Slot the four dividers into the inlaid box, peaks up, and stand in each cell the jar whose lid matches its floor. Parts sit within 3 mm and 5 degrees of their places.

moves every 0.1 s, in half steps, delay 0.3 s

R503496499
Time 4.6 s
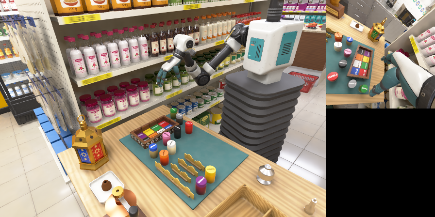C530 R505601496500600500408500460096t515488623i521606624m504606625r487607622l472604602e556614546

hold
Ri501500500r500489501l500498501
R504498497i502500500m501500500r500458494l502476507
Ri502500500m502500500r502437467l506446496
Rm502500500r503449447l507439468
Rr502476456l505461455
Rr501496479l501489465
Rl500501483
Rr500500498
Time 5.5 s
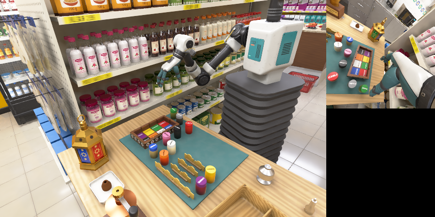C530 R505601496500600500408500460096t515488623i523605624m506606625r489543591l477550598e556614546

Rr500501496l501500497 B499502504
B498507516
Rr500500498 B495514532
Rr500500499 B493520546
B491525558
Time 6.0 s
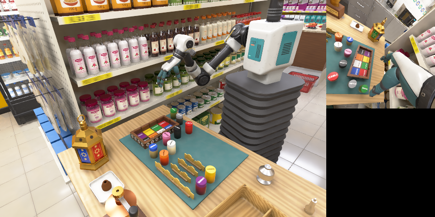C530 R505601495500600500408500460096t515488623i523606624m506606625r490540569l479539560e556614545

B489529565
B488531569
B488530570
B489528567
B490525559
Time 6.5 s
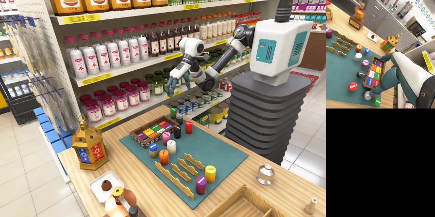C530 R518601463501600500417500444096t515488623i523606624m506606625r490540566l479539560e559614522

B492521548
B495514533
B498507518
hold
hold
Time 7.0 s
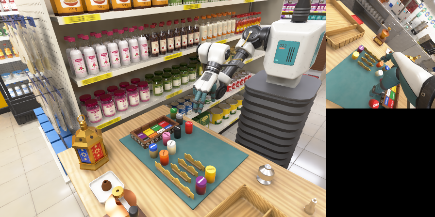C530 R543601428500600500433500426096t515488623i523606624m506606625r490540566l479539560e568614495

hold
hold
hold
hold
hold
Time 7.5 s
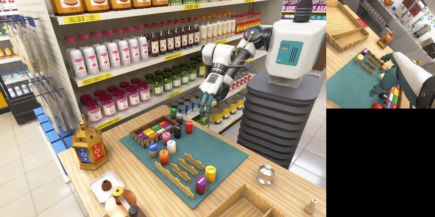C530 R546601424501600500435500424096t515488623i523606624m506606625r490540566l479539560e570614492

hold
hold
R510488483488498497500t500511501i500485501m500488500
R519480465477498493500
R526474455471498491500t500513501i501487500m500488500
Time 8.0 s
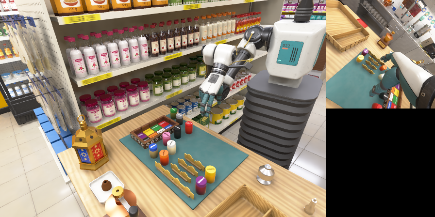C530 R546601424500600500435500424096t515488623i523606624m506606625r490540566l479539560e570614491

R526472455470498488500t500512500i501489500m500488500
R528466454467498487500t500512500i500488500m500488500
R530462454464498483500t500512500i500488500m500488500
R535456454461498480500t500511500i500488500m500488500
R536452455460496477500t500511500i500488500m500488500
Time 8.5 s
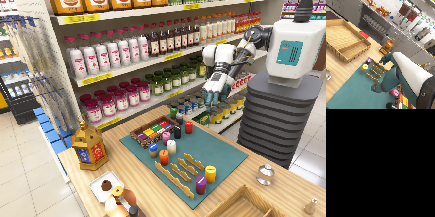C530 R551597415507598482436491424072t515503625i524588625m506591625r490540566l479539560e571614490

R539444459459496474500t500510500i500488500m500488500
R538438461457496469500t500510500m500488500
R538432467457496464500t500510500i500494500m500492500
R538428471456496462500t500509500i500496500m500494500
R537422478455494459500t500503499i500496499m500497499l500500499
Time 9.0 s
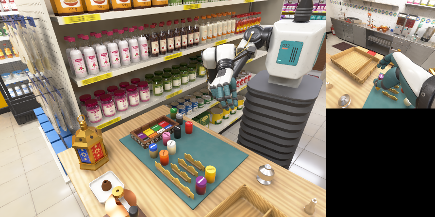C530 R560585402526583451434478428035t515520625i524568626m506572626r490540566l479539560e573615489

R534416483455494455500t501513496i499492498m500492497r500500498l500500498
R528410491457492451500t500503499i500498499m500498499r500500499l500500499
R521408499456490448500t501509498i499496499m500496499r500501498l500500499
R512408508457490447500t499496502i500504501m500503502r500500501l500500501
R506408516457488440500t500501500i500501500m500499500r500500501
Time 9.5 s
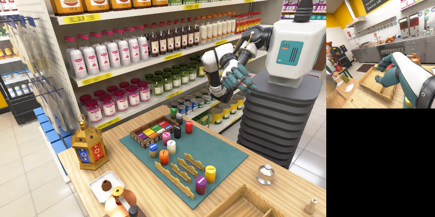C530 R569564394552544427429476434013t515532623i524559625m506561624r490540566l479539559e575616487

R498408523456486438500t499495502i501504501m500503501
R486410529457486436500
R472416536456484433500
R463420542457482431500
R452432546458480429500
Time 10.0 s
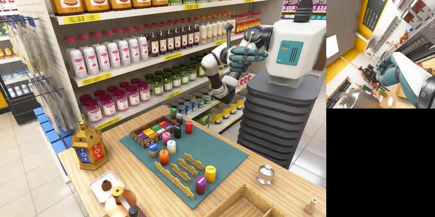C530 R572538397567483428426489434009t515535623i523559625m506559625r490540566l479539559e577617486

R442440548459480428500
R431456549459478428500
R422468549459478428500
R413482550458476425500
R409494548458476425500
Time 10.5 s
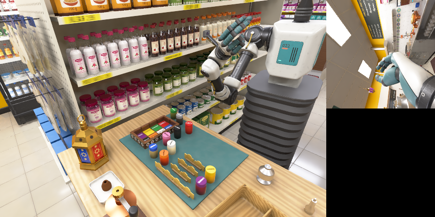C530 R559517409545423456437507423014t515532625i524561625m506561625r490540566l479539559e580618484

R407512543460476426500
R407526538460478426500
R405546533456478424500e521502488
R402560529453476421500e525502481
R414570519458478425500
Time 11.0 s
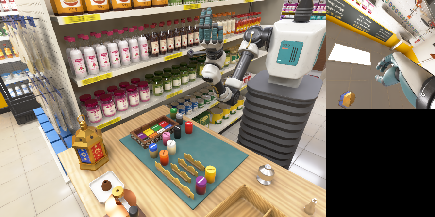C530 R532513422488401493463511408014t515532625i524561625m506561625r490540566l479539559e583618483

R426574512462482431500
R435586507463486434500
R439596502462486431500
R448608498461486429500
R460612490461488427500
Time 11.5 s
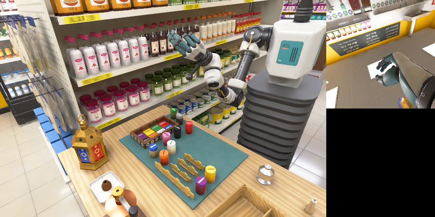C530 R505531430428433517484493402014t515532625i524561625m506561625r490540566l479539559e587619480

R474614485465490428500
R484616482466492431500
R496616480468496432500
R506612478471498434500
R518608475473498434500
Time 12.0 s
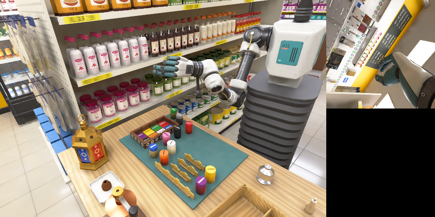C530 R491562428402496519483470406014t515532625i524561625m506561625r490540566l479539559e589620479

R527606475475500435500
R536600475478502439500
R541592477481502441500
R548584478485504442500
R554578479487504443500
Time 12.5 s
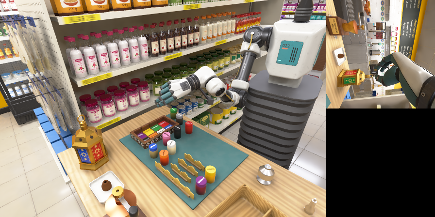C530 R493595422418557510464463415014t515532625i524561625m506561625r490540566l479539559e591620478

R558572481490504447500
R557564482490504451500
R558556485493506453500
R559548488496506456500
R556540489497504459500
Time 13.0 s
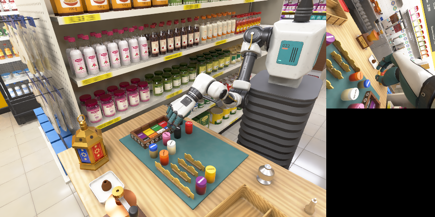C530 R507620416458591502444476420014t515532625i524561625m506561625r490540566l479539559e594620477

R555536491498504462500
R538522494498502475500
hold
R504498500501500498500
hold
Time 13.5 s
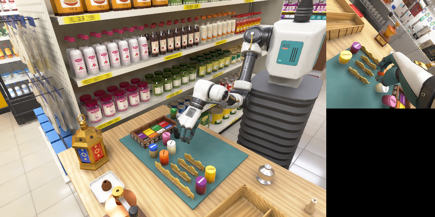C530 R523633413496600500435497424014t515532625i524561625m506561625r490540566l479539559e595620476

hold
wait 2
R504494500
R504492500
hold
hold
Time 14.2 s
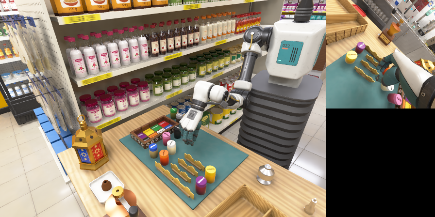C530 R525635412501600500435501424014t515532625i524561625m506561625r490540566l479539559e595620476

hold
R502524501499512502500
R502550501499524502500
R504560500500522500500
R504548500500514500500
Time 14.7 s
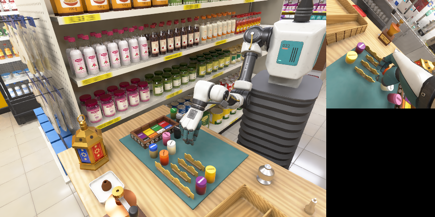C530 R525635412500600500434500424014t515532625i524561625m506561625r490540566l479539559e595620476

R504528502
R502508501
hold
hold
hold
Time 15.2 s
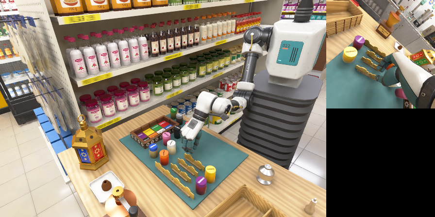C530 R525647413500600500425500434014t515532625i524561625m506561625r490540566l479539559e600623478

R501514498
R500534500501500503500
R500550500
R502550501t500506500i500496500m500496500
R502540501
R504528502t500506500i500495500m500495500
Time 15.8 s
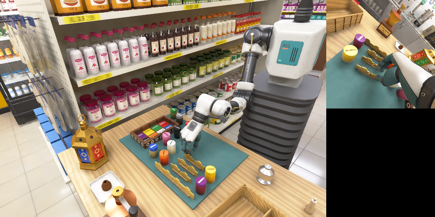C530 R525651412500600500425500434014t515532625i524561625m506561625r490540566l479539559e601623479

R503514499t500505500i500495500m500495500
R503504499t500505500i500495500m500495500
Ri500495500m500495500
Rt501504498i499499499m500499499
Rt501508497i499498499m500498498r500501498l500500498
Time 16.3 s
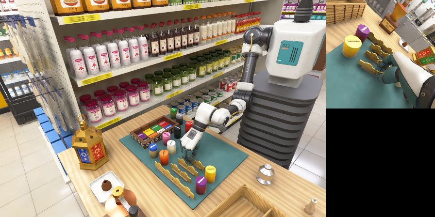C530 R525661413499600500425500434002t515539625i524556625m506556625r490540566l479539559e602625481

Rm500499498r500500497l501500497
Rt501508498i499496499m500497499
R502484501r500500497l501501497
R502460501
R495430506
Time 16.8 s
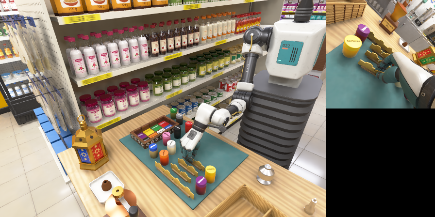C530 R525661412499600500425500434000t515540624i524555626m506555625r490541564l479539558e602625481

R483402518r500501498l500501498
R458402542
R431430567
R411462586498500499500
R403482594
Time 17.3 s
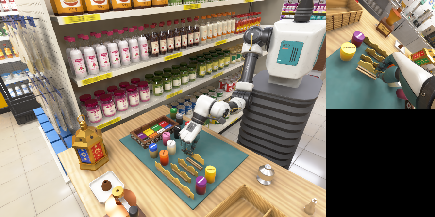C530 R523648414499600500425499434000t515540625i524555626m506555626r490541561l479540555e599623480

R402492596
R406496593499500502500
R404496592
R402496596
R404500592
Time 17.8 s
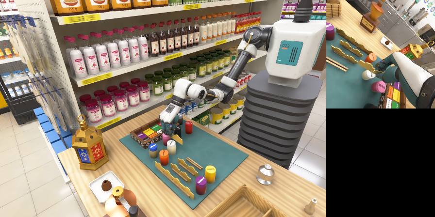C530 R500639435500600499425499434000t515540625i524555626m506555626r490541560l479541553e576620497

R407510591499500502500
R428522570
R457536544
R485534517
R498522504
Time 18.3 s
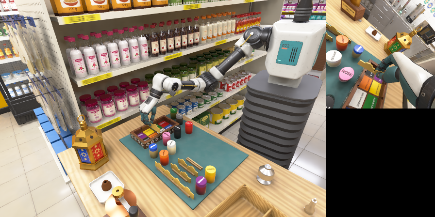C530 R473640459499600499425499434000t515540625i524555626m506555626r490541560l479541553e559609515

R503510499499500502500
hold
R504498500
hold
hold
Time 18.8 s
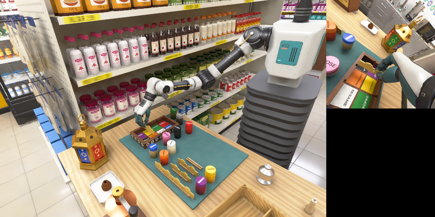C530 R467648465499600498425498434000t515540625i524555626m506555626r490541560l479541553e557607516

hold
hold
R504494500
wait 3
R504502502496502503500t500507498i499497499m499496498r499501499
R505506503494502504500
R505510503
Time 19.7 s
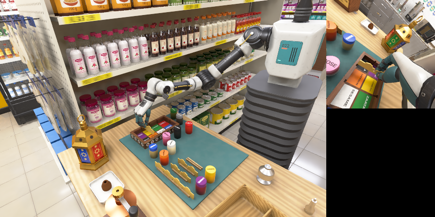C530 R467648465498600498425498434000t515540625i524555626m506555626r490541560l479541553e558608516

R504508502
R503510499
R503512499500502500500
R503512499
R503510499
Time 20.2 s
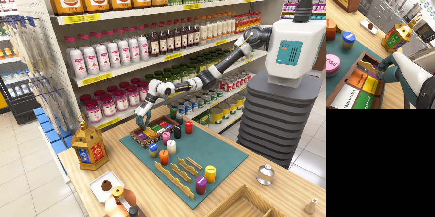C530 R467651465497600495424495435000t514540625i524555626m506555625r490542559l479541553e559609518

R504506500
R504502502
hold
hold
hold
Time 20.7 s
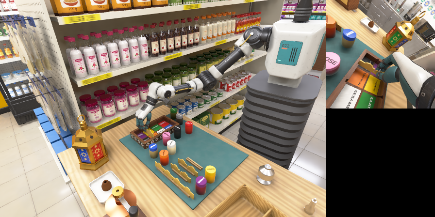C530 R467654465497600495424495435000t514540625i524555626m506555625r490542559l479541553e559610517

R503506499t501511497i499495498m500495498
R503518499t502515494i499492497m500493496r500500499l500500499
R503520499m500492496r500501498
R504516500t501511496i499494498m500494497
Rt500504499i499498499m500498499r500500501
R504498500t500499500i499502500m499502500l500500501
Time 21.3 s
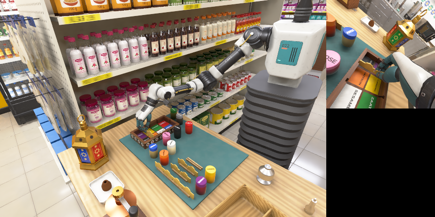C530 R467657465497600495424495435000t514541625i524554626m506555625r490542559l479541553e560610516

Rt500497500i500504500m500504500
R502496501t500495500i500505500m500505500
Rt500494500i500504500m500505500r500500502l500500502
Rt500496500i500502500m500501500
Rt500499500l501498503
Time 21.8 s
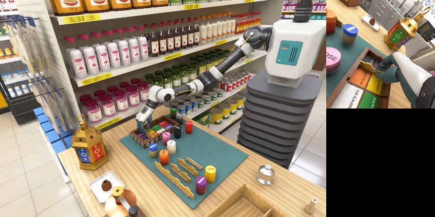C530 R467659465497600495424495435002t515539625i524556626m506557625r490542559l478541553e560610516

Ri500499500r500500502l501498503
R504492500t501498500i500502500m500502500
R504470500r500500502l501499502
R505440498r500500502l500500502
R517412482
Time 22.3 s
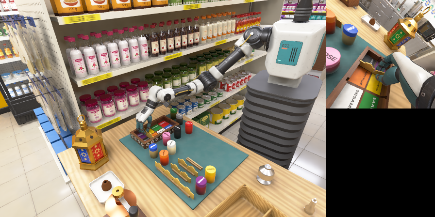C530 R467659465497600495424495435010t514534625i524559626m506559625r490542562l479539557e560610515

R534398461r500500502
R558418432503498499500r500499501
R576452410r500499501
R587480395502500496500
R588492393504500497500r500499501
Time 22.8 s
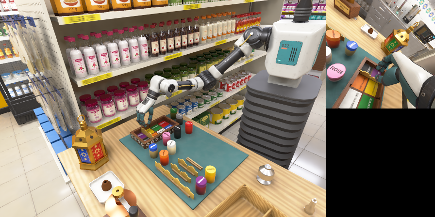C530 R472641460497600496424494435014t515532625i524562626m506562625r490542565l478539559e559610517

R588496393
R588496393
R587496395501500498500
R587500395504500497500
R583512398
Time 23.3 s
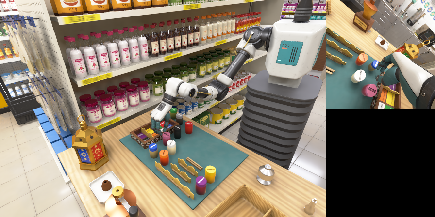C530 R494637433498600498424497435014t515532625i524562626m506562625r490540566l478539559e571617497

R576526408503498499500
R553538439
R527542471
R509530495
R502510501
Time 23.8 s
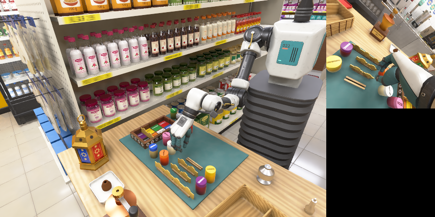C530 R515641407500600500425500434014t515532625i524562626m506562625r490540566l478539559e589617474

hold
hold
hold
R503516499
R500536500
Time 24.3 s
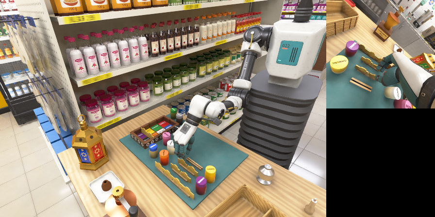C530 R517647405500600500425500434014t515532625i524562626m506562625r490540566l478539559e592617473

R499550502
R502550501t500506500i500494500m500495500
R503542499
R503528499t500506500i500494500m500495500
R502514501t500506500i500494500m500495500
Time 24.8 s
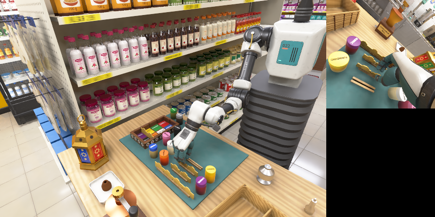C530 R516655405500600500425500434014t515532625i524562626m506561625r490540566l478539559e593618474

Rt500506500i500494500m500495500
Rt500502499i499498499m500495500
Rt500506498i499496498m500499499
Rt500509497m500499498r500500497l501501498
Ri499496499
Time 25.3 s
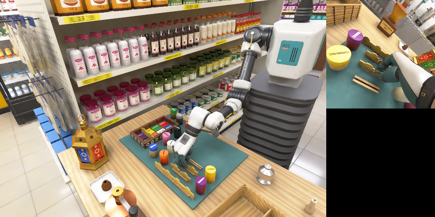C530 R516661405500600500425500434000t515539626i525554627m506554626r490540566l478539559e593619475

Rm500498499r500500497l501500497
Ri498495498r500500497l500500498
hold
R502498501r500501497l500501498
hold
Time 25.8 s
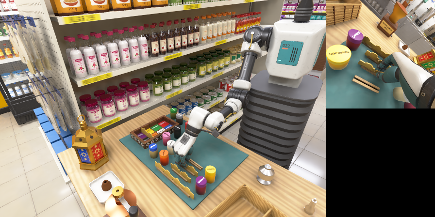C530 R516661405500600500425500434000t515540625i524554626m506555625r490540563l479539557e593619475

hold
R504474502
R501446503
R492412516
R482398538
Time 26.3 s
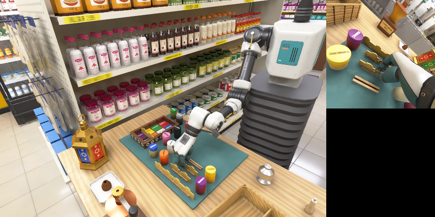C530 R516661405500600500425500434000t515540625i524554626m506555625r490541560l479540554e593619475

R463414573
R450448602498500499500
R439476621
R438490623499500502500
R439496621
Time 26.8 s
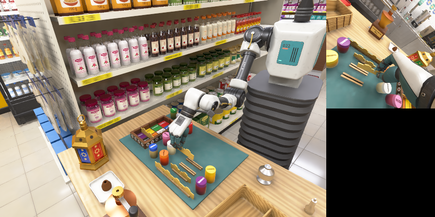C530 R510641416500600500425500434000t515540625i524554626m506555626r490541560l479540554e588618478

R439496621t502507498i500496499m500496498r500501499l500500499
R437494621
R436496622499500502500
R440506618
R445518609
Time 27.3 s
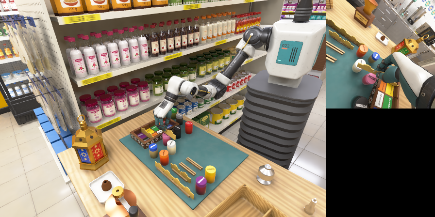C530 R493640448499600499425498434000t515540625i524554626m507555625r490541559l478541554e572620508

R463530573
R482538538
R497530512
R502516501
R503506499
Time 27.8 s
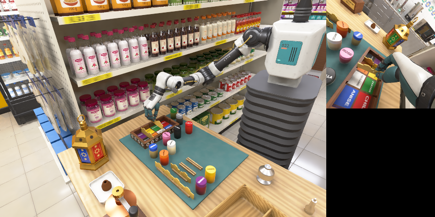C530 R479645474498600498425498434000t515540625i525554626m507555625r490542559l478540553e562609536

hold
hold
hold
hold
hold
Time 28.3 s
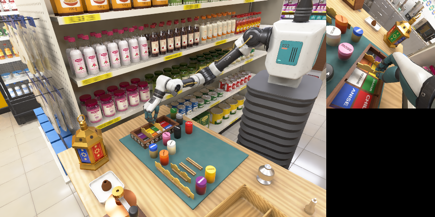C530 R478649475498600499425498434000t515540625i525554626m507555625r490542559l478540553e563610536

hold
R502494496
hold
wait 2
R502498501498504499500t502508497
R500498500496508498500
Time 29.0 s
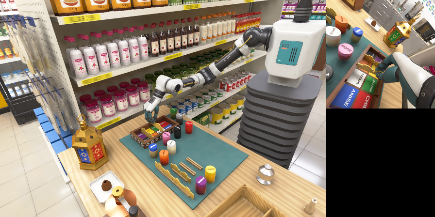C530 R478649474498600499425498434000t515540625i525554626m507555625r490542559l478540553e563610536

R497498501497510496500
R498498499497510496500
R500498500497510496500
R499500502497510496500
R499502502
R502506501500504500500
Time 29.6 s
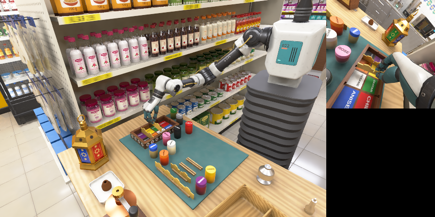C530 R477649474500600496421498439000t516540625i525554626m507555625r490542559l478540553e563611535

R503510499
R503512499
R503512499
R503512499
R503508499
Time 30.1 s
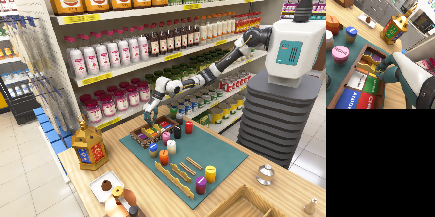C530 R477651474502600495417499444000t516540625i525554626m507555625r490542559l478540553e564611534

R503504499
hold
hold
R503486499
R503472499
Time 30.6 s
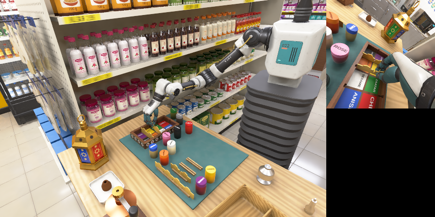C530 R477654475501600495417498444000t515540625i525553626m507555625r490542559l478540553e564612533

R503464499
R504468500
R503478499
R502490501
hold
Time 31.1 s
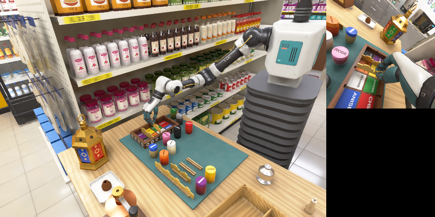C530 R477649474501600495417499444000t516540625i525554626m507555625r490542559l478540553e563611534

hold
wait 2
R504498500495498497500
R505500503490496498500
R505500504488496497500
R505500504488496497500
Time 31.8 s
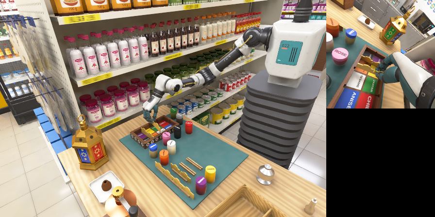C530 R477648475501600495417499444000t516540625i525554626m507555625r490542559l478540553e563610535

R504504502
R503508499496500498500
R504510497
R503510499
R503512499
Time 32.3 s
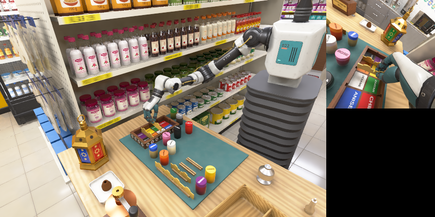C530 R478649475505599487419496441000t516540625i525554626m507555625r490542559l478540553e563608540

R503512499
R503508499
hold
R502500501
hold
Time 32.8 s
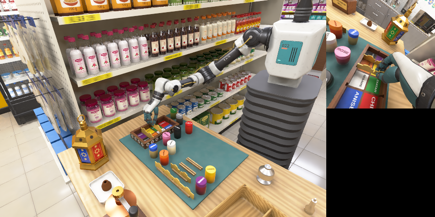C530 R478653475505599486419496442000t516540625i525554626m507555625r490542559l478540553e563609538

hold
hold
R502508501t502511497i498495498m499495498
R502520501t503516494i497493497m499493496r500500499l500501499
R502524501r500501498
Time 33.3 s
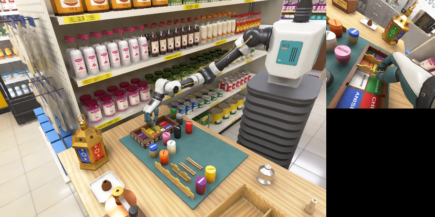C530 R478654475505599486419496442000t516540625i525554626m507555625r490542559l478540553e564610538

R502522501t501512496i499495498m499495498
R502520501t500504499i500498500m500498500r500500501l500499500
Rt499498500i501501500m500501500l500499501
Rt500496500i500503500m500503500
Rt500495500i500506500m500505500
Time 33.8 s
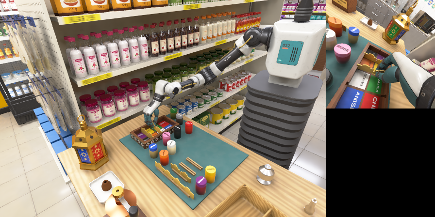C530 R478656475504599486419495441000t517541624i524554626m506555624r490543557l478541552e564611537

Ri500504500
Ri500503500m500501500r500499501l501500501
Rt499499500r500500502l500500503
R504492497510498507500t499497500i500503500m500502500r499501503l500500503
R508486493527494517500r500500504l500500503
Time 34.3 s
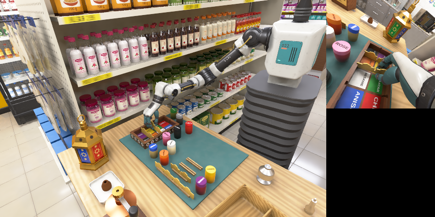C530 R478658475505599486419496442008t517536625i524559626m506559625r490542559l478540553e564611536

R510482487540490523500t499498500r500499502
R510480487542490524500r500500502l500500502
R507482490533492520500t499507499i499493499m500495500r500499503l501499503
R506490496517496510500m500495500l501499502
Rt500506500i500494500m500495500
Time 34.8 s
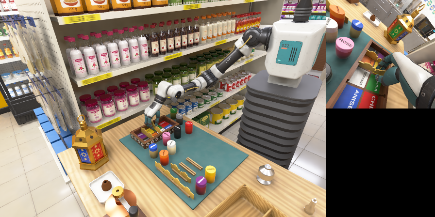C530 R478657474495600503422498438014t516532625i524562626m506562625r490542563l478540557e567615532

Rt500503500i500496500m500495500
Rt500503500m500495500
Rt500499500i500500499m500495500
Rt500504499i499498499m500499499
Rt501507498i499496499m500499498r500500497l500500498
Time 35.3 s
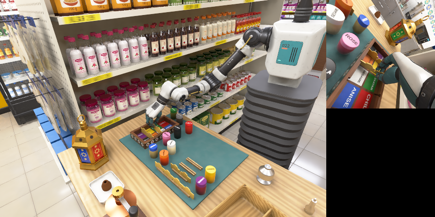C530 R479655474486598517424500435002t515539624i524555626m506556625r490541566l479539559e569617526

Ri499497499
Ri500496499m499497499r500500497l501500497
Rr500500497
Rr500500497l501501498
Rl500500498
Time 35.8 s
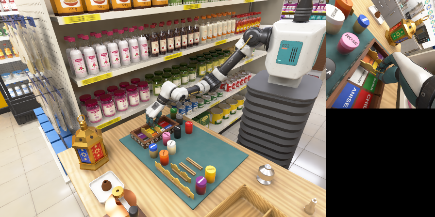C530 R479655474486598517424500435000t515540624i524554625m507555625r490541564l479539558e569617526

hold
Rr500501498l500501498
R502498501
R502500501
hold
hold
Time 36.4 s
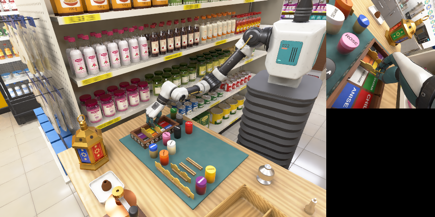C530 R479655474486598517424500435000t515540624i524554626m506554626r490541559l479540554e569617526

R501488503494500495500
R500478504487500490500
R498472504484498488500
R499474502484498488500
R499474502485500489500
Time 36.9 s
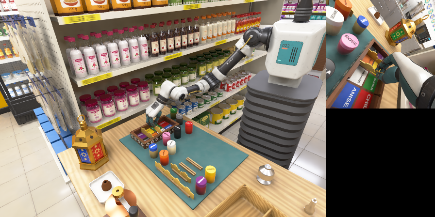C530 R479654474489598514424500435000t515540624i524554626m506554625r490541559l479541553e568617527

R498474504487500490500
R501480503493498492500
hold
R503496499498500499500
hold
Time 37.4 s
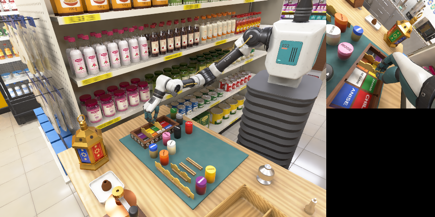C530 R478648475499600501424500434000t515540624i524554626m506554626r490541559l479541553e563611534

hold
R501504498497502501500
R501510498493504501500
R502512496
R503510499
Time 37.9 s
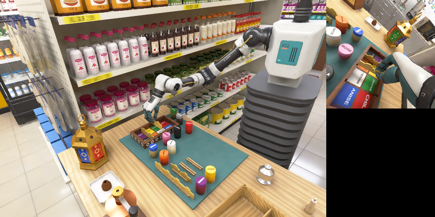C530 R478648474500600500425500434000t515540624i524554626m506554626r490541559l479541553e562610535

R503510499
R503512499
R503512499
R503512499t499506498m500497498
R503508499
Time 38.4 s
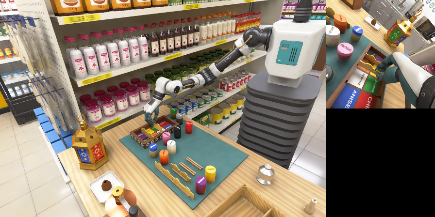C530 R478652474500600497424498436000t515540624i524554626m506554626r490541559l479541553e564611535

hold
R503498499
hold
hold
R503484499
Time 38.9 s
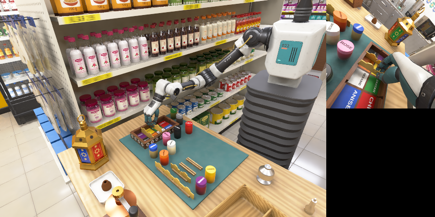C530 R478654474500600497424498436000t514539624i524554625m506554625r490541559l479541553e564612534

R503470499
R503464499t501506498
R502468501
R502478501
hold
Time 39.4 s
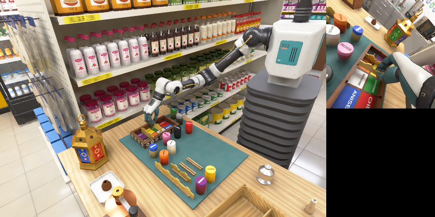C530 R478651474500600497424498436000t514539624i524553625m506554625r490541559l479541553e564611534

hold
R503498499501500503500
R504498500505502504500
R504500500506504507500
R505500498504502506500
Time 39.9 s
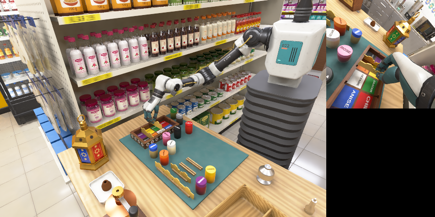C530 R478648474500600497424498436000t515539624i524554625m506554625r490541559l479541553e563610535

R504504500503502504500
R503506499
R502510501
R501512498
R503512499
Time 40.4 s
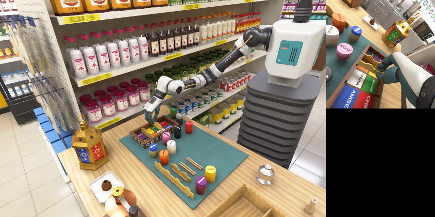C530 R478649474495600500422497437000t515539624i524554625m506554625r490541559l479541553e565612535

R503512499
hold
R503502499
hold
Rt502506498i498497499m500498499
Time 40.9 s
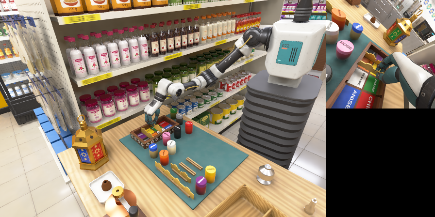C530 R478653474496600501422497437000t515539624i524554625m506554625r490541559l479541553e566613533

hold
hold
hold
hold
hold
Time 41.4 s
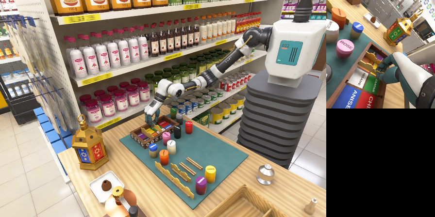C530 R478654474495600500422497437000t515540624i523554626m506554625r490541559l479541553e566613533

hold
R502508501t502510497i499495498m500496498
R502518501t502514495i499493497m500494497r499501499l500500499
R503522499r499501498
R503516499t501511496i499494498m500495498
Rt500503499i499498499m500498499r501500500
Rt500499500i499501500m500501500r501499501l500500501
R502494501t500496500i500503500m500503500
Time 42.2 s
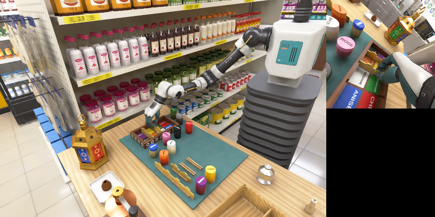C530 R478657474496600500422497437000t515540624i523553625m507554625r490542558l478541553e567614532

Ri500504500m500504500
hold
R503496499t500498500i500503500m499502500r500500502l501499502
Rr499500504l501498503
R503480499t500496500i501503500m500503500
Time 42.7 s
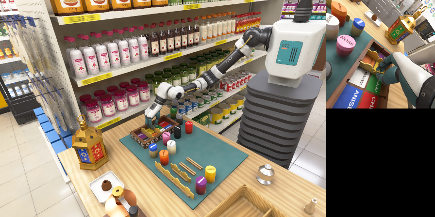C530 R478658474495600500422497437005t515537624i523556625m507557625r491541558l478541553e567615532

R503452499r499500503l500499503
R508422482r500500502
R521404455i500501500r500500502l500500502
R533414420501498498500r500500502l500500502
R542448392r500500502
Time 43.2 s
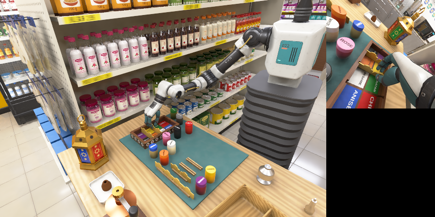C530 R478654474495600501422497437012t515533624i524560625m506561625r490541562l479539557e566613533

R549478373499498497500
R551492367499498497500r500499501
R552496370
R552496370501498498500
R552496370499498497500
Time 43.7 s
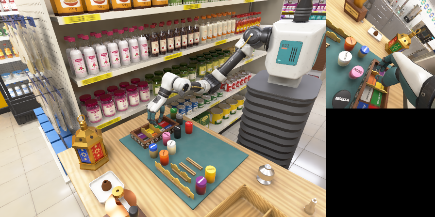C530 R487638452497600500423497436014t515532624i524561625m507561625r490541565l478539559e567616513

R552496370499498497500
R552504374
R550516380500498500500
R540532406
R523544447498500499500
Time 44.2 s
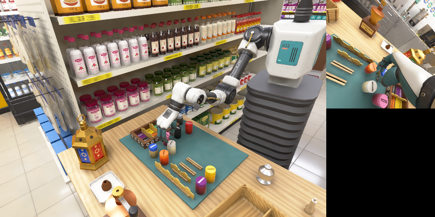C530 R500638418499600500424500435014t515532624i524561625m507561625r490540566l478539560e578614480

R508538482
R503518499
hold
hold
hold
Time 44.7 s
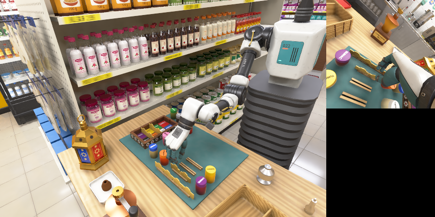C530 R508647398500600500424500435014t515532624i524561625m507561625r490540566l478539560e585609467

R502516501
R499536502502498501500
R501550503
R502548501t500504500i500495500m500495500
R504540500
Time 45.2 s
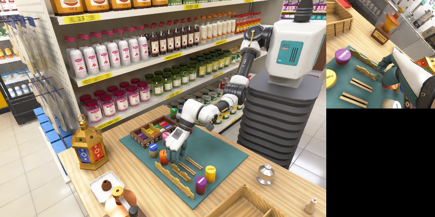C530 R508648398500600500424500435014t515532624i524561625m507561625r490540566l478539560e585609467

R503526499t500504500i500495500m500495500
R503512499t500504500i500495500m500495500
R502502501i500495500m500495500
Rt500504500i500495500m500495500
Rt501500500i500499500m499499500
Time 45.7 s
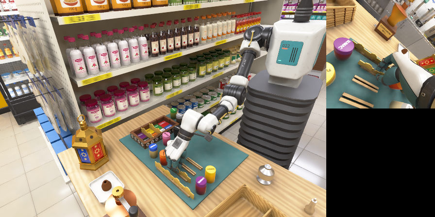C530 R508660398500600501425500434006t515536624i524557625m507557625r490540566l478539560e585610468

Rt501504498i499497498m499498498r500500499l501500499
Rt501505498r500500497l501500497
Rt500506498i499496498m500496498
R504484502i499496499r500500497l501500497
R504460502r500500497
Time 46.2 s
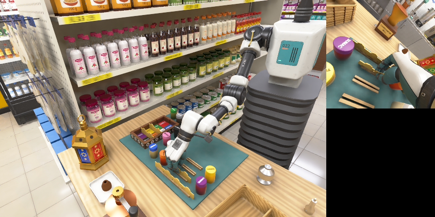C530 R508661398500600500425500434001t515538624i524553626m506554626r490540566l478539559e584610468

R501428507l500501498
R500398520r500501498
R492394549
R484414585500500500500r500501499l500501499
R479446616500500500500
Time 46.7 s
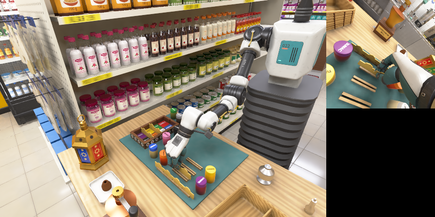C530 R508654398500600500425500434000t515538624i524553625m507553625r490540561l479539555e585610468

R476474632
R473492638500500500500r500501499
R474498636499500502500
R474498636
R475496634
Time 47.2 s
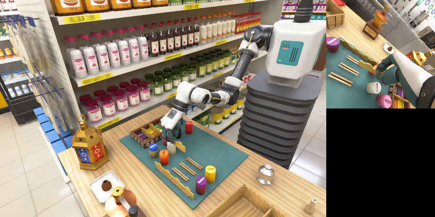C530 R503636421499600500425499434000t515538624i524553625m507553625r490541560l478541554e579617484

R475496634498500499500
R476498630
R476506626
R479522620
R484538594
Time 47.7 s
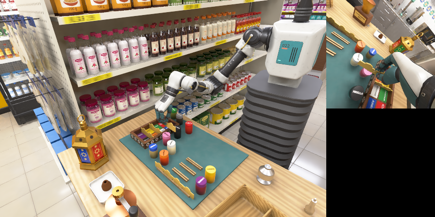C530 R495637457498600499425498434000t515538624i524553625m507553625r490542559l478541554e569618524

R491546553
R495542520
R499528502
R501512498
R501502498
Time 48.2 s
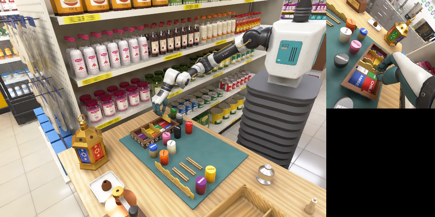C530 R489644483499600498425498434000t515538624i524553625m507553625r490542559l478541554e565599558

hold
R502498501499500502500
R503498499
hold
hold
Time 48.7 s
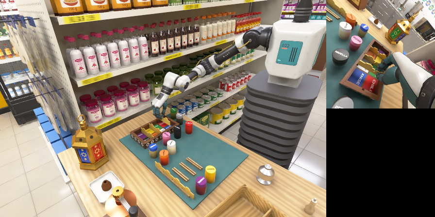C530 R489648484499600498425498434000t515538624i524553625m507553625r490542559l478541554e566602557

hold
R499500497
R495504496499500497500
R497506496
R499508497
R502510496
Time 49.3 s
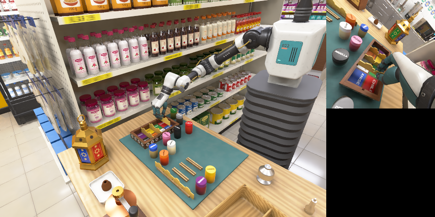C530 R489649484498600498425497434000t515538624i524553625m507553625r490542559l478541554e566602557

R503512499
R503514499t499505499m500498499
R503512499
R503508499
hold
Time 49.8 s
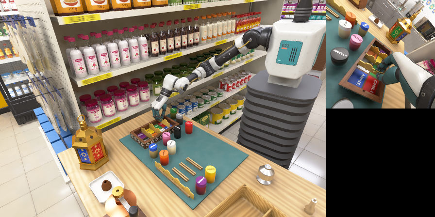C530 R488652483499600497425498434000t515538624i524553625m507553625r490542559l478541554e567605554

hold
R501498498
hold
hold
hold
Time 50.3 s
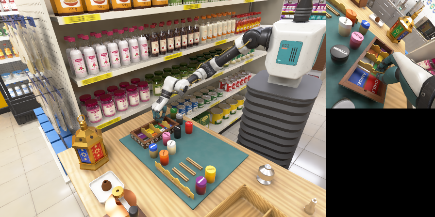C530 R488654483499600497425498434000t514538624i524553625m507553625r490542559l478541554e568606553

R503508499t500510497i499495498m499496498
R503520499t501514495i498493497m499494497r500501498l500500499
R503522499m499493497l500501498
R501516498t501510496i498495498m500495498
Rt500503499i500498499m500498499r500499501l500500501
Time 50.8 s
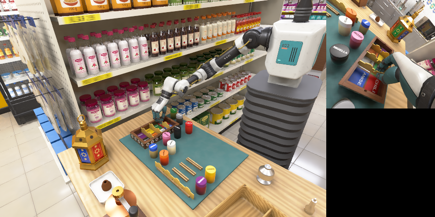C530 R488656483499600497425498434000t514539624i524553625m506553625r490542559l478541554e568607553

Rt500499500i501501500m500501500
Rt500497500i501504500m500504500
R503496499t500496500i500504500m500505500
hold
Rt500499500i500503500m500503500r500500502l500500501
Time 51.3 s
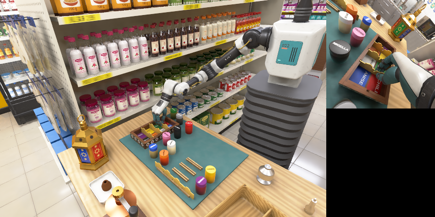C530 R488659483499600497425498434001t514538624i524554625m506554625r490542559l478541553e570609551

Rr500498503l500500502
Rt501500500r500498503
Rr500498503l501498503
R501496498i499500500r500500502l501498503
Rr500500502l501499503
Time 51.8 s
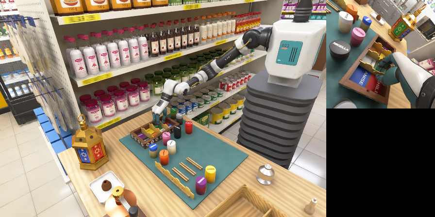C530 R488659483499600497425498434009t514535624i524558625m507559625r490540561l478541555e570609551

Rr500500502
Rr500500502
Rr500501501l500500501
Rr500501501
hold
hold
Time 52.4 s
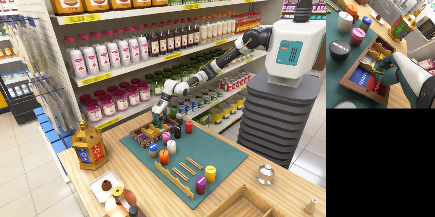C530 R488659483499600497425498434009t515535624i523559625m507559625r490539565l479539559e570609551

hold
R503468499t500498500i500503500m500503500
R503436499
R503402495t500498500m500502500
R503382488
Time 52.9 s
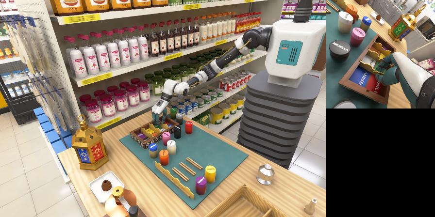C530 R488659483499600497425498434009t515535624i523558625m507559625r490540566l479539560e570609551

R504370473
R506376454
R508406431
R508436411503500499500
R511464397
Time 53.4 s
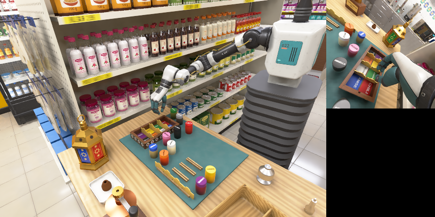C530 R488635481499600497425497434014t515532624i523561625m507561625r490540566l479539560e561595558

R511482386
R514494381
R516498373
R517498369
R516496366502500501500
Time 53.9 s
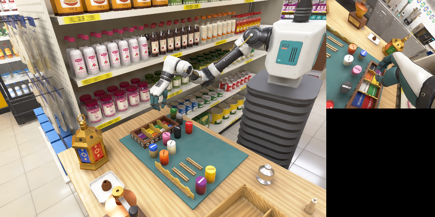C530 R491619458500600498425498434014t515532624i523561625m507561625r490540566l479539560e560610523

R515496368
R516496366
R515500370
R514508372500502500500
R513518391
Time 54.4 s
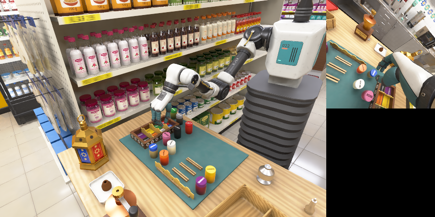C530 R495619423500600499425500434014t515532624i523561625m507561625r490540566l479539560e569608481

R510528427
R505530465499500502500
R502520490
hold
hold
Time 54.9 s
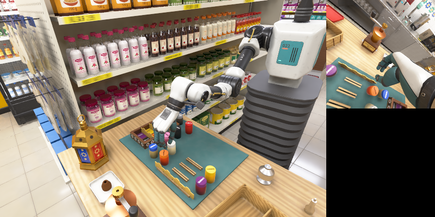C530 R498623394501600501425501434014t515532624i523561625m507561625r490540566l479539560e574594461

hold
hold
R502504501e497506501
R502520501e497522501
R502540501e497540501
R502550501e498550499
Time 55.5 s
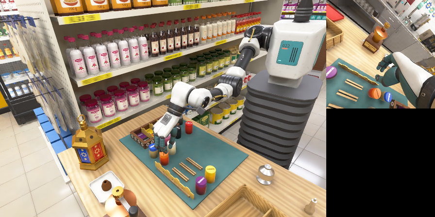C530 R498626392500600500425500434014t515532624i523561625m507561625r490540566l479539560e575593460

R502546501e498550499
R504534500e496548498
R504518500e497540496
R504502500
hold
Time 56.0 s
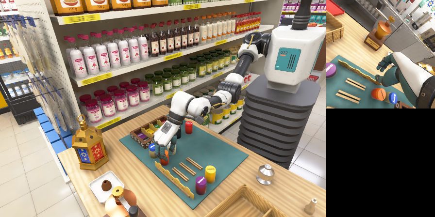C530 R498637392500600500425500434014t515532624i523561625m507561625r490540566l479539560e575603460

hold
hold
hold
R502516501
R502532501
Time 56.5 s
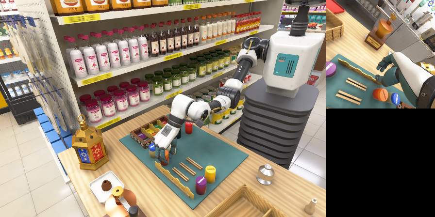C530 R498639392500600500425500434014t515532624i523561625m507561625r490540566l479539560e574609460

R502538501
R502532501
R504518502
hold
hold
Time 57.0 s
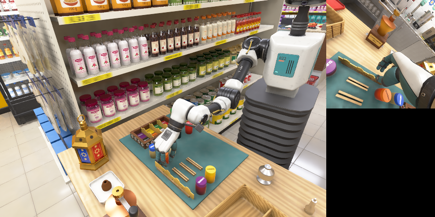C530 R498645392500600500425500434014t515532624i523561625m507561625r490540566l479539560e575610461

hold
R503516499
R501536498
R502550501
R502548501t500505500i500496500m500495500
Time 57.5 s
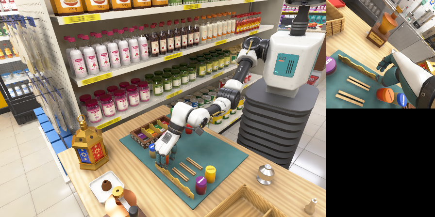C530 R498648392500600500425500434014t515532624i523561625m507561625r490540566l479539560e575611461

R504540502
R504528502i500496500m500495500
R502514501t500504500i500495500m500495500
Rt500503500m500495500
R503496499t500504500i500495500m500495500
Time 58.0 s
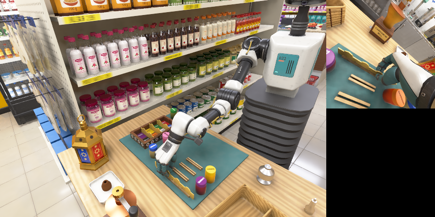C530 R498660392500600500425500434006t515536624i523558625m507557625r490540566l479539560e575612462

Rt500501500i500498500m500499500
Rt500505498i500498499m499498498r500500499l500500499
Rt501506498r500500497l500500497
Rt501507498i499497499m499496498
Rr500500497
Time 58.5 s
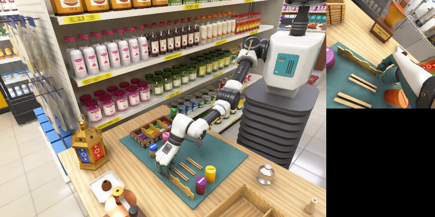C530 R497661392500600500425500434001t515538625i524554626m507554626r490540566l479539560e575611462

R504492502r500500497l501501498
R504474502l501501498
R503450504
R501416512500506500500r499501498l500501498
R501396527500516500500
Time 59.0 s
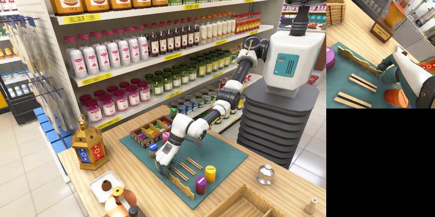C530 R498661392500600500425500434000t515539624i523554626m506554625r491540561l479540556e575612462

R494402559499532502500
R492426593500548500500
R488458611500556500500
R487482613502560501500
R489496612502562501500
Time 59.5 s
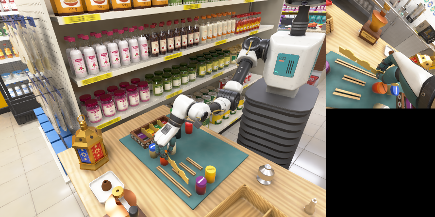C530 R496640401499600499415499447000t515539624i523554626m506553625r490541559l479541554e576613463

R489498608502562501500
R488498605502560501500
R488498605502560501500
R487498607502562501500
R488498605500560500500
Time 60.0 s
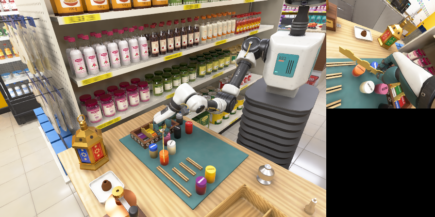C530 R493637430499600500400499499000t515539624i523554626m506553625r490541559l479541554e575623473

R488498611502560501500
R488502616502560501500
R489518614502558501500
R490536601500550500500t500506498m500497499r500501500
R494546565500532500500
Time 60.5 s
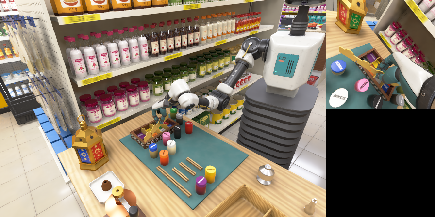C530 R488637458498600501414498551000t515539624i523554626m506553625r490541559l479541554e570626485

R499544530502516501500
R502530505502506501500
R504514497
R503504499
hold
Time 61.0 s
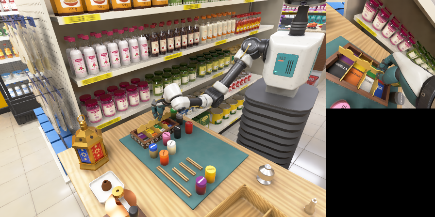C530 R486647476498600502434498575000t515539624i523554626m506553626r490542559l479541554e566628497

hold
hold
hold
R503498499501498503500
R503500499502494505500
R503504499
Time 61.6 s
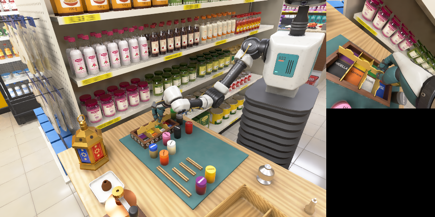C530 R486649476498600502434497575000t515539624i523554626m506553626r490542559l479541554e567629498

R502508501
R502510501499500502500
R503512499
R503512499
R504512500
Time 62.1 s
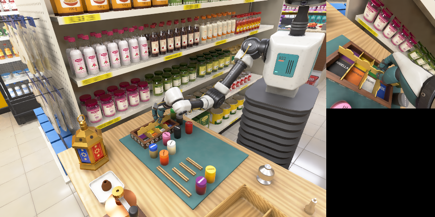C530 R486651476496600503432495573000t515539624i523554626m506553626r490542559l479541554e568630498

R504506502
R502502501
hold
hold
hold
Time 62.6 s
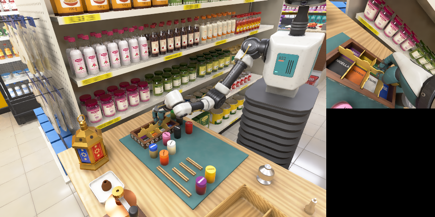C530 R486654476495600502432495573000t515539624i523554626m506553626r490542559l479541554e570631499

hold
R504508500t500510497i499494498m500495498
R504520500t500514495i498492497m500493497r500501499l500500499
R504522500t500515495r500501498l500500498
R502514501t500511497i499494498m500495498l500500499
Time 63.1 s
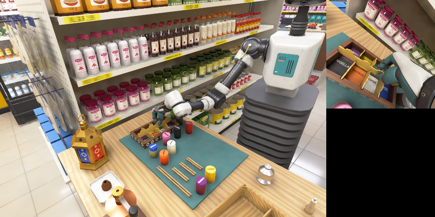C530 R485655476495600502432495574000t515539624i523554626m506553626r490542559l479541554e570631499

Rt500504499i500498499m500498499r500499500
Rt500499500i500501500m499501500r500499501l500500501
Rt500497500i500504500m500504500
R503496499t500496500i500505500m500505500r500500501
Rm500504500
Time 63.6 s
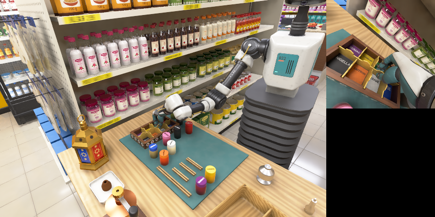C530 R486659476495600502432495574000t515539625i524553626m507553626r490542558l478541552e571632499

Rt500499500m500503500r500500502l501500502
Rr500498503l500500502
R504480500t500497500i500503500m500503500r500498503l501498503
R504452500r500498503l501498503
R514424493500490500500t500490500i500510500m500510500r500500502
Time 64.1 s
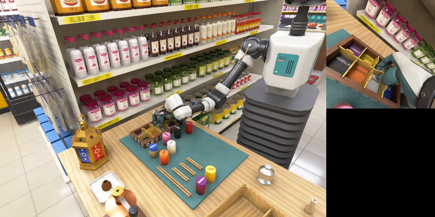C530 R486659476495600502432495574009t515535625i524559626m506558626r490541560l478541554e571632499

R534408480499470497500t501479500i500520500m500520500r500500502l500500502
R557420467500454496500t501480500i500520500m500520500r500500502l500500502
R572450459500442496500r500500502
R582480452500438496500m500505499
R586498448500438496500i500501500r500501501l500500501
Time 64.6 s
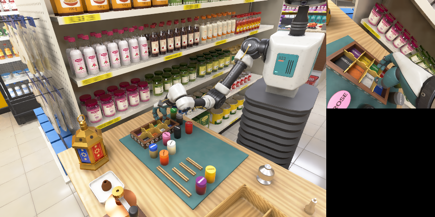C530 R490644473496600501423496563038t515520625i524574626m507574626r490540564l479539558e570631499

R574514455500450496500
R551528471500470496500
R526526486499486497500
R511514494
hold
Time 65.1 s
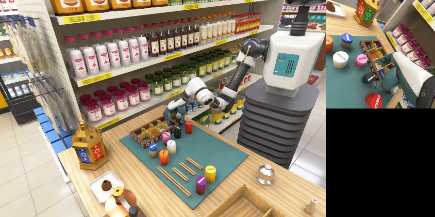C530 R510642462499600500402499519056t515511625i524582626m506582625r490540566l479539560e583639499

hold
hold
R501516498t500503500i500499500m500499500
R501534498t500509499i500496500m500496500r500500498l500500498
R503540499t500510500i500490500m500490501r499500500l501500500
R503532499t500510500i500488500m500488500
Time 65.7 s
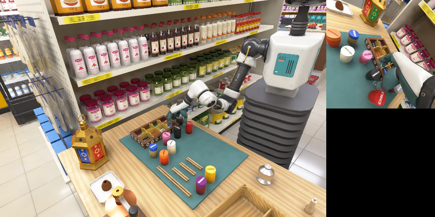C530 R512646460500600500401500515056t515511625i524582626m506582625r490540566l479539560e587641500

R503518499t500505499i500497499m500497499
R503506499t500502500i500496500m500499500
Rt500505499i500497499m500496499r501500499l500500499
Rt500512498i499492499m500491498r501500497l500500498
Rt501516496i499492498m499490497l501500497
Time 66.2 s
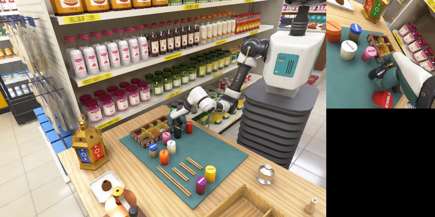C530 R512654460500600500401500515036t516521625i524572625m506573625r490540566l479539560e590643502

Rt501513497i499494499m499493498r500500497
Rt501513497i499494499m500492498r500500497l501500497
R503482499
R502458501r500500497l500500498
R496426498r500500497l500500498
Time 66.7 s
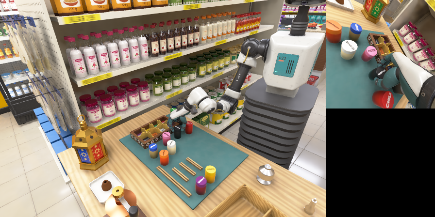C530 R512654460500600500401500515034t516522624i524570625m506572625r491540563l479539557e590643502

R486398496
R462394491t500515497i500492499m499491498r499501498l500501498
R428408484t501517496i499491498r499501498
R401440480t501519495m500490497
R385468477t501518496r500501499l500501499
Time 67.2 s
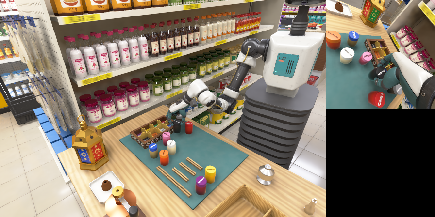C530 R510641460500600500401500516034t516522624i523570625m507572625r491540559l479539553e584639498

R380492477t501517496i499493498m500491497
R385504477t501516496r500501499l500501499
R407512481t500515497m500492498r500501499l500501499
R440520487
R470524493i499494499r500502499
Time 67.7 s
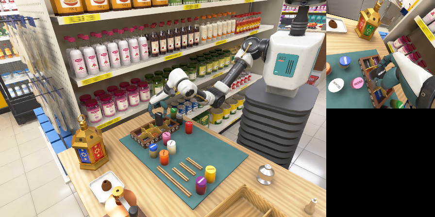C530 R485628454501600500401501515033t516522624i523569625m506572625r490541557l478541552e564623489

R491526496
R501518498t501515497
Rt501514497
Rt501513497
R504498500i500494499m499493498
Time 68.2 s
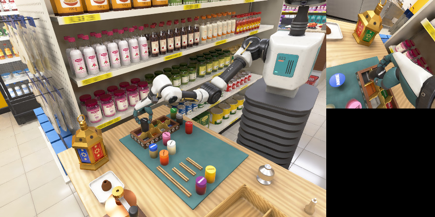C530 R469634451501600500401501516034t515522624i523570625m507572626r490543556l478542551e559615485

hold
hold
hold
R502516501
R502538501
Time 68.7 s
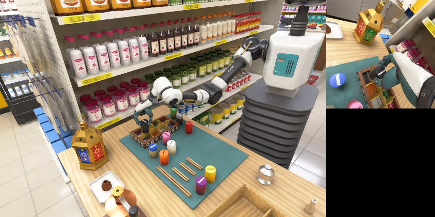C530 R469636451500600500401500515034t515522624i524570625m506572626r490543556l478542551e559615486

R502558501
R502558501t501512498
R502550501
R503532499
R504514500
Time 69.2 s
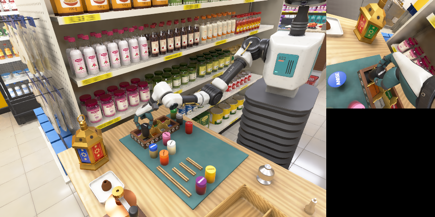C530 R469643451500600500401500515034t515522624i524570625m506572626r490543556l478542551e560618487

R504502502t500511498i499495499m501493498
hold
Rm500494498
hold
hold
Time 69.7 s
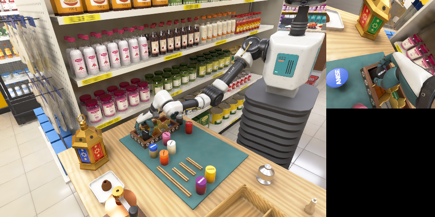C530 R469652451500600500401500515034t515522624i524570625m506572626r490543556l478542551e562620487

R502496501
R502498501t500508498i499496499m500495498
Rt500503500i500499500m500498500
Rt500499500i500501500m500501500
Rt500497500i500504500m500504500
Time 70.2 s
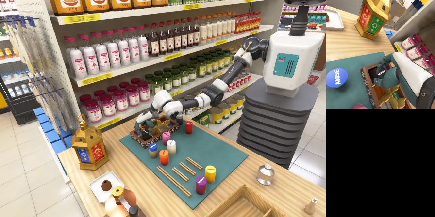C530 R469652451500600500401500515034t515522624i524570625m506572626r490543556l478542551e562620487

Rt500496500i500506500m500506500
Rt500493500i500508500m500507500r500498504l500498504
Rt500496500m500504500l500499503
Rr500498507l501498506
R504490500t500497500i500504500m500503500
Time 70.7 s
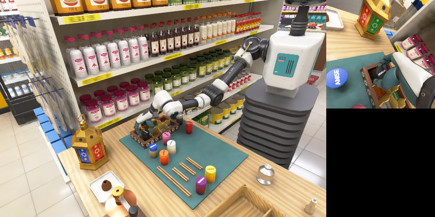C530 R469652451500600500401500515043t515518624i524574625m506577626r490543556l478542551e562620487

R505466498r500500502l500500503
R510440489i500503500r500500502l500500502
R530430454502496501500r500500502l500500502
R557442416502490501500
R573466391500486500500r500500502
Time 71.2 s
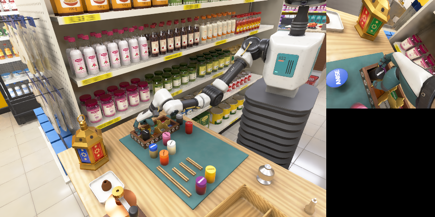C530 R469648451500600500401500515054t515512625i524581625m506582626r490541563l478540557e562619487

R578486382500484500500
R577502384500482500500r500499501
R571510392498484499500
R550524426498490499500
R528534460
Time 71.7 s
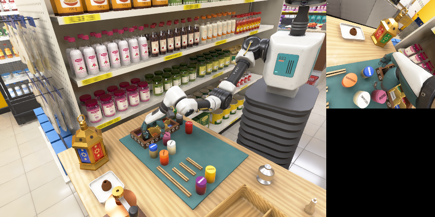C530 R485639427500600500400500505056t515512625i524582625m506582626r490541566l478539559e569617473

R510528487500498500500
R504508497
hold
hold
R504514500t500501500m500499500
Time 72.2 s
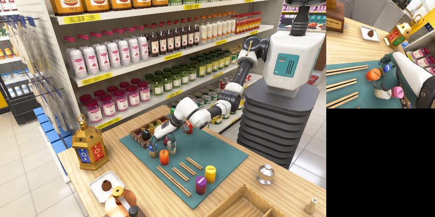C530 R494646413500600500400500498056t515512625i524582625m506582626r490540566l478539559e577617465

R503532499t500506500i500497500m500497500r500500499
R502538501t500505500i500495500m500495500r499500500
R500528500t500511500i500488500m500488500
R502516501t500504499i500498499m500497499
Rt501512498i499494499m500494498r500501498l501500498
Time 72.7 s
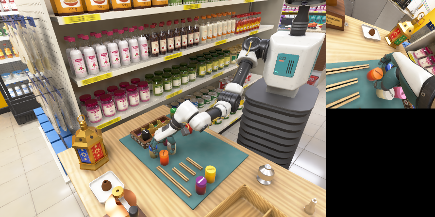C530 R494650413500600500400500498051t515514625i524581625m506580626r490540566l478539559e578618465

R504498502t500501500i500499500m500498500r501500500l501500500
Rt500507499i500494500m500494499r500500499l501500499
Rt500513497i499492499m500490498r500500497l500500498
Rt501518495i499491498m500490497
Rr500500497l501500498
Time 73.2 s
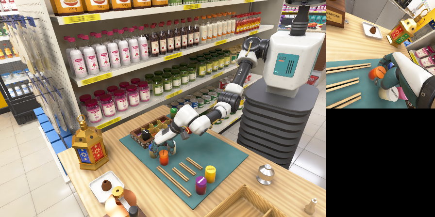C530 R493654413500600500400500498037t516522624i524573625m506573625r490540565l479539558e578619466

R503482499t501519495i499491498m500489497r500500497l501501498
R503454499t501516497i499493499m500490498l501501498
R501416507499502502500t500512498i499494499m500492498r500500497l500500498
R498386523500508500500r500501497l500500498
R489384552500516500500t500515497m500491497l500500498
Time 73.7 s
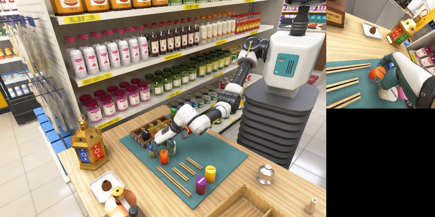C530 R493652413500600500400500498034t516523624i524571625m506572625r490540561l479540555e578618466

R479410587500522500500t501517496i499493499r500501498l500501498
R473448615500524500500t501518496m500490497r500501498
R468474631500528500500l500501499
R467494632501528498500t501517496m500491497r500501499l500501499
R468504629503524499500t501515496r499502499
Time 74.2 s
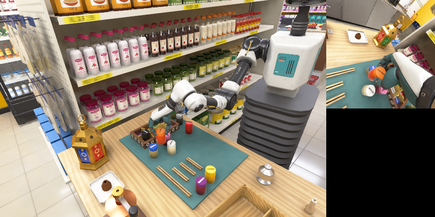C530 R490629426500600499401500511034t516522624i523570625m506571625r490541557l478541552e573615467

R474512607502518501500t501514497i499494498
R485520570500512500500m500492497
R494526537500506500500
R500526513t500516496m500491497
R504516502t501519496i499492499m499490497
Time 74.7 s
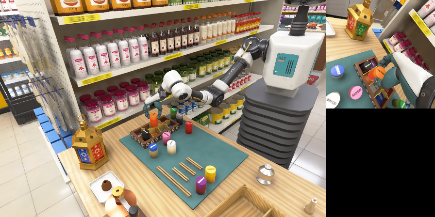C530 R481630458500600500405500531034t516522624i523570625m506571625r490543556l478542551e563621487

R503506499t501519495
R502498501
Rt501518496m500490497
Rt500516496
R503498499t500515496i500493498m500491497
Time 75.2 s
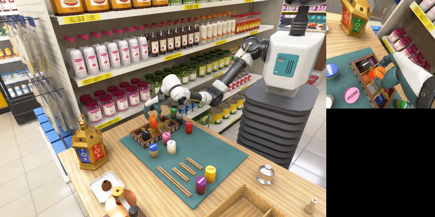C530 R480635460500600500405500532034t516522624i523571625m506571625r490543556l478542551e563623492

R502516501t500514497
R500538500
R501556503t501516497
R502562501t501517496
R503552499t501518496
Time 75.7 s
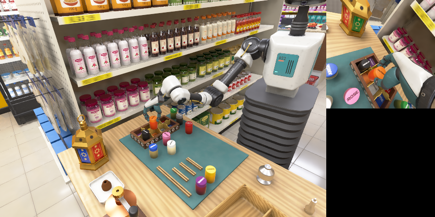C530 R480638461500600500405500532034t515522624i524570625m506571625r490543556l478542551e564624493

R503534499
R504514500t501517496
R504502500
hold
hold
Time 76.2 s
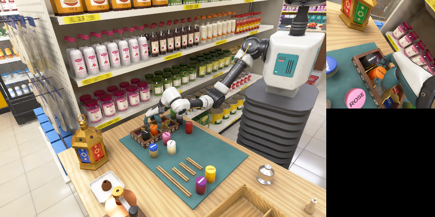C530 R480651461500600500405500532034t515522624i524570625m506571625r490543556l478542551e567628495

R503496499
R504498500t500513497i499495499m500493498
Rt500504500i500498500m500498500
Rt500499500i500501500m500501500
Rt500497500i500503500m500503500
Rt500495500i500505500m500505500
Rt500494500i500507500m500507500r500498504l501498503
Rm500504500r500499504l500499503
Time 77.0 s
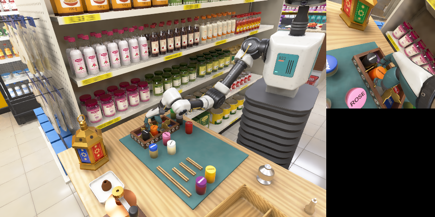C530 R480652461500600500405500532037t515521624i524571625m506573625r490543556l478542551e568628495

Rt500498500r500498507l501498505
R503492499t500496500i500504500m501503500r500500504l500499503
R504470500l500500502
R508446502500498500500r500500502l500500502
R522438506500484500500r500500502
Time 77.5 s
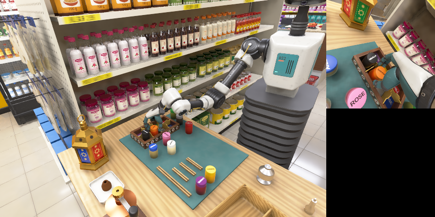C530 R480652461500600500405500532049t515515624i524579625m506579625r490541561l478540555e568628495

R537448506500468500500r500500502
R547464509500454500500r500500502l501500502
R547476509500446500500
R544486510500442500500r500499501
R540492508500440500500r500499501l500499501
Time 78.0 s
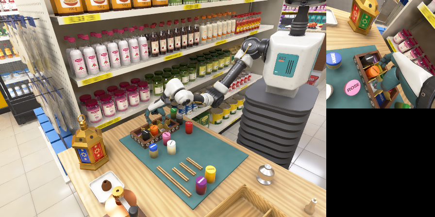C530 R485640461500600500401500517055t515511624i524582625m507582625r490541564l478540558e567629498

R540494505500440500500
R540494505500440500500
R538496504500440500500
R537496506499440497500
R535496505499440497500
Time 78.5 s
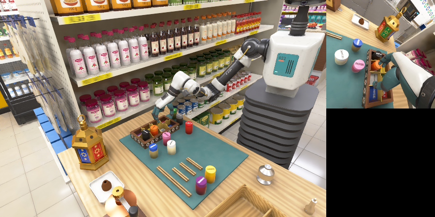C530 R495638464499600500406499465055t515511624i524582625m507582625r490540566l478539560e567631520

R535496505498440499500
R533498505498440499500
R533498505498440499500
R533496505498440499500
R533496505498440499500
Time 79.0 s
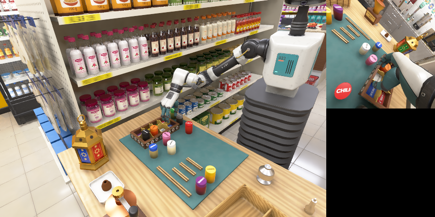C530 R505638466499600500439500421055t515511624i524582625m507582625r490540566l478539560e562619546

R533496505498440499500
R531498505500442500500
R532498506501442498500
R535498505501440498500
R538498504498440499500
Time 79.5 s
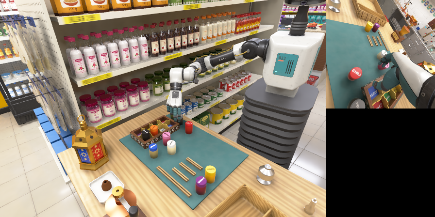C530 R513638467499600500489500401055t515511624i524582625m507582625r490540566l478539560e556600559

R541502506500440500500
R545508508500440500500
R543514507500442500500
R533524505500456500500
R522530501500474500500
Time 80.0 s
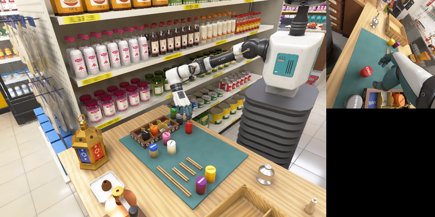C530 R523639469500600500542500409055t515511624i524582625m507582625r490540566l478539560e555601556

R511522501500488500500
hold
hold
hold
R498516499503502499500t500501500i499499500m500499500
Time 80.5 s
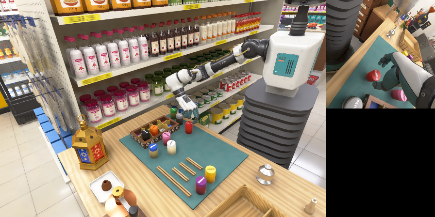C530 R529645471500600499566499425055t515511624i524582625m507582625r490540566l478539560e557610550

R496534498t500506500i499497500m500497500r500500499l501501499
R497538496t500505500i500495500m500495500r501500500l501500500
R498532499t500508500i500492500m500491500r501500500
R502518501t500507499i500496500m500496499r500500499l500500499
Rt500503500i500496500m500496500r499500500l500501500
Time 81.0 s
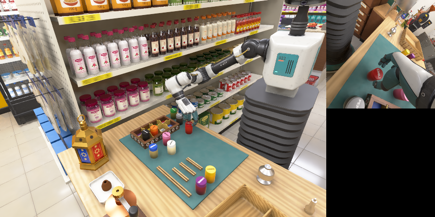C530 R528650471501600500565500424051t515514624i523580625m507580625r490540566l479539560e558613548

R503498499t500503500i500495500m499500500
Rt500503500l500500501
Rm500501500
Rt500504499m500497499l500500499
Rt501508499i499496499m500495499r500500497l500500497
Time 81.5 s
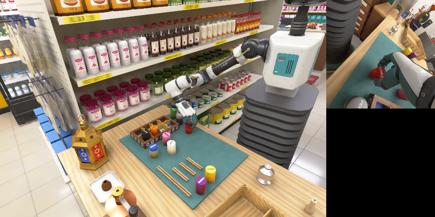C530 R528654471500600500565500424037t515521624i524572625m506574625r490540566l479540560e560616546

R503484499t501511498i499495499m500494499l501500497
R503462499t501513498i499494499m500494499r500500497l501501497
R497430501499502502500r500500497l501501498
R490402507500506500500t501514497i499492498m500493498l501500498
R471396520500514500500t501515497i499491498m500491498r500500497l500500498
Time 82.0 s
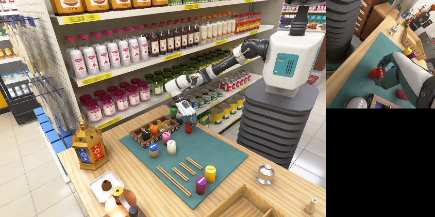C530 R528652471501600500565500424035t515522624i523571625m506573625r490540563l479539557e560616547

R444412534500522500500t501516496i499490498l500500498
R421438547500526500500t501518495m500491497r500501497l500500498
R405466557500528500500t501517496r500501497l500501498
R401490560500528500500t501516496i499492498l500501498
R403504556500524500500
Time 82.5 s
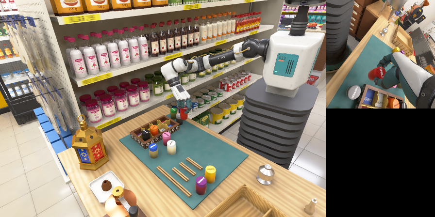C530 R519630476500600500556500417034t515523624i523570625m506572625r490540560l479540554e552597554

R423512546500518500500t501515497m500493498r500501499l500501499
R450520532500512500500l500501499
R474524517501506503500r500501499
R494524504r500501499
R502518501
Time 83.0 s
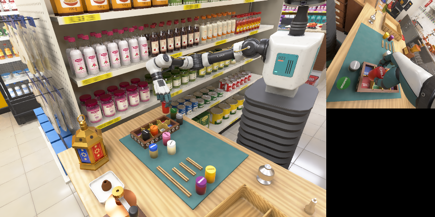C530 R495630490501600499537499407034t515522624i523570625m506572625r490541557l478542552e549592554

hold
hold
R503496499
hold
R503500499
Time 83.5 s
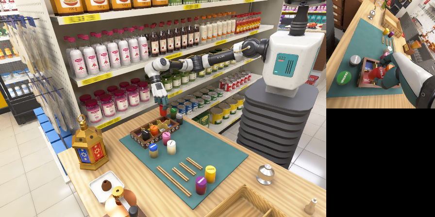C530 R493635491500600500536500407034t515522624i523570625m506572625r490542556l478542551e550595552

R500516500i500493499r499501500
R498538499
R498556499
R501562498t501514497
R503552499t501513497i499494498m500494498
R503534499
R503516499t501512498
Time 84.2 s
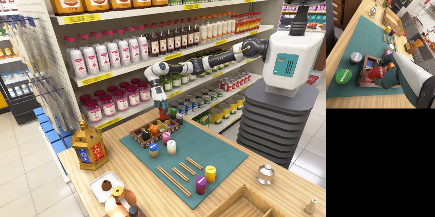C530 R492643491500600500536500407034t515522624i524570626m506572625r489543556l478542551e550600549

Rt501514497
Rt501516497i499493499m499492498
Rt501517496
Ri499492499
R504496502t501515496
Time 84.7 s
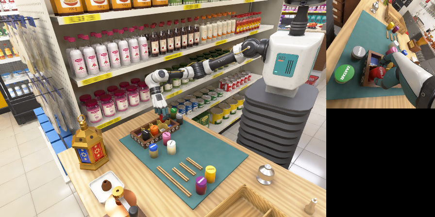C530 R492652490500600500536500407034t516522624i524570625m507572625r489543556l478542551e552604547

Rt501514497
R504498502t500507499i499496499m500496499
Rt500501500i500501500m500501500
Rt500498500i500503500m500503500
Rt500496500i500504500m500504500
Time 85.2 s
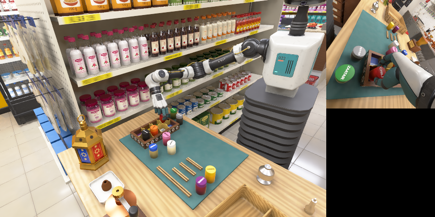C530 R492652491500600500536500407034t516522624i524570626m506572625r489543556l478542551e552604547

Rt500493500i500508500m500507500r500499502l500499501
Ri500506500m500504500r500500504l501498505
Rr500499503l500499503
Rt500499500r500498506l501498505
R503480499t500497500i500503500m500503500l501499504
R504452497t500497500r500500503
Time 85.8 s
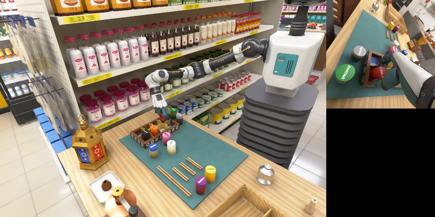C530 R492652491500600500536500407048t515516625i524578626m506579625r490542558l478541553e552604547

R498432475500508500500r500500502
R491428434500524500500r500500502l500500502
R485444396500540500500
R480470378500552500500
R480488373500560500500r500500501
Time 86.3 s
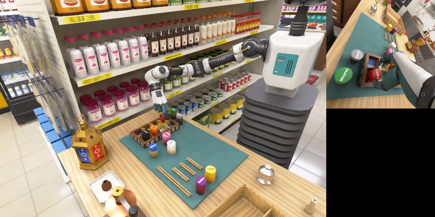C530 R492644489500600500534500406055t515512625i524581626m506582625r490541564l479539558e551601548

R481496376500564500500
R480496378499564502500
R480498378501564503500
R481504376501562503500
R482514374501558503500
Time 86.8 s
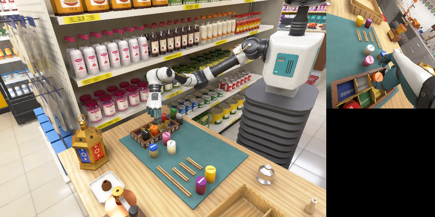C530 R487637459501600500488500401055t515512625i524582626m506582625r490540566l478539560e551614524

R486526398501544503500
R493540439501526503500
R499538478
R502522496
hold
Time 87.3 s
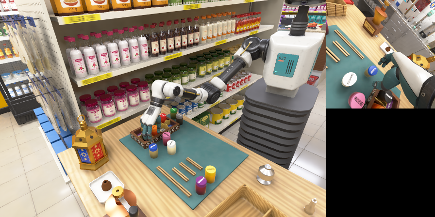C530 R482640428501600500441500419055t515512625i524582626m506582625r490540566l478539560e559617488

hold
hold
hold
R502516501500502500500t500501500i499499500m500499500
R499534502t500506500i499497500m500497500r500500499l501500499
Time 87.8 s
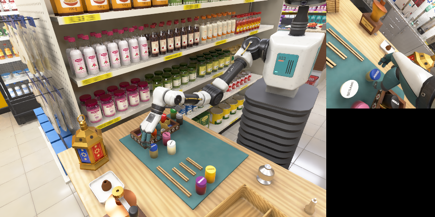C530 R481645425500600500438500422055t515512625i524582626m506582625r490540566l478539560e561617485

R502540501t500505500i500495500m500495500r501500500l501500500
R502530501t500508500i500492500m501491500
R504516500t500507499i500496499m500496499r500500499l500500499
R504504500t500503500i500496500m500496500r499500500l500499500
Rt500503500i500495500m500495500l500499500
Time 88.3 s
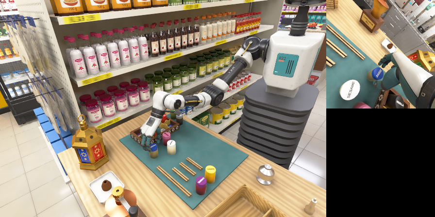C530 R481651425500600500437500422049t515516625i523579626m506579625r490540566l479539559e562618485

R502496501t500498500i500496500m500496500r500500501l500500501
Rt500503499i500499499m500499499l500501500
Rt500512497i499498499m500497498r500500498l500501498
Rt501520496i499494499m500494498r500500497l501500497
R502480501t501519496i499492499m500492498l501500497
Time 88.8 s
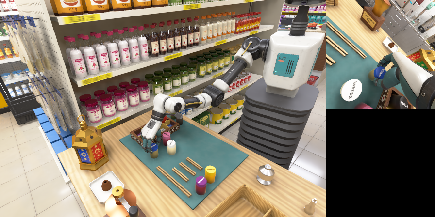C530 R481654425500600500437500422037t515520625i524571625m506572626r490540566l479538560e562619485

R503454499i499490498m500490497r500500497l501501497
R505420504500506500500t501517496i499489498m500489497r500500497
R510392516500514500500l500500498
R521390541500526500500t501518496i499490498r500500497l500500498
R530406572500540500500
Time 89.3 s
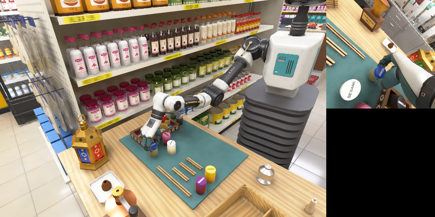C530 R481651425500600500437500422034t516524624i523571625m506573625r490540563l479540556e562618485

R539440600500550500500i499491498r500501497l500501498
R547468617500554500500
R551490623501556498500t501517496i499492498m500491498r500501498l500501498
R552496626501558498500t501516496i499493498m500492498r500501498
R551502621501554498500
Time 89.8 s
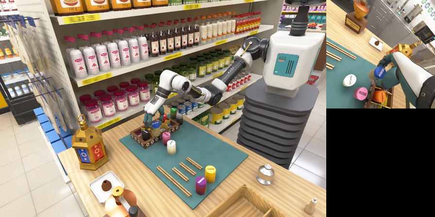C530 R486627439499600499418499443033t515523624i524570625m506572625r490540559l479540553e561621493

R549508616503546499500t501515497r499501499l500501499
R540516594503536499500r499502499
R528526564501524498500
R516530532501512498500r500501500
R506528511t501516496
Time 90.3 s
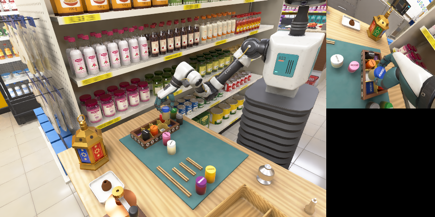C530 R498628471499600499401499487034t515523624i524570625m507572625r490542556l478542551e564628523

R503520499
hold
hold
hold
R501516498
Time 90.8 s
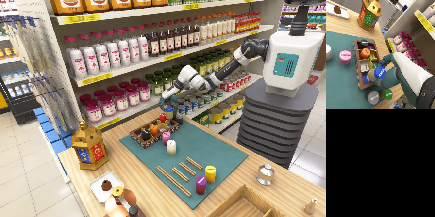C530 R502635480500600500400500498034t515523624i524570625m507572625r490543556l478542551e567627537

R501540498502500501500
R504560497
R503562499
R503552499500500500500
R503536499
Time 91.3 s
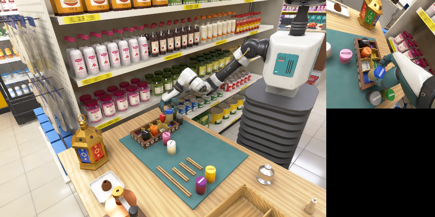C530 R501639480500600500400500498034t515523624i524570625m507572625r490543556l478542551e569629536

R503516499
hold
hold
hold
R501498498
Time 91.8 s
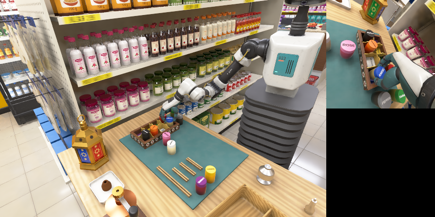C530 R502652479500600500400500498034t515523624i524570625m507572625r490543556l478542551e575634536

Rt501512497i499494499m499493498
R503498499t500504500i500498500m500498500
Rt500499500i500501500m500501500
Rt500497500i500503500m501503500
Rt500496500i500505500m500505500
Rt500493500i500507500m500507500r500498503l501498503
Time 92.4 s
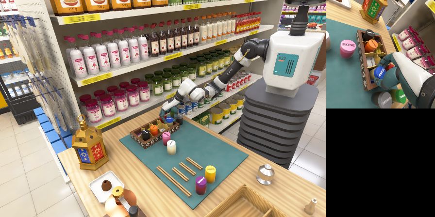C530 R502652479500600500400500498035t515522624i524571625m506573626r490543556l478542551e576634536

Rt500495500i500505500m500504500r500499503l501497505
Rr500498506l500499503
R501494498t500496500i500504500m500503500r500499504l500499505
R501472498
R502448492r500500502l501499504
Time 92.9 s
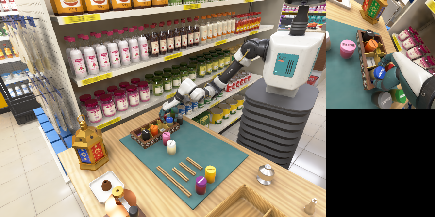C530 R502652479500600500400500498049t515515624i524578625m507580626r490542559l478540554e576634536

R503436461r500500502
R503440424r500500502
R504460393r500500502
R505480376
R505492372500500500500
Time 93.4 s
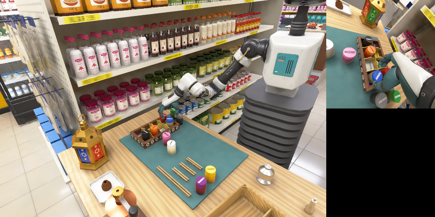C530 R501642475500600500400500498056t515511624i524582625m507582626r490541564l479539559e573634531

R505498376r500500501
R503506384
R505514396
R504526429
R505534467
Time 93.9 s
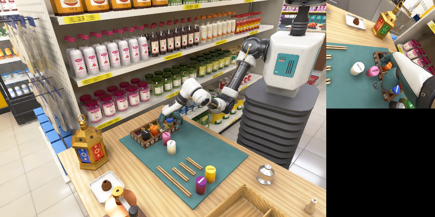C530 R502639443501600500400501498056t515511624i524582625m507582626r490541566l479539559e579634488

R502522492
R503506499
hold
hold
R501516498t500503500i500498500m500498500
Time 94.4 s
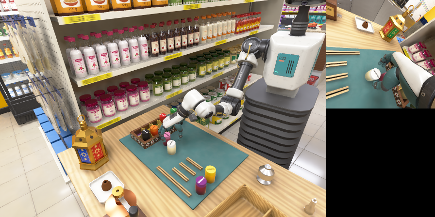C530 R503645430500600500400500498056t515511624i524582625m507582626r490541566l479539559e584630476

R501534498t500508499i499496500m500496499r500500498l500500499
R500540500t500511500i500489500m500489500r500499500l500500501
R502530501t500502500i500499500m500498500
R502516501t500508499i500495499m500495499r500500499l501500499
R502506501t500503500i500495500m500495500r500500501l501500500
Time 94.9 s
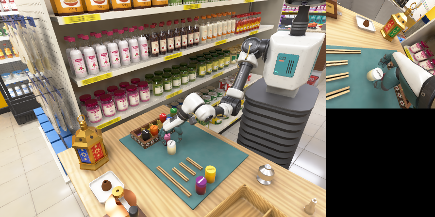C530 R503650430500600500400500498048t515516624i524579625m506579625r490541565l479539559e585631477

Ri500496500m500495500
Rt500497501i500496501m500501501r500500501l500500501
Rt500506499i499500500m500499499l500500499
Rt501515497i499496499m500495498r500500497l500500498
R504496500t501518495i499495498m499492497l501500497
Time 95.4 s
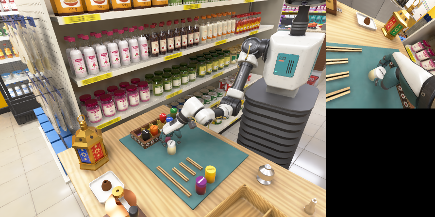C530 R502654430500600500400500498037t515520624i524571625m507573625r490540566l479539560e586632478

R504482500t501516496i500494498r500500497
R503458499t501516496i499491498m500490497r500500497l501501497
R500426504499502502500m500490498r500500497
R498398514500508500500t501517497r500500497l500500498
R493394539500514500500t501519495i499491498m500490497r500500497l500500498
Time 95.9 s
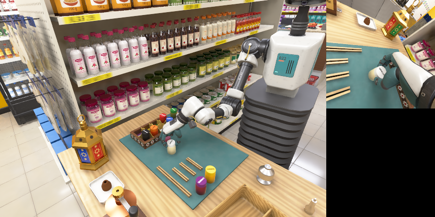C530 R503652430500600500400500498034t516523624i524572625m506573625r490540563l479539557e586632478

R483408569500520500500l500500498
R477438597500526500500r500501497l500501498
R472468613500528500500t500519495l500501498
R473492615500528500500
R473502615500526500500
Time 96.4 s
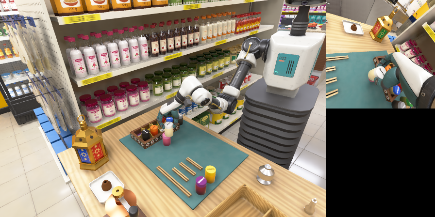C530 R499630440500600500400500510034t516523624i523571625m506572625r490540559l479540553e578627477

R478510594500520500500t501518495r499502499l500501499
R486518562502512501500
R495522531
R499522511
R502516501
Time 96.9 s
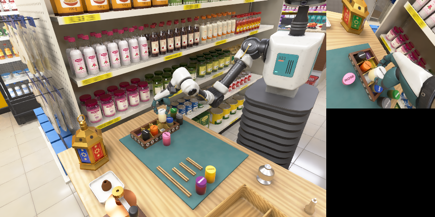C530 R492630468500600499405500531034t515523624i524571625m506573625r490542556l478541551e567629499

R503506499
hold
hold
R504496502
R504500502
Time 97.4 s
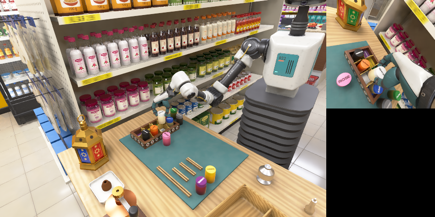C530 R491635470500600500405500532034t515523624i524571625m506572625r490542556l478542551e567630504

R503516499
R501536498503500499500
R503556499
R503564499
R504554500
R502534501
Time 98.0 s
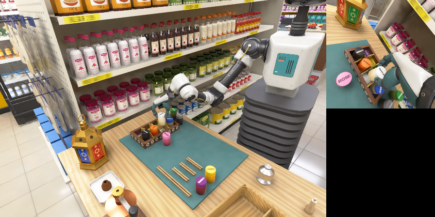C530 R491639470500600501405500532034t515523624i524571625m506572625r490542556l478542551e569632505

R502514501
hold
hold
hold
R503496499
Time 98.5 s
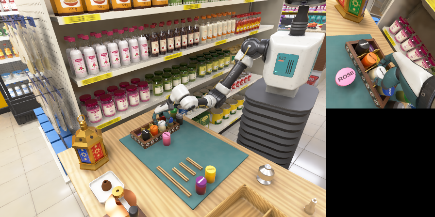C530 R491652470500600501405500532034t515523624i524571625m506572625r490542556l478542551e573635507

R503498499t501514497i499493499m500492498
Rt500505499i500498499m500497499
Rt500499500i500501500m500501500
Rt500497500i500503500m500503500
Rt500495500i500505500m500505500
Rt500493500i500507500m500506500r500500503l500499504
Rt500495500i500504500m500503500r500499504l500499503
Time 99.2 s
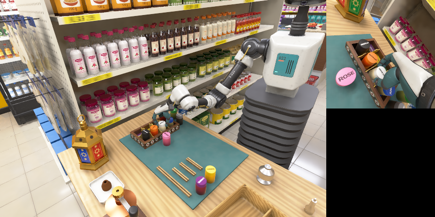C530 R491652470500600501405500532036t515522624i524572625m507573625r490542556l478542551e573635507

Rr500498507l501498506
R503492499t500496500i500504500m500503500l500499503
R503470499r500500504l500500503
R508444493500498500500r500500502l500500502
R525428465500484500500r500500502
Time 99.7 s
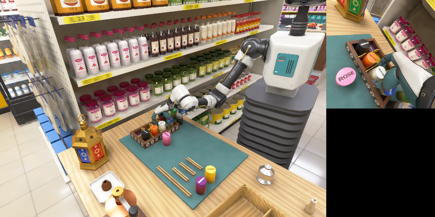C530 R491652470500600501405500532049t515515624i524578625m507579625r490541560l478540555e573635507

R544428434500468500500
R557450412500454500500r500500501l501500501
R560476405500444500500r500500501
R559492408500440500500
R556496414498438499500
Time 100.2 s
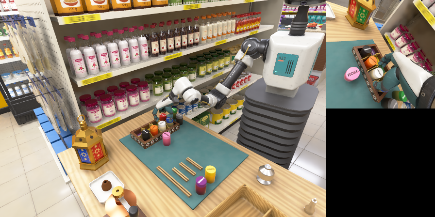C530 R495640463500600501402500521055t515512624i524582625m507582625r490540565l478540558e573633500

R552498418498440499500
R550498422500440500500
R550496422500440500500
R550496422498438499500
R549496424498440499500
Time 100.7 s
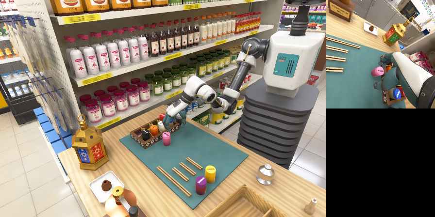C530 R510637440500600501405500469056t515512624i524582625m507582625r490540566l479540559e583635487

R549496424498440499500
R550498422498440499500
R552498418500440500500
R556496414500440500500
R558498410498440499500
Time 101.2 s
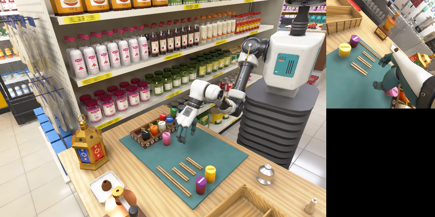C530 R522637419500600501436500423056t515512624i524582625m507582625r490540566l479540559e589633477

R559510408498442499500
R557522412498448499500
R540534439498466499500
R520538472499484502500
R507526494499494502500
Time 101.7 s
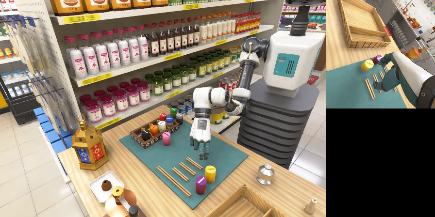C530 R537638396500600500485500401056t515512624i524582625m507582625r490540566l479540559e591626465

R504508500
hold
hold
R500516500t500504500i500498500m500498499
R497534501500502500500t501508500i500496501m500496500r500500498l500500499
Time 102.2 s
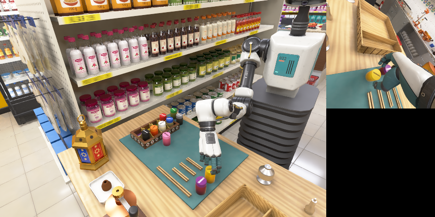C530 R542645388500600500502500400056t515512624i524582625m507582625r490540566l479540559e593624462

R499540502t500511500i500489500m500490500r500499500l500499500
R502530501t500501500i500498500m500498500r500500501
R504518502t500507499i500496499m500496499r500500499
Rt500502500i500496500m500495500r500501500
Ri500496500m500496500
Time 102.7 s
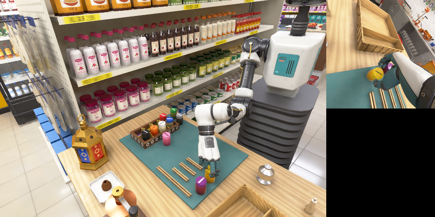C530 R541651388500600500501500400044t515518624i524577626m507578625r490540565l479539559e594625463

R503498499t500497501i500496501m500501501r500500501
Rt500504500i500499500m500499500
Rt501512498i499496499m500495499r500500498l501501498
R502496501t501515497i499495499m499493498r500500497
R502482501t500508498i499497499m500495498l501501497
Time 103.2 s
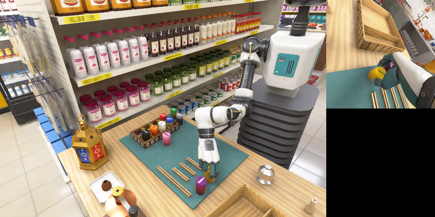C530 R541654388500600500501500400037t515520624i524572625m507573625r490540566l478539559e594626464

R502456501t500509498i500496499m500494498r500500497
R500424504500502500500t500511498i500494499r500500497l500500498
R495394511500506500500i500495499r500500497l500500498
R480388528500510500500t501514497i499494499m499493498r500500497l500500498
R460400552500514500500t501516497i499493499m499492498l500501498
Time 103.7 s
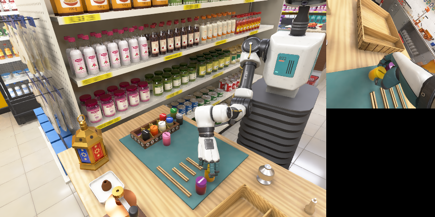C530 R541651388500600500501500400035t515522624i523571625m506573625r490540563l479540556e594625463

R440430576500518500500t501518495i499492498m500491497r500501497l500501498
R428464592500520500500l500501498
R422486600500522500500t501519495i499490498m500489497r500501498l500501498
R422496600501524498500
R423496599500524500500
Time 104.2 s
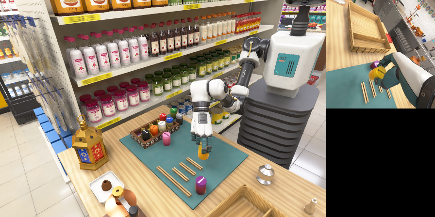C530 R533627398500600500491499400034t515523624i524571625m506573625r490540559l478541553e584621464

R422496600500526500500r499501499
R423496599500526500500t501518496i499491498
R423496599502526501500
R421496598502524501500t501516496i499492498m500490497r500501499
R423496599500524500500m500491498
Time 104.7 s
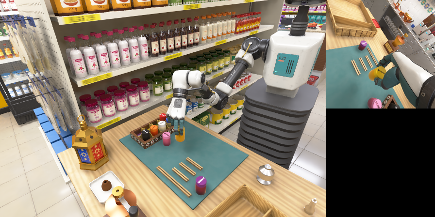C530 R511626424500600499470499405033t515523624i524570625m506572625r490542557l478542551e567624487

R423496599500524500500t501516497i499493499
R422496600499522502500t501515497i499494499
R424500597499520502500m499492498
R427508594502518501500t501514497
R441518574502514501500t501513498i499495499m500493498
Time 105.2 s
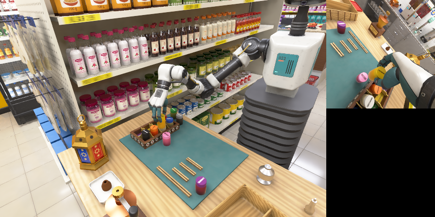C530 R489626450501600500449500414034t515522624i524570625m507572625r490543556l478542551e554618513

R465528546499508502500t501512498
R485532522499504502500
R497526505t501511498m500494498
R502518501i499496499
Rt501510498
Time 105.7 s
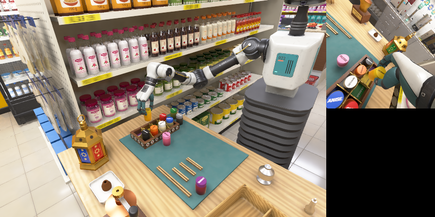C530 R472631471500600500438500422034t515522625i524570625m506572626r490543556l478542551e550611529

hold
hold
R504516500t500512498i500495499
R504538502
R504558502t500513497m500493498
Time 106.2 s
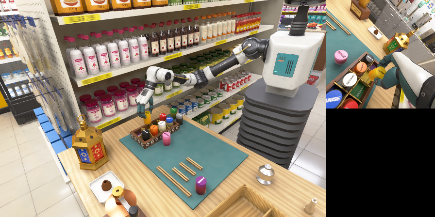C530 R471635472500600500437500422034t515522625i523570625m506572625r490543556l478542551e551612530

R502562501
R503552499t501512497
R504534500
R504514502
Rt501514498i499494499
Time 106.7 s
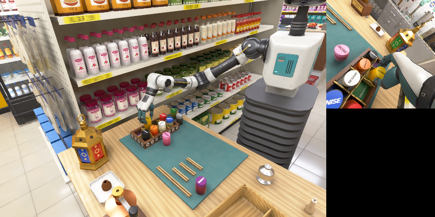C530 R471647472500600500437500422034t515522624i524570625m507572625r490543556l478542551e553616530

Rt501515497m499492498
hold
R503496499t501514497
Rt501512498i499495499m500493498
R503498499
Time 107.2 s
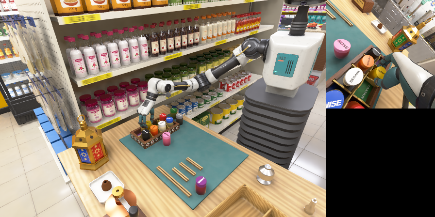C530 R471652472500600500437500422034t515522624i524570625m506572625r490543556l478542551e555617529

Rt500506499i500497499m500497499
Rt500501500i501500500m499500500
Rt500498500i500502500m500502500
Rt500496500i500504500m500504500
Rt500493500i499509500m500507500r500499502l500499501
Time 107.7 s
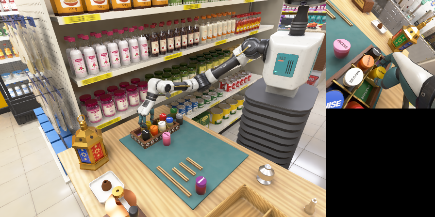C530 R471652472500600500437500422034t515522625i524570625m506572626r490543556l478542551e555617529

Ri500507500m500506500r500497503l501497503
Ri500504500m500502500r500498506l501498505
Rt500499500r500499504
R503480499t500497500i500503500m501503500r500500503l500500502
R505452498r500500502l500500502
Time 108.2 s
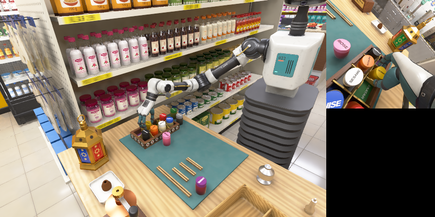C530 R471652472500600500437500422048t515515625i524578625m506579626r490541557l478540552e555618529

R517430477i500503500r500500502
R537426444500498500500r500500502
R555442411500496500500r500500502l501500502
R567468390500494500500r500500502
R571488381501494498500r500500502
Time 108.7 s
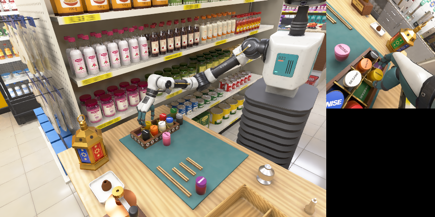C530 R472644470500600499437499422055t515512625i524582625m507582626r490540563l478539557e553616529

R571496381501494498500l500500501
R571496381500494500500
R573496382500494500500
R575496383500492500500
R573496382500492500500
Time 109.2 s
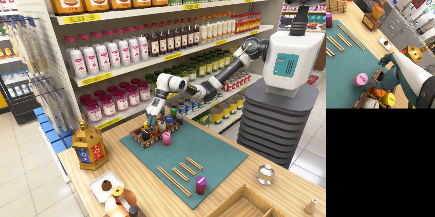C530 R489637443500600500441500419056t515512625i524582625m507583626r490540566l479539559e560623505

R573498382500492500500
R573496382499494502500
R573496382499494502500
R573496382500494500500
R570502385500494500500
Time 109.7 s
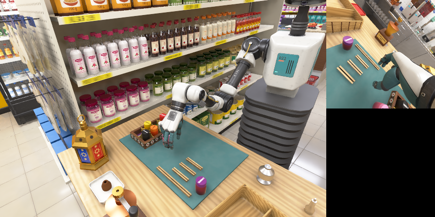C530 R508637412501600500446500416056t515512625i524582625m507583626r490540566l479539559e575624476

R568514388499494502500
R554528413
R534540452
R514536484
R505518498
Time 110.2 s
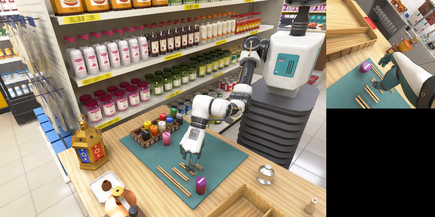C530 R526638381500600500451500413056t515512625i524582625m507583626r490540566l479539559e589615456

hold
hold
hold
R500514500500498500500t500502500i500498500m500498500
R498534499t501508499i500496500m500495499r500500498l500500499
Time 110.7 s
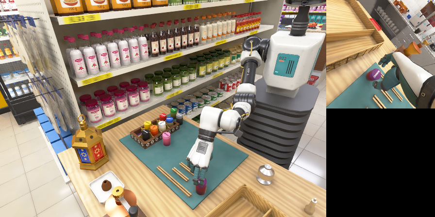C530 R530645375500600500451500413056t515512625i524582625m507583626r490540566l479539559e593614454

R497540501t500510500i500489500m500489500r500500501l501500500
R500532500t500503500i500495500m500495500r500500501
R502516501t500507499i499496499m500496499r500501500l501500500
Rt500503500i500495500m500495500r500501500
R502498501i500495500r500499500
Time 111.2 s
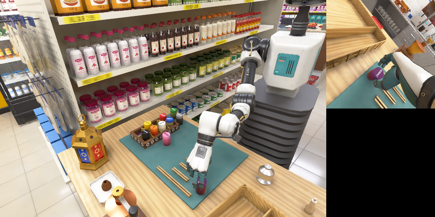C530 R530651374500600500452500412045t515518624i524578626m507577625r490540565l479539559e592615455

Rt500497500m500501500r500499500
Rt500508499i500500499m500499499r500500499
Rt501517497i499497499m499495498r500500497l500500498
Rt501516497l500500497
Rt501514497i499494499m500492498r500500497
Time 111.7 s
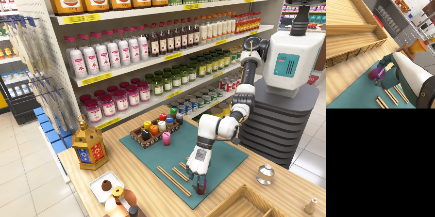C530 R529654374500600500452500412037t515519625i524571626m507572626r490540566l479539559e592616455

R504492500i499493499r500500497l501501497
R504470500r500500497
R502440501r500500497l501501498
R497404507500506500500t501514497r500500497l500500498
R489384519500512500500
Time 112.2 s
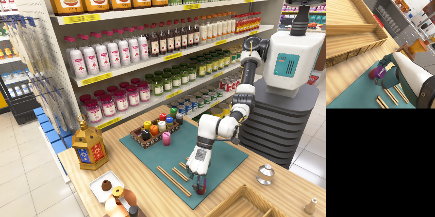C530 R529654375500600500452500412034t515523624i523572625m506573625r490540562l479539556e592616455

R470390546500520500500t501516496i499492498m499491497r500501498l500500498
R449414571502526501500t501518495i499491498m499490497
R433452590502530501500r499501499l500501499
R425478599500532500500r499501499
R422494605501534498500
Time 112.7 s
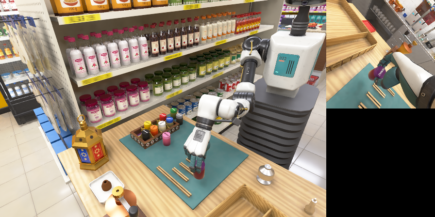C530 R526632379500600499445499416034t515523624i523572625m506573625r491540558l479540553e590612453

R422496605500536500500r500501499l500501499
R423496603500538500500t501518495r500501499
R425496604502538501500
R422496605502538501500r500501499
R423496603500538500500
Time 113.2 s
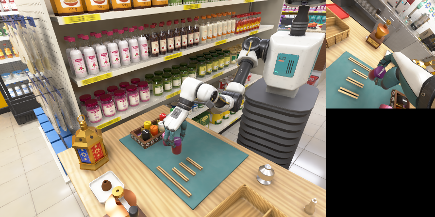C530 R506626404500600499423500436034t515523624i523571625m506572625r490541557l478541551e578616464

R423496603500538500500
R425496604502536501500
R424496606502534501500
R425496604499532502500
R426502600499528502500
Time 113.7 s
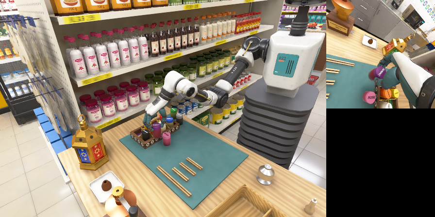C530 R484626431501600499406500467034t515523624i523571625m506572625r490543556l478542551e564617479

R433512592502524501500
R452524564502518501500
R474530536499510502500
R494530513499504502500
R503522504
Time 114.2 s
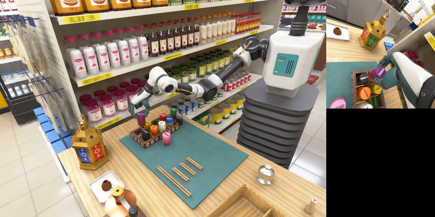C530 R464628458501600500400501493034t515523624i523571625m506572625r490543556l478542551e553612494

R505512498
hold
hold
hold
R503516499t500519495i499491498
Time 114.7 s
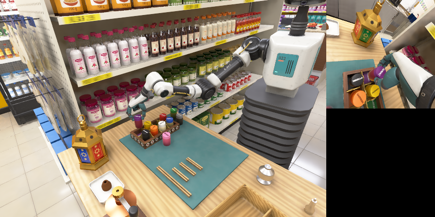C530 R460635462500600499400500498034t515523624i523571625m506572625r490543556l478542551e553613497

R503538499
R503558499
R503562499
R504550500
R504534500
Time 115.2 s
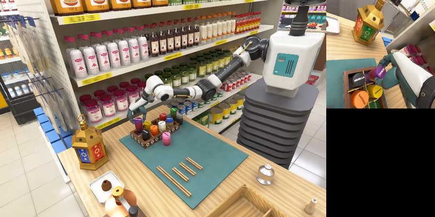C530 R460641462500600500400500498034t514523624i523571625m506572625r490543556l478542551e554615497

R503512499
R504502502
hold
hold
hold
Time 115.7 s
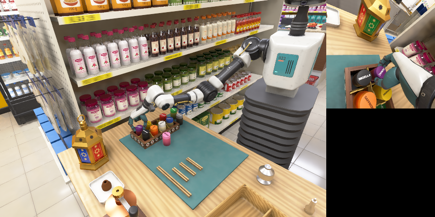C530 R460652462500600499400500498034t514523624i523571625m506573625r490543556l478542551e556618497

R503496499
R503498499t501514497i499493499m500492498
Rt500505499i500498499m500497499
R504496502t500499500i500501500m500501500
Rt500497500i500503500m500503500
Rt500496500i500505500m500505500
Rt500493500i500507500m500506500r500500503l500499504
Rt501495500i500504500m500503500r500499504l500499503
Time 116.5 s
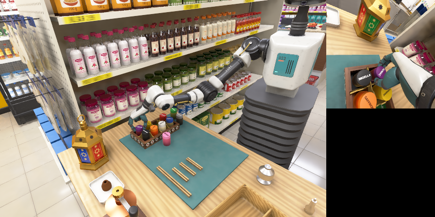C530 R460652462500600499400500498036t514522624i523572625m506573625r490543556l478542551e556618497

Rr500498507l501498506
R504492500t501496500i500504500m500503500r500499504l500500503
R504472500t500496500r500500504l500500503
R507448503r500500502l500500502
R527424513500504500500r500500502
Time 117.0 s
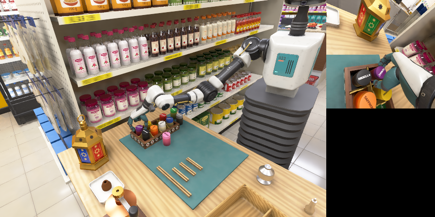C530 R460652462500600499400500498049t515515624i523578625m506579625r490541560l478540554e556618497

R553416523500506500500r500500502
R583438539500510500500r500500502l500500501
R603466548501514498500r500499501
R616488554501516498500r500499501
R615496552501516498500l501499501
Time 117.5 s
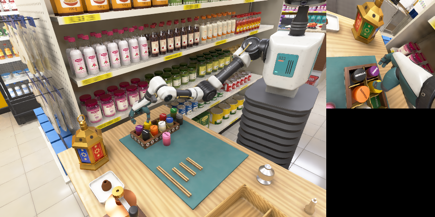C530 R465639465500600499400500500056t515511624i523582625m506582625r490541565l478540558e556619502

R610504549501516498500
R602510546501514498500
R575518533501508498500
R544524519501504498500
R521518508
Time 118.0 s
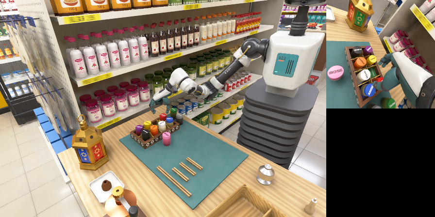C530 R492635478499600500401499514056t515511624i523582625m506582625r490540566l479539560e566629524

hold
hold
hold
hold
B500500499
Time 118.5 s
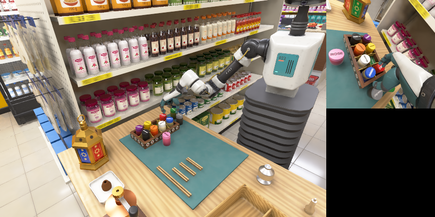C530 R503640483499600500402499518056t515511624i523582625m506582625r490540566l479539560e571632534

B497501489
B492502472
B488502458
B487503455
B489502463
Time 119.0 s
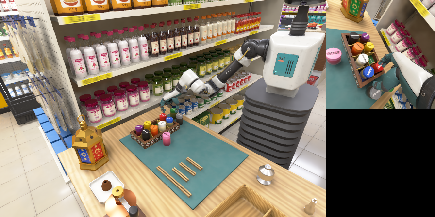C530 R503640487500600500402500520056t515511624i523582625m506582625r490540566l479539560e572632535

B494501479
hold
hold
hold
hold
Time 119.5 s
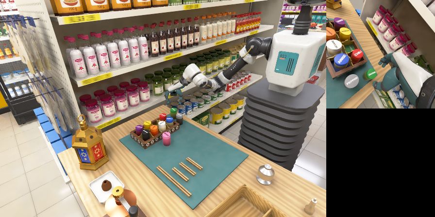C530 R510639510499600500405500532056t515511624i523582625m506582625r490540566l479539560e584632549

hold
R504526500t500502500i500498500m500498500
R501558498t500505500r500500499
R499570497i500495500m500496500r500501500
R499556497500502500500t500505500i500494500m500495500
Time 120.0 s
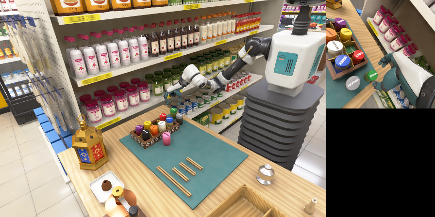C530 R508640509500600500405500532056t515511624i523582625m506582625r490540566l479539560e583632549

R501532498t500508499i500496500m500496499r500500499l500500499
R503510499t500503500i500496500m500496500r500499500l500501500
Rt500503500i500496500m500496500l500501500
Rt500502501m501496501l500500501
Rt500503500i500496500m501496500
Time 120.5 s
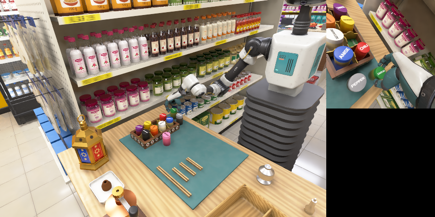C530 R508654509500600500406500533041t515519624i523576625m506576625r490540566l479539559e590636547

Rt500499500i500499500m500499500r500501500
Rt500507499i500497500m500497499r500501499l500500499
Rt501515497i499494499m499493498r500500497l501500497
Rt502521495i499492498m500491497r500500497
R501498498t502519495r500500497l501500497
Rt501519495i499490498m500489497r500500497l501500497
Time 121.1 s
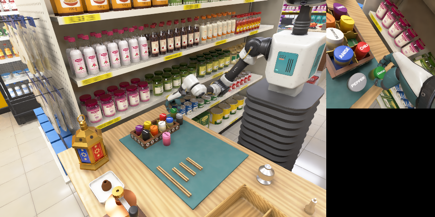C530 R508654509500600500406500533037t515520624i524572625m506572625r490540566l479539560e590636548

Rr500500497
Rr500500497l500500498
Rr500500497l500500498
R501498498
R501480498r499501498l500501498
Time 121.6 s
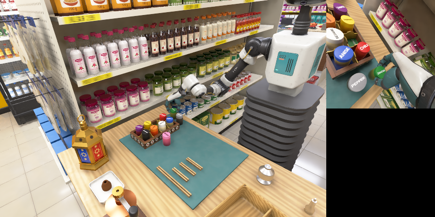C530 R508654509500600500406500533034t516523624i523571625m506572625r491540561l480539555e590636547

R501450498
R493414490500498500500
R480384477500494500500t501518496i499491498m500490497r500501499l500501499
R458388454500488500500
R431420426500484500500
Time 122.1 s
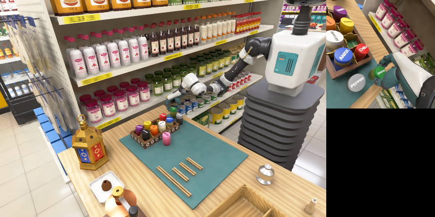C530 R508650509500600500406500533034t515523624i523571625m506572625r490540558l479540552e588635548

R414460406500484500500i499492498m499491497r500501499l500501499
R406486399502484501500t501517496
R419506413501486503500r500501499
R444520441501490503500r499501499
R472526469
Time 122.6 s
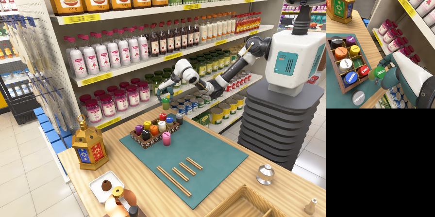C530 R494629494501600499403501523034t515522624i524571625m506572625r490541557l478541551e573628523

R490526489
R499520497
hold
R504500500
hold
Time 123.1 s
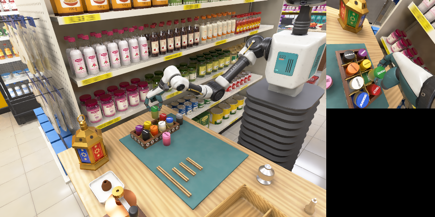C530 R481634480500600501401500516034t515522624i523571625m506571625r489543556l478542551e569623507

hold
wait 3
R502494501
hold
hold
Rt500517496
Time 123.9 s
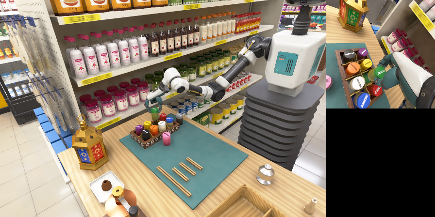C530 R481635480500600500401500516034t515522624i523571625m506571625r489543556l478542551e570623508

hold
R504498500
R505516503
R505538503
R505556503
R504562500
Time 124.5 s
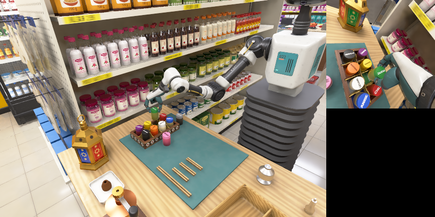C530 R481635480500600500401500516034t515522624i523571625m506571625r489543556l478542551e570623508

R503552499
R503534499
R504516502
hold
hold
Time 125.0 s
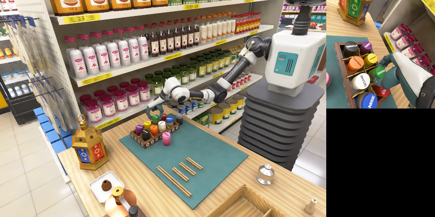C530 R481649481500600500401500516034t515522624i523571625m506571625r489543556l478542551e574628510

hold
R503494499
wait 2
R501496498
R501498498t500513497i500494499m500493498
Rt500504499i500498499m500498499
Rt500499500i500501500m500501500
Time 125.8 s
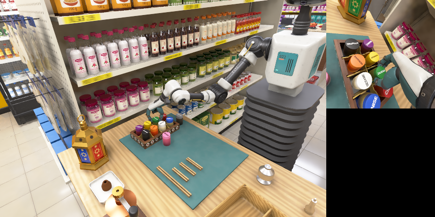C530 R482652481500600500401500516034t515522624i523571625m506571625r489543556l478542551e575629510

Rt500497500i500503500m500503500
Rt500495500i500505500m500505500
Rt500494500i500507500m500506500r500499504l500498504
Ri500505500l500499503
Rt500498500r500498507l501498506
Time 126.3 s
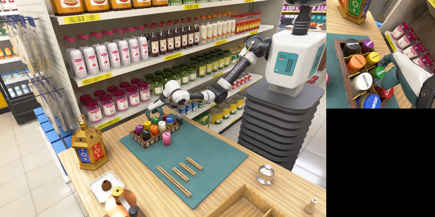C530 R481652481500600500401500516039t515520624i524573625m506574625r489543556l478542551e575628510

R503492499t500495500i500505500m501505500r500499504l501500503
R503470499t500490500i500511500m501510500l500500503
R505442503500498500500t500490500r500500502l500500502
R525418518500488500500m500506500
R546410535500474500500r500500502
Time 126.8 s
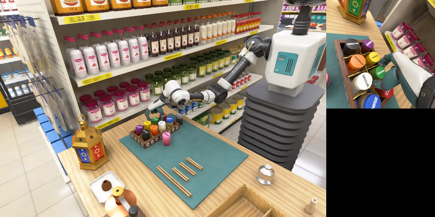C530 R481652481500600500401500516051t515514624i524580625m506580625r490540562l478540556e575628510

R567424551498458499500r500500502l501500501
R574448559498450499500
R567470551500456500500
R552482535501470498500l500499501
R529492514501486498500
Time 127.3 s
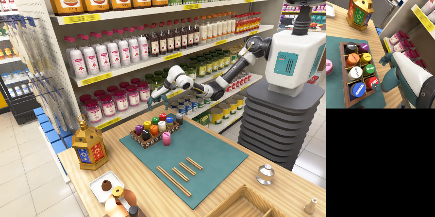C530 R489634487499600500400499499070t515504624i524589625m506589625r490540565l478540558e573628522

R513496501
hold
hold
hold
hold
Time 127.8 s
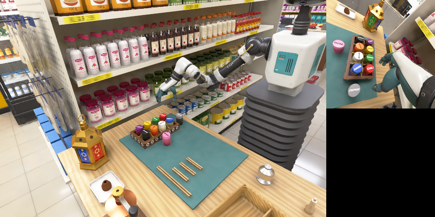C530 R499630496499600500403499476070t515504624i524589625m506589625r490540566l478539560e574625547

hold
hold
hold
hold
hold
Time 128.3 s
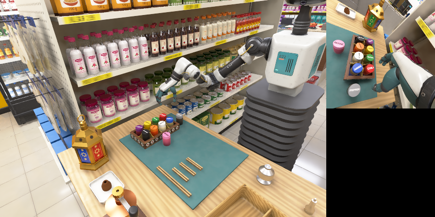C530 R499630496500600500403500476070t515504624i524589625m506589625r490540566l478539560e573624548

hold
hold
hold
hold
hold
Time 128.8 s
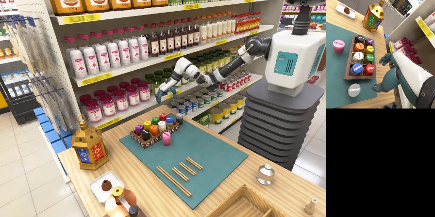C530 R499630495500600500403500476070t515504624i524589625m506589625r490540566l478539560e573624548

done
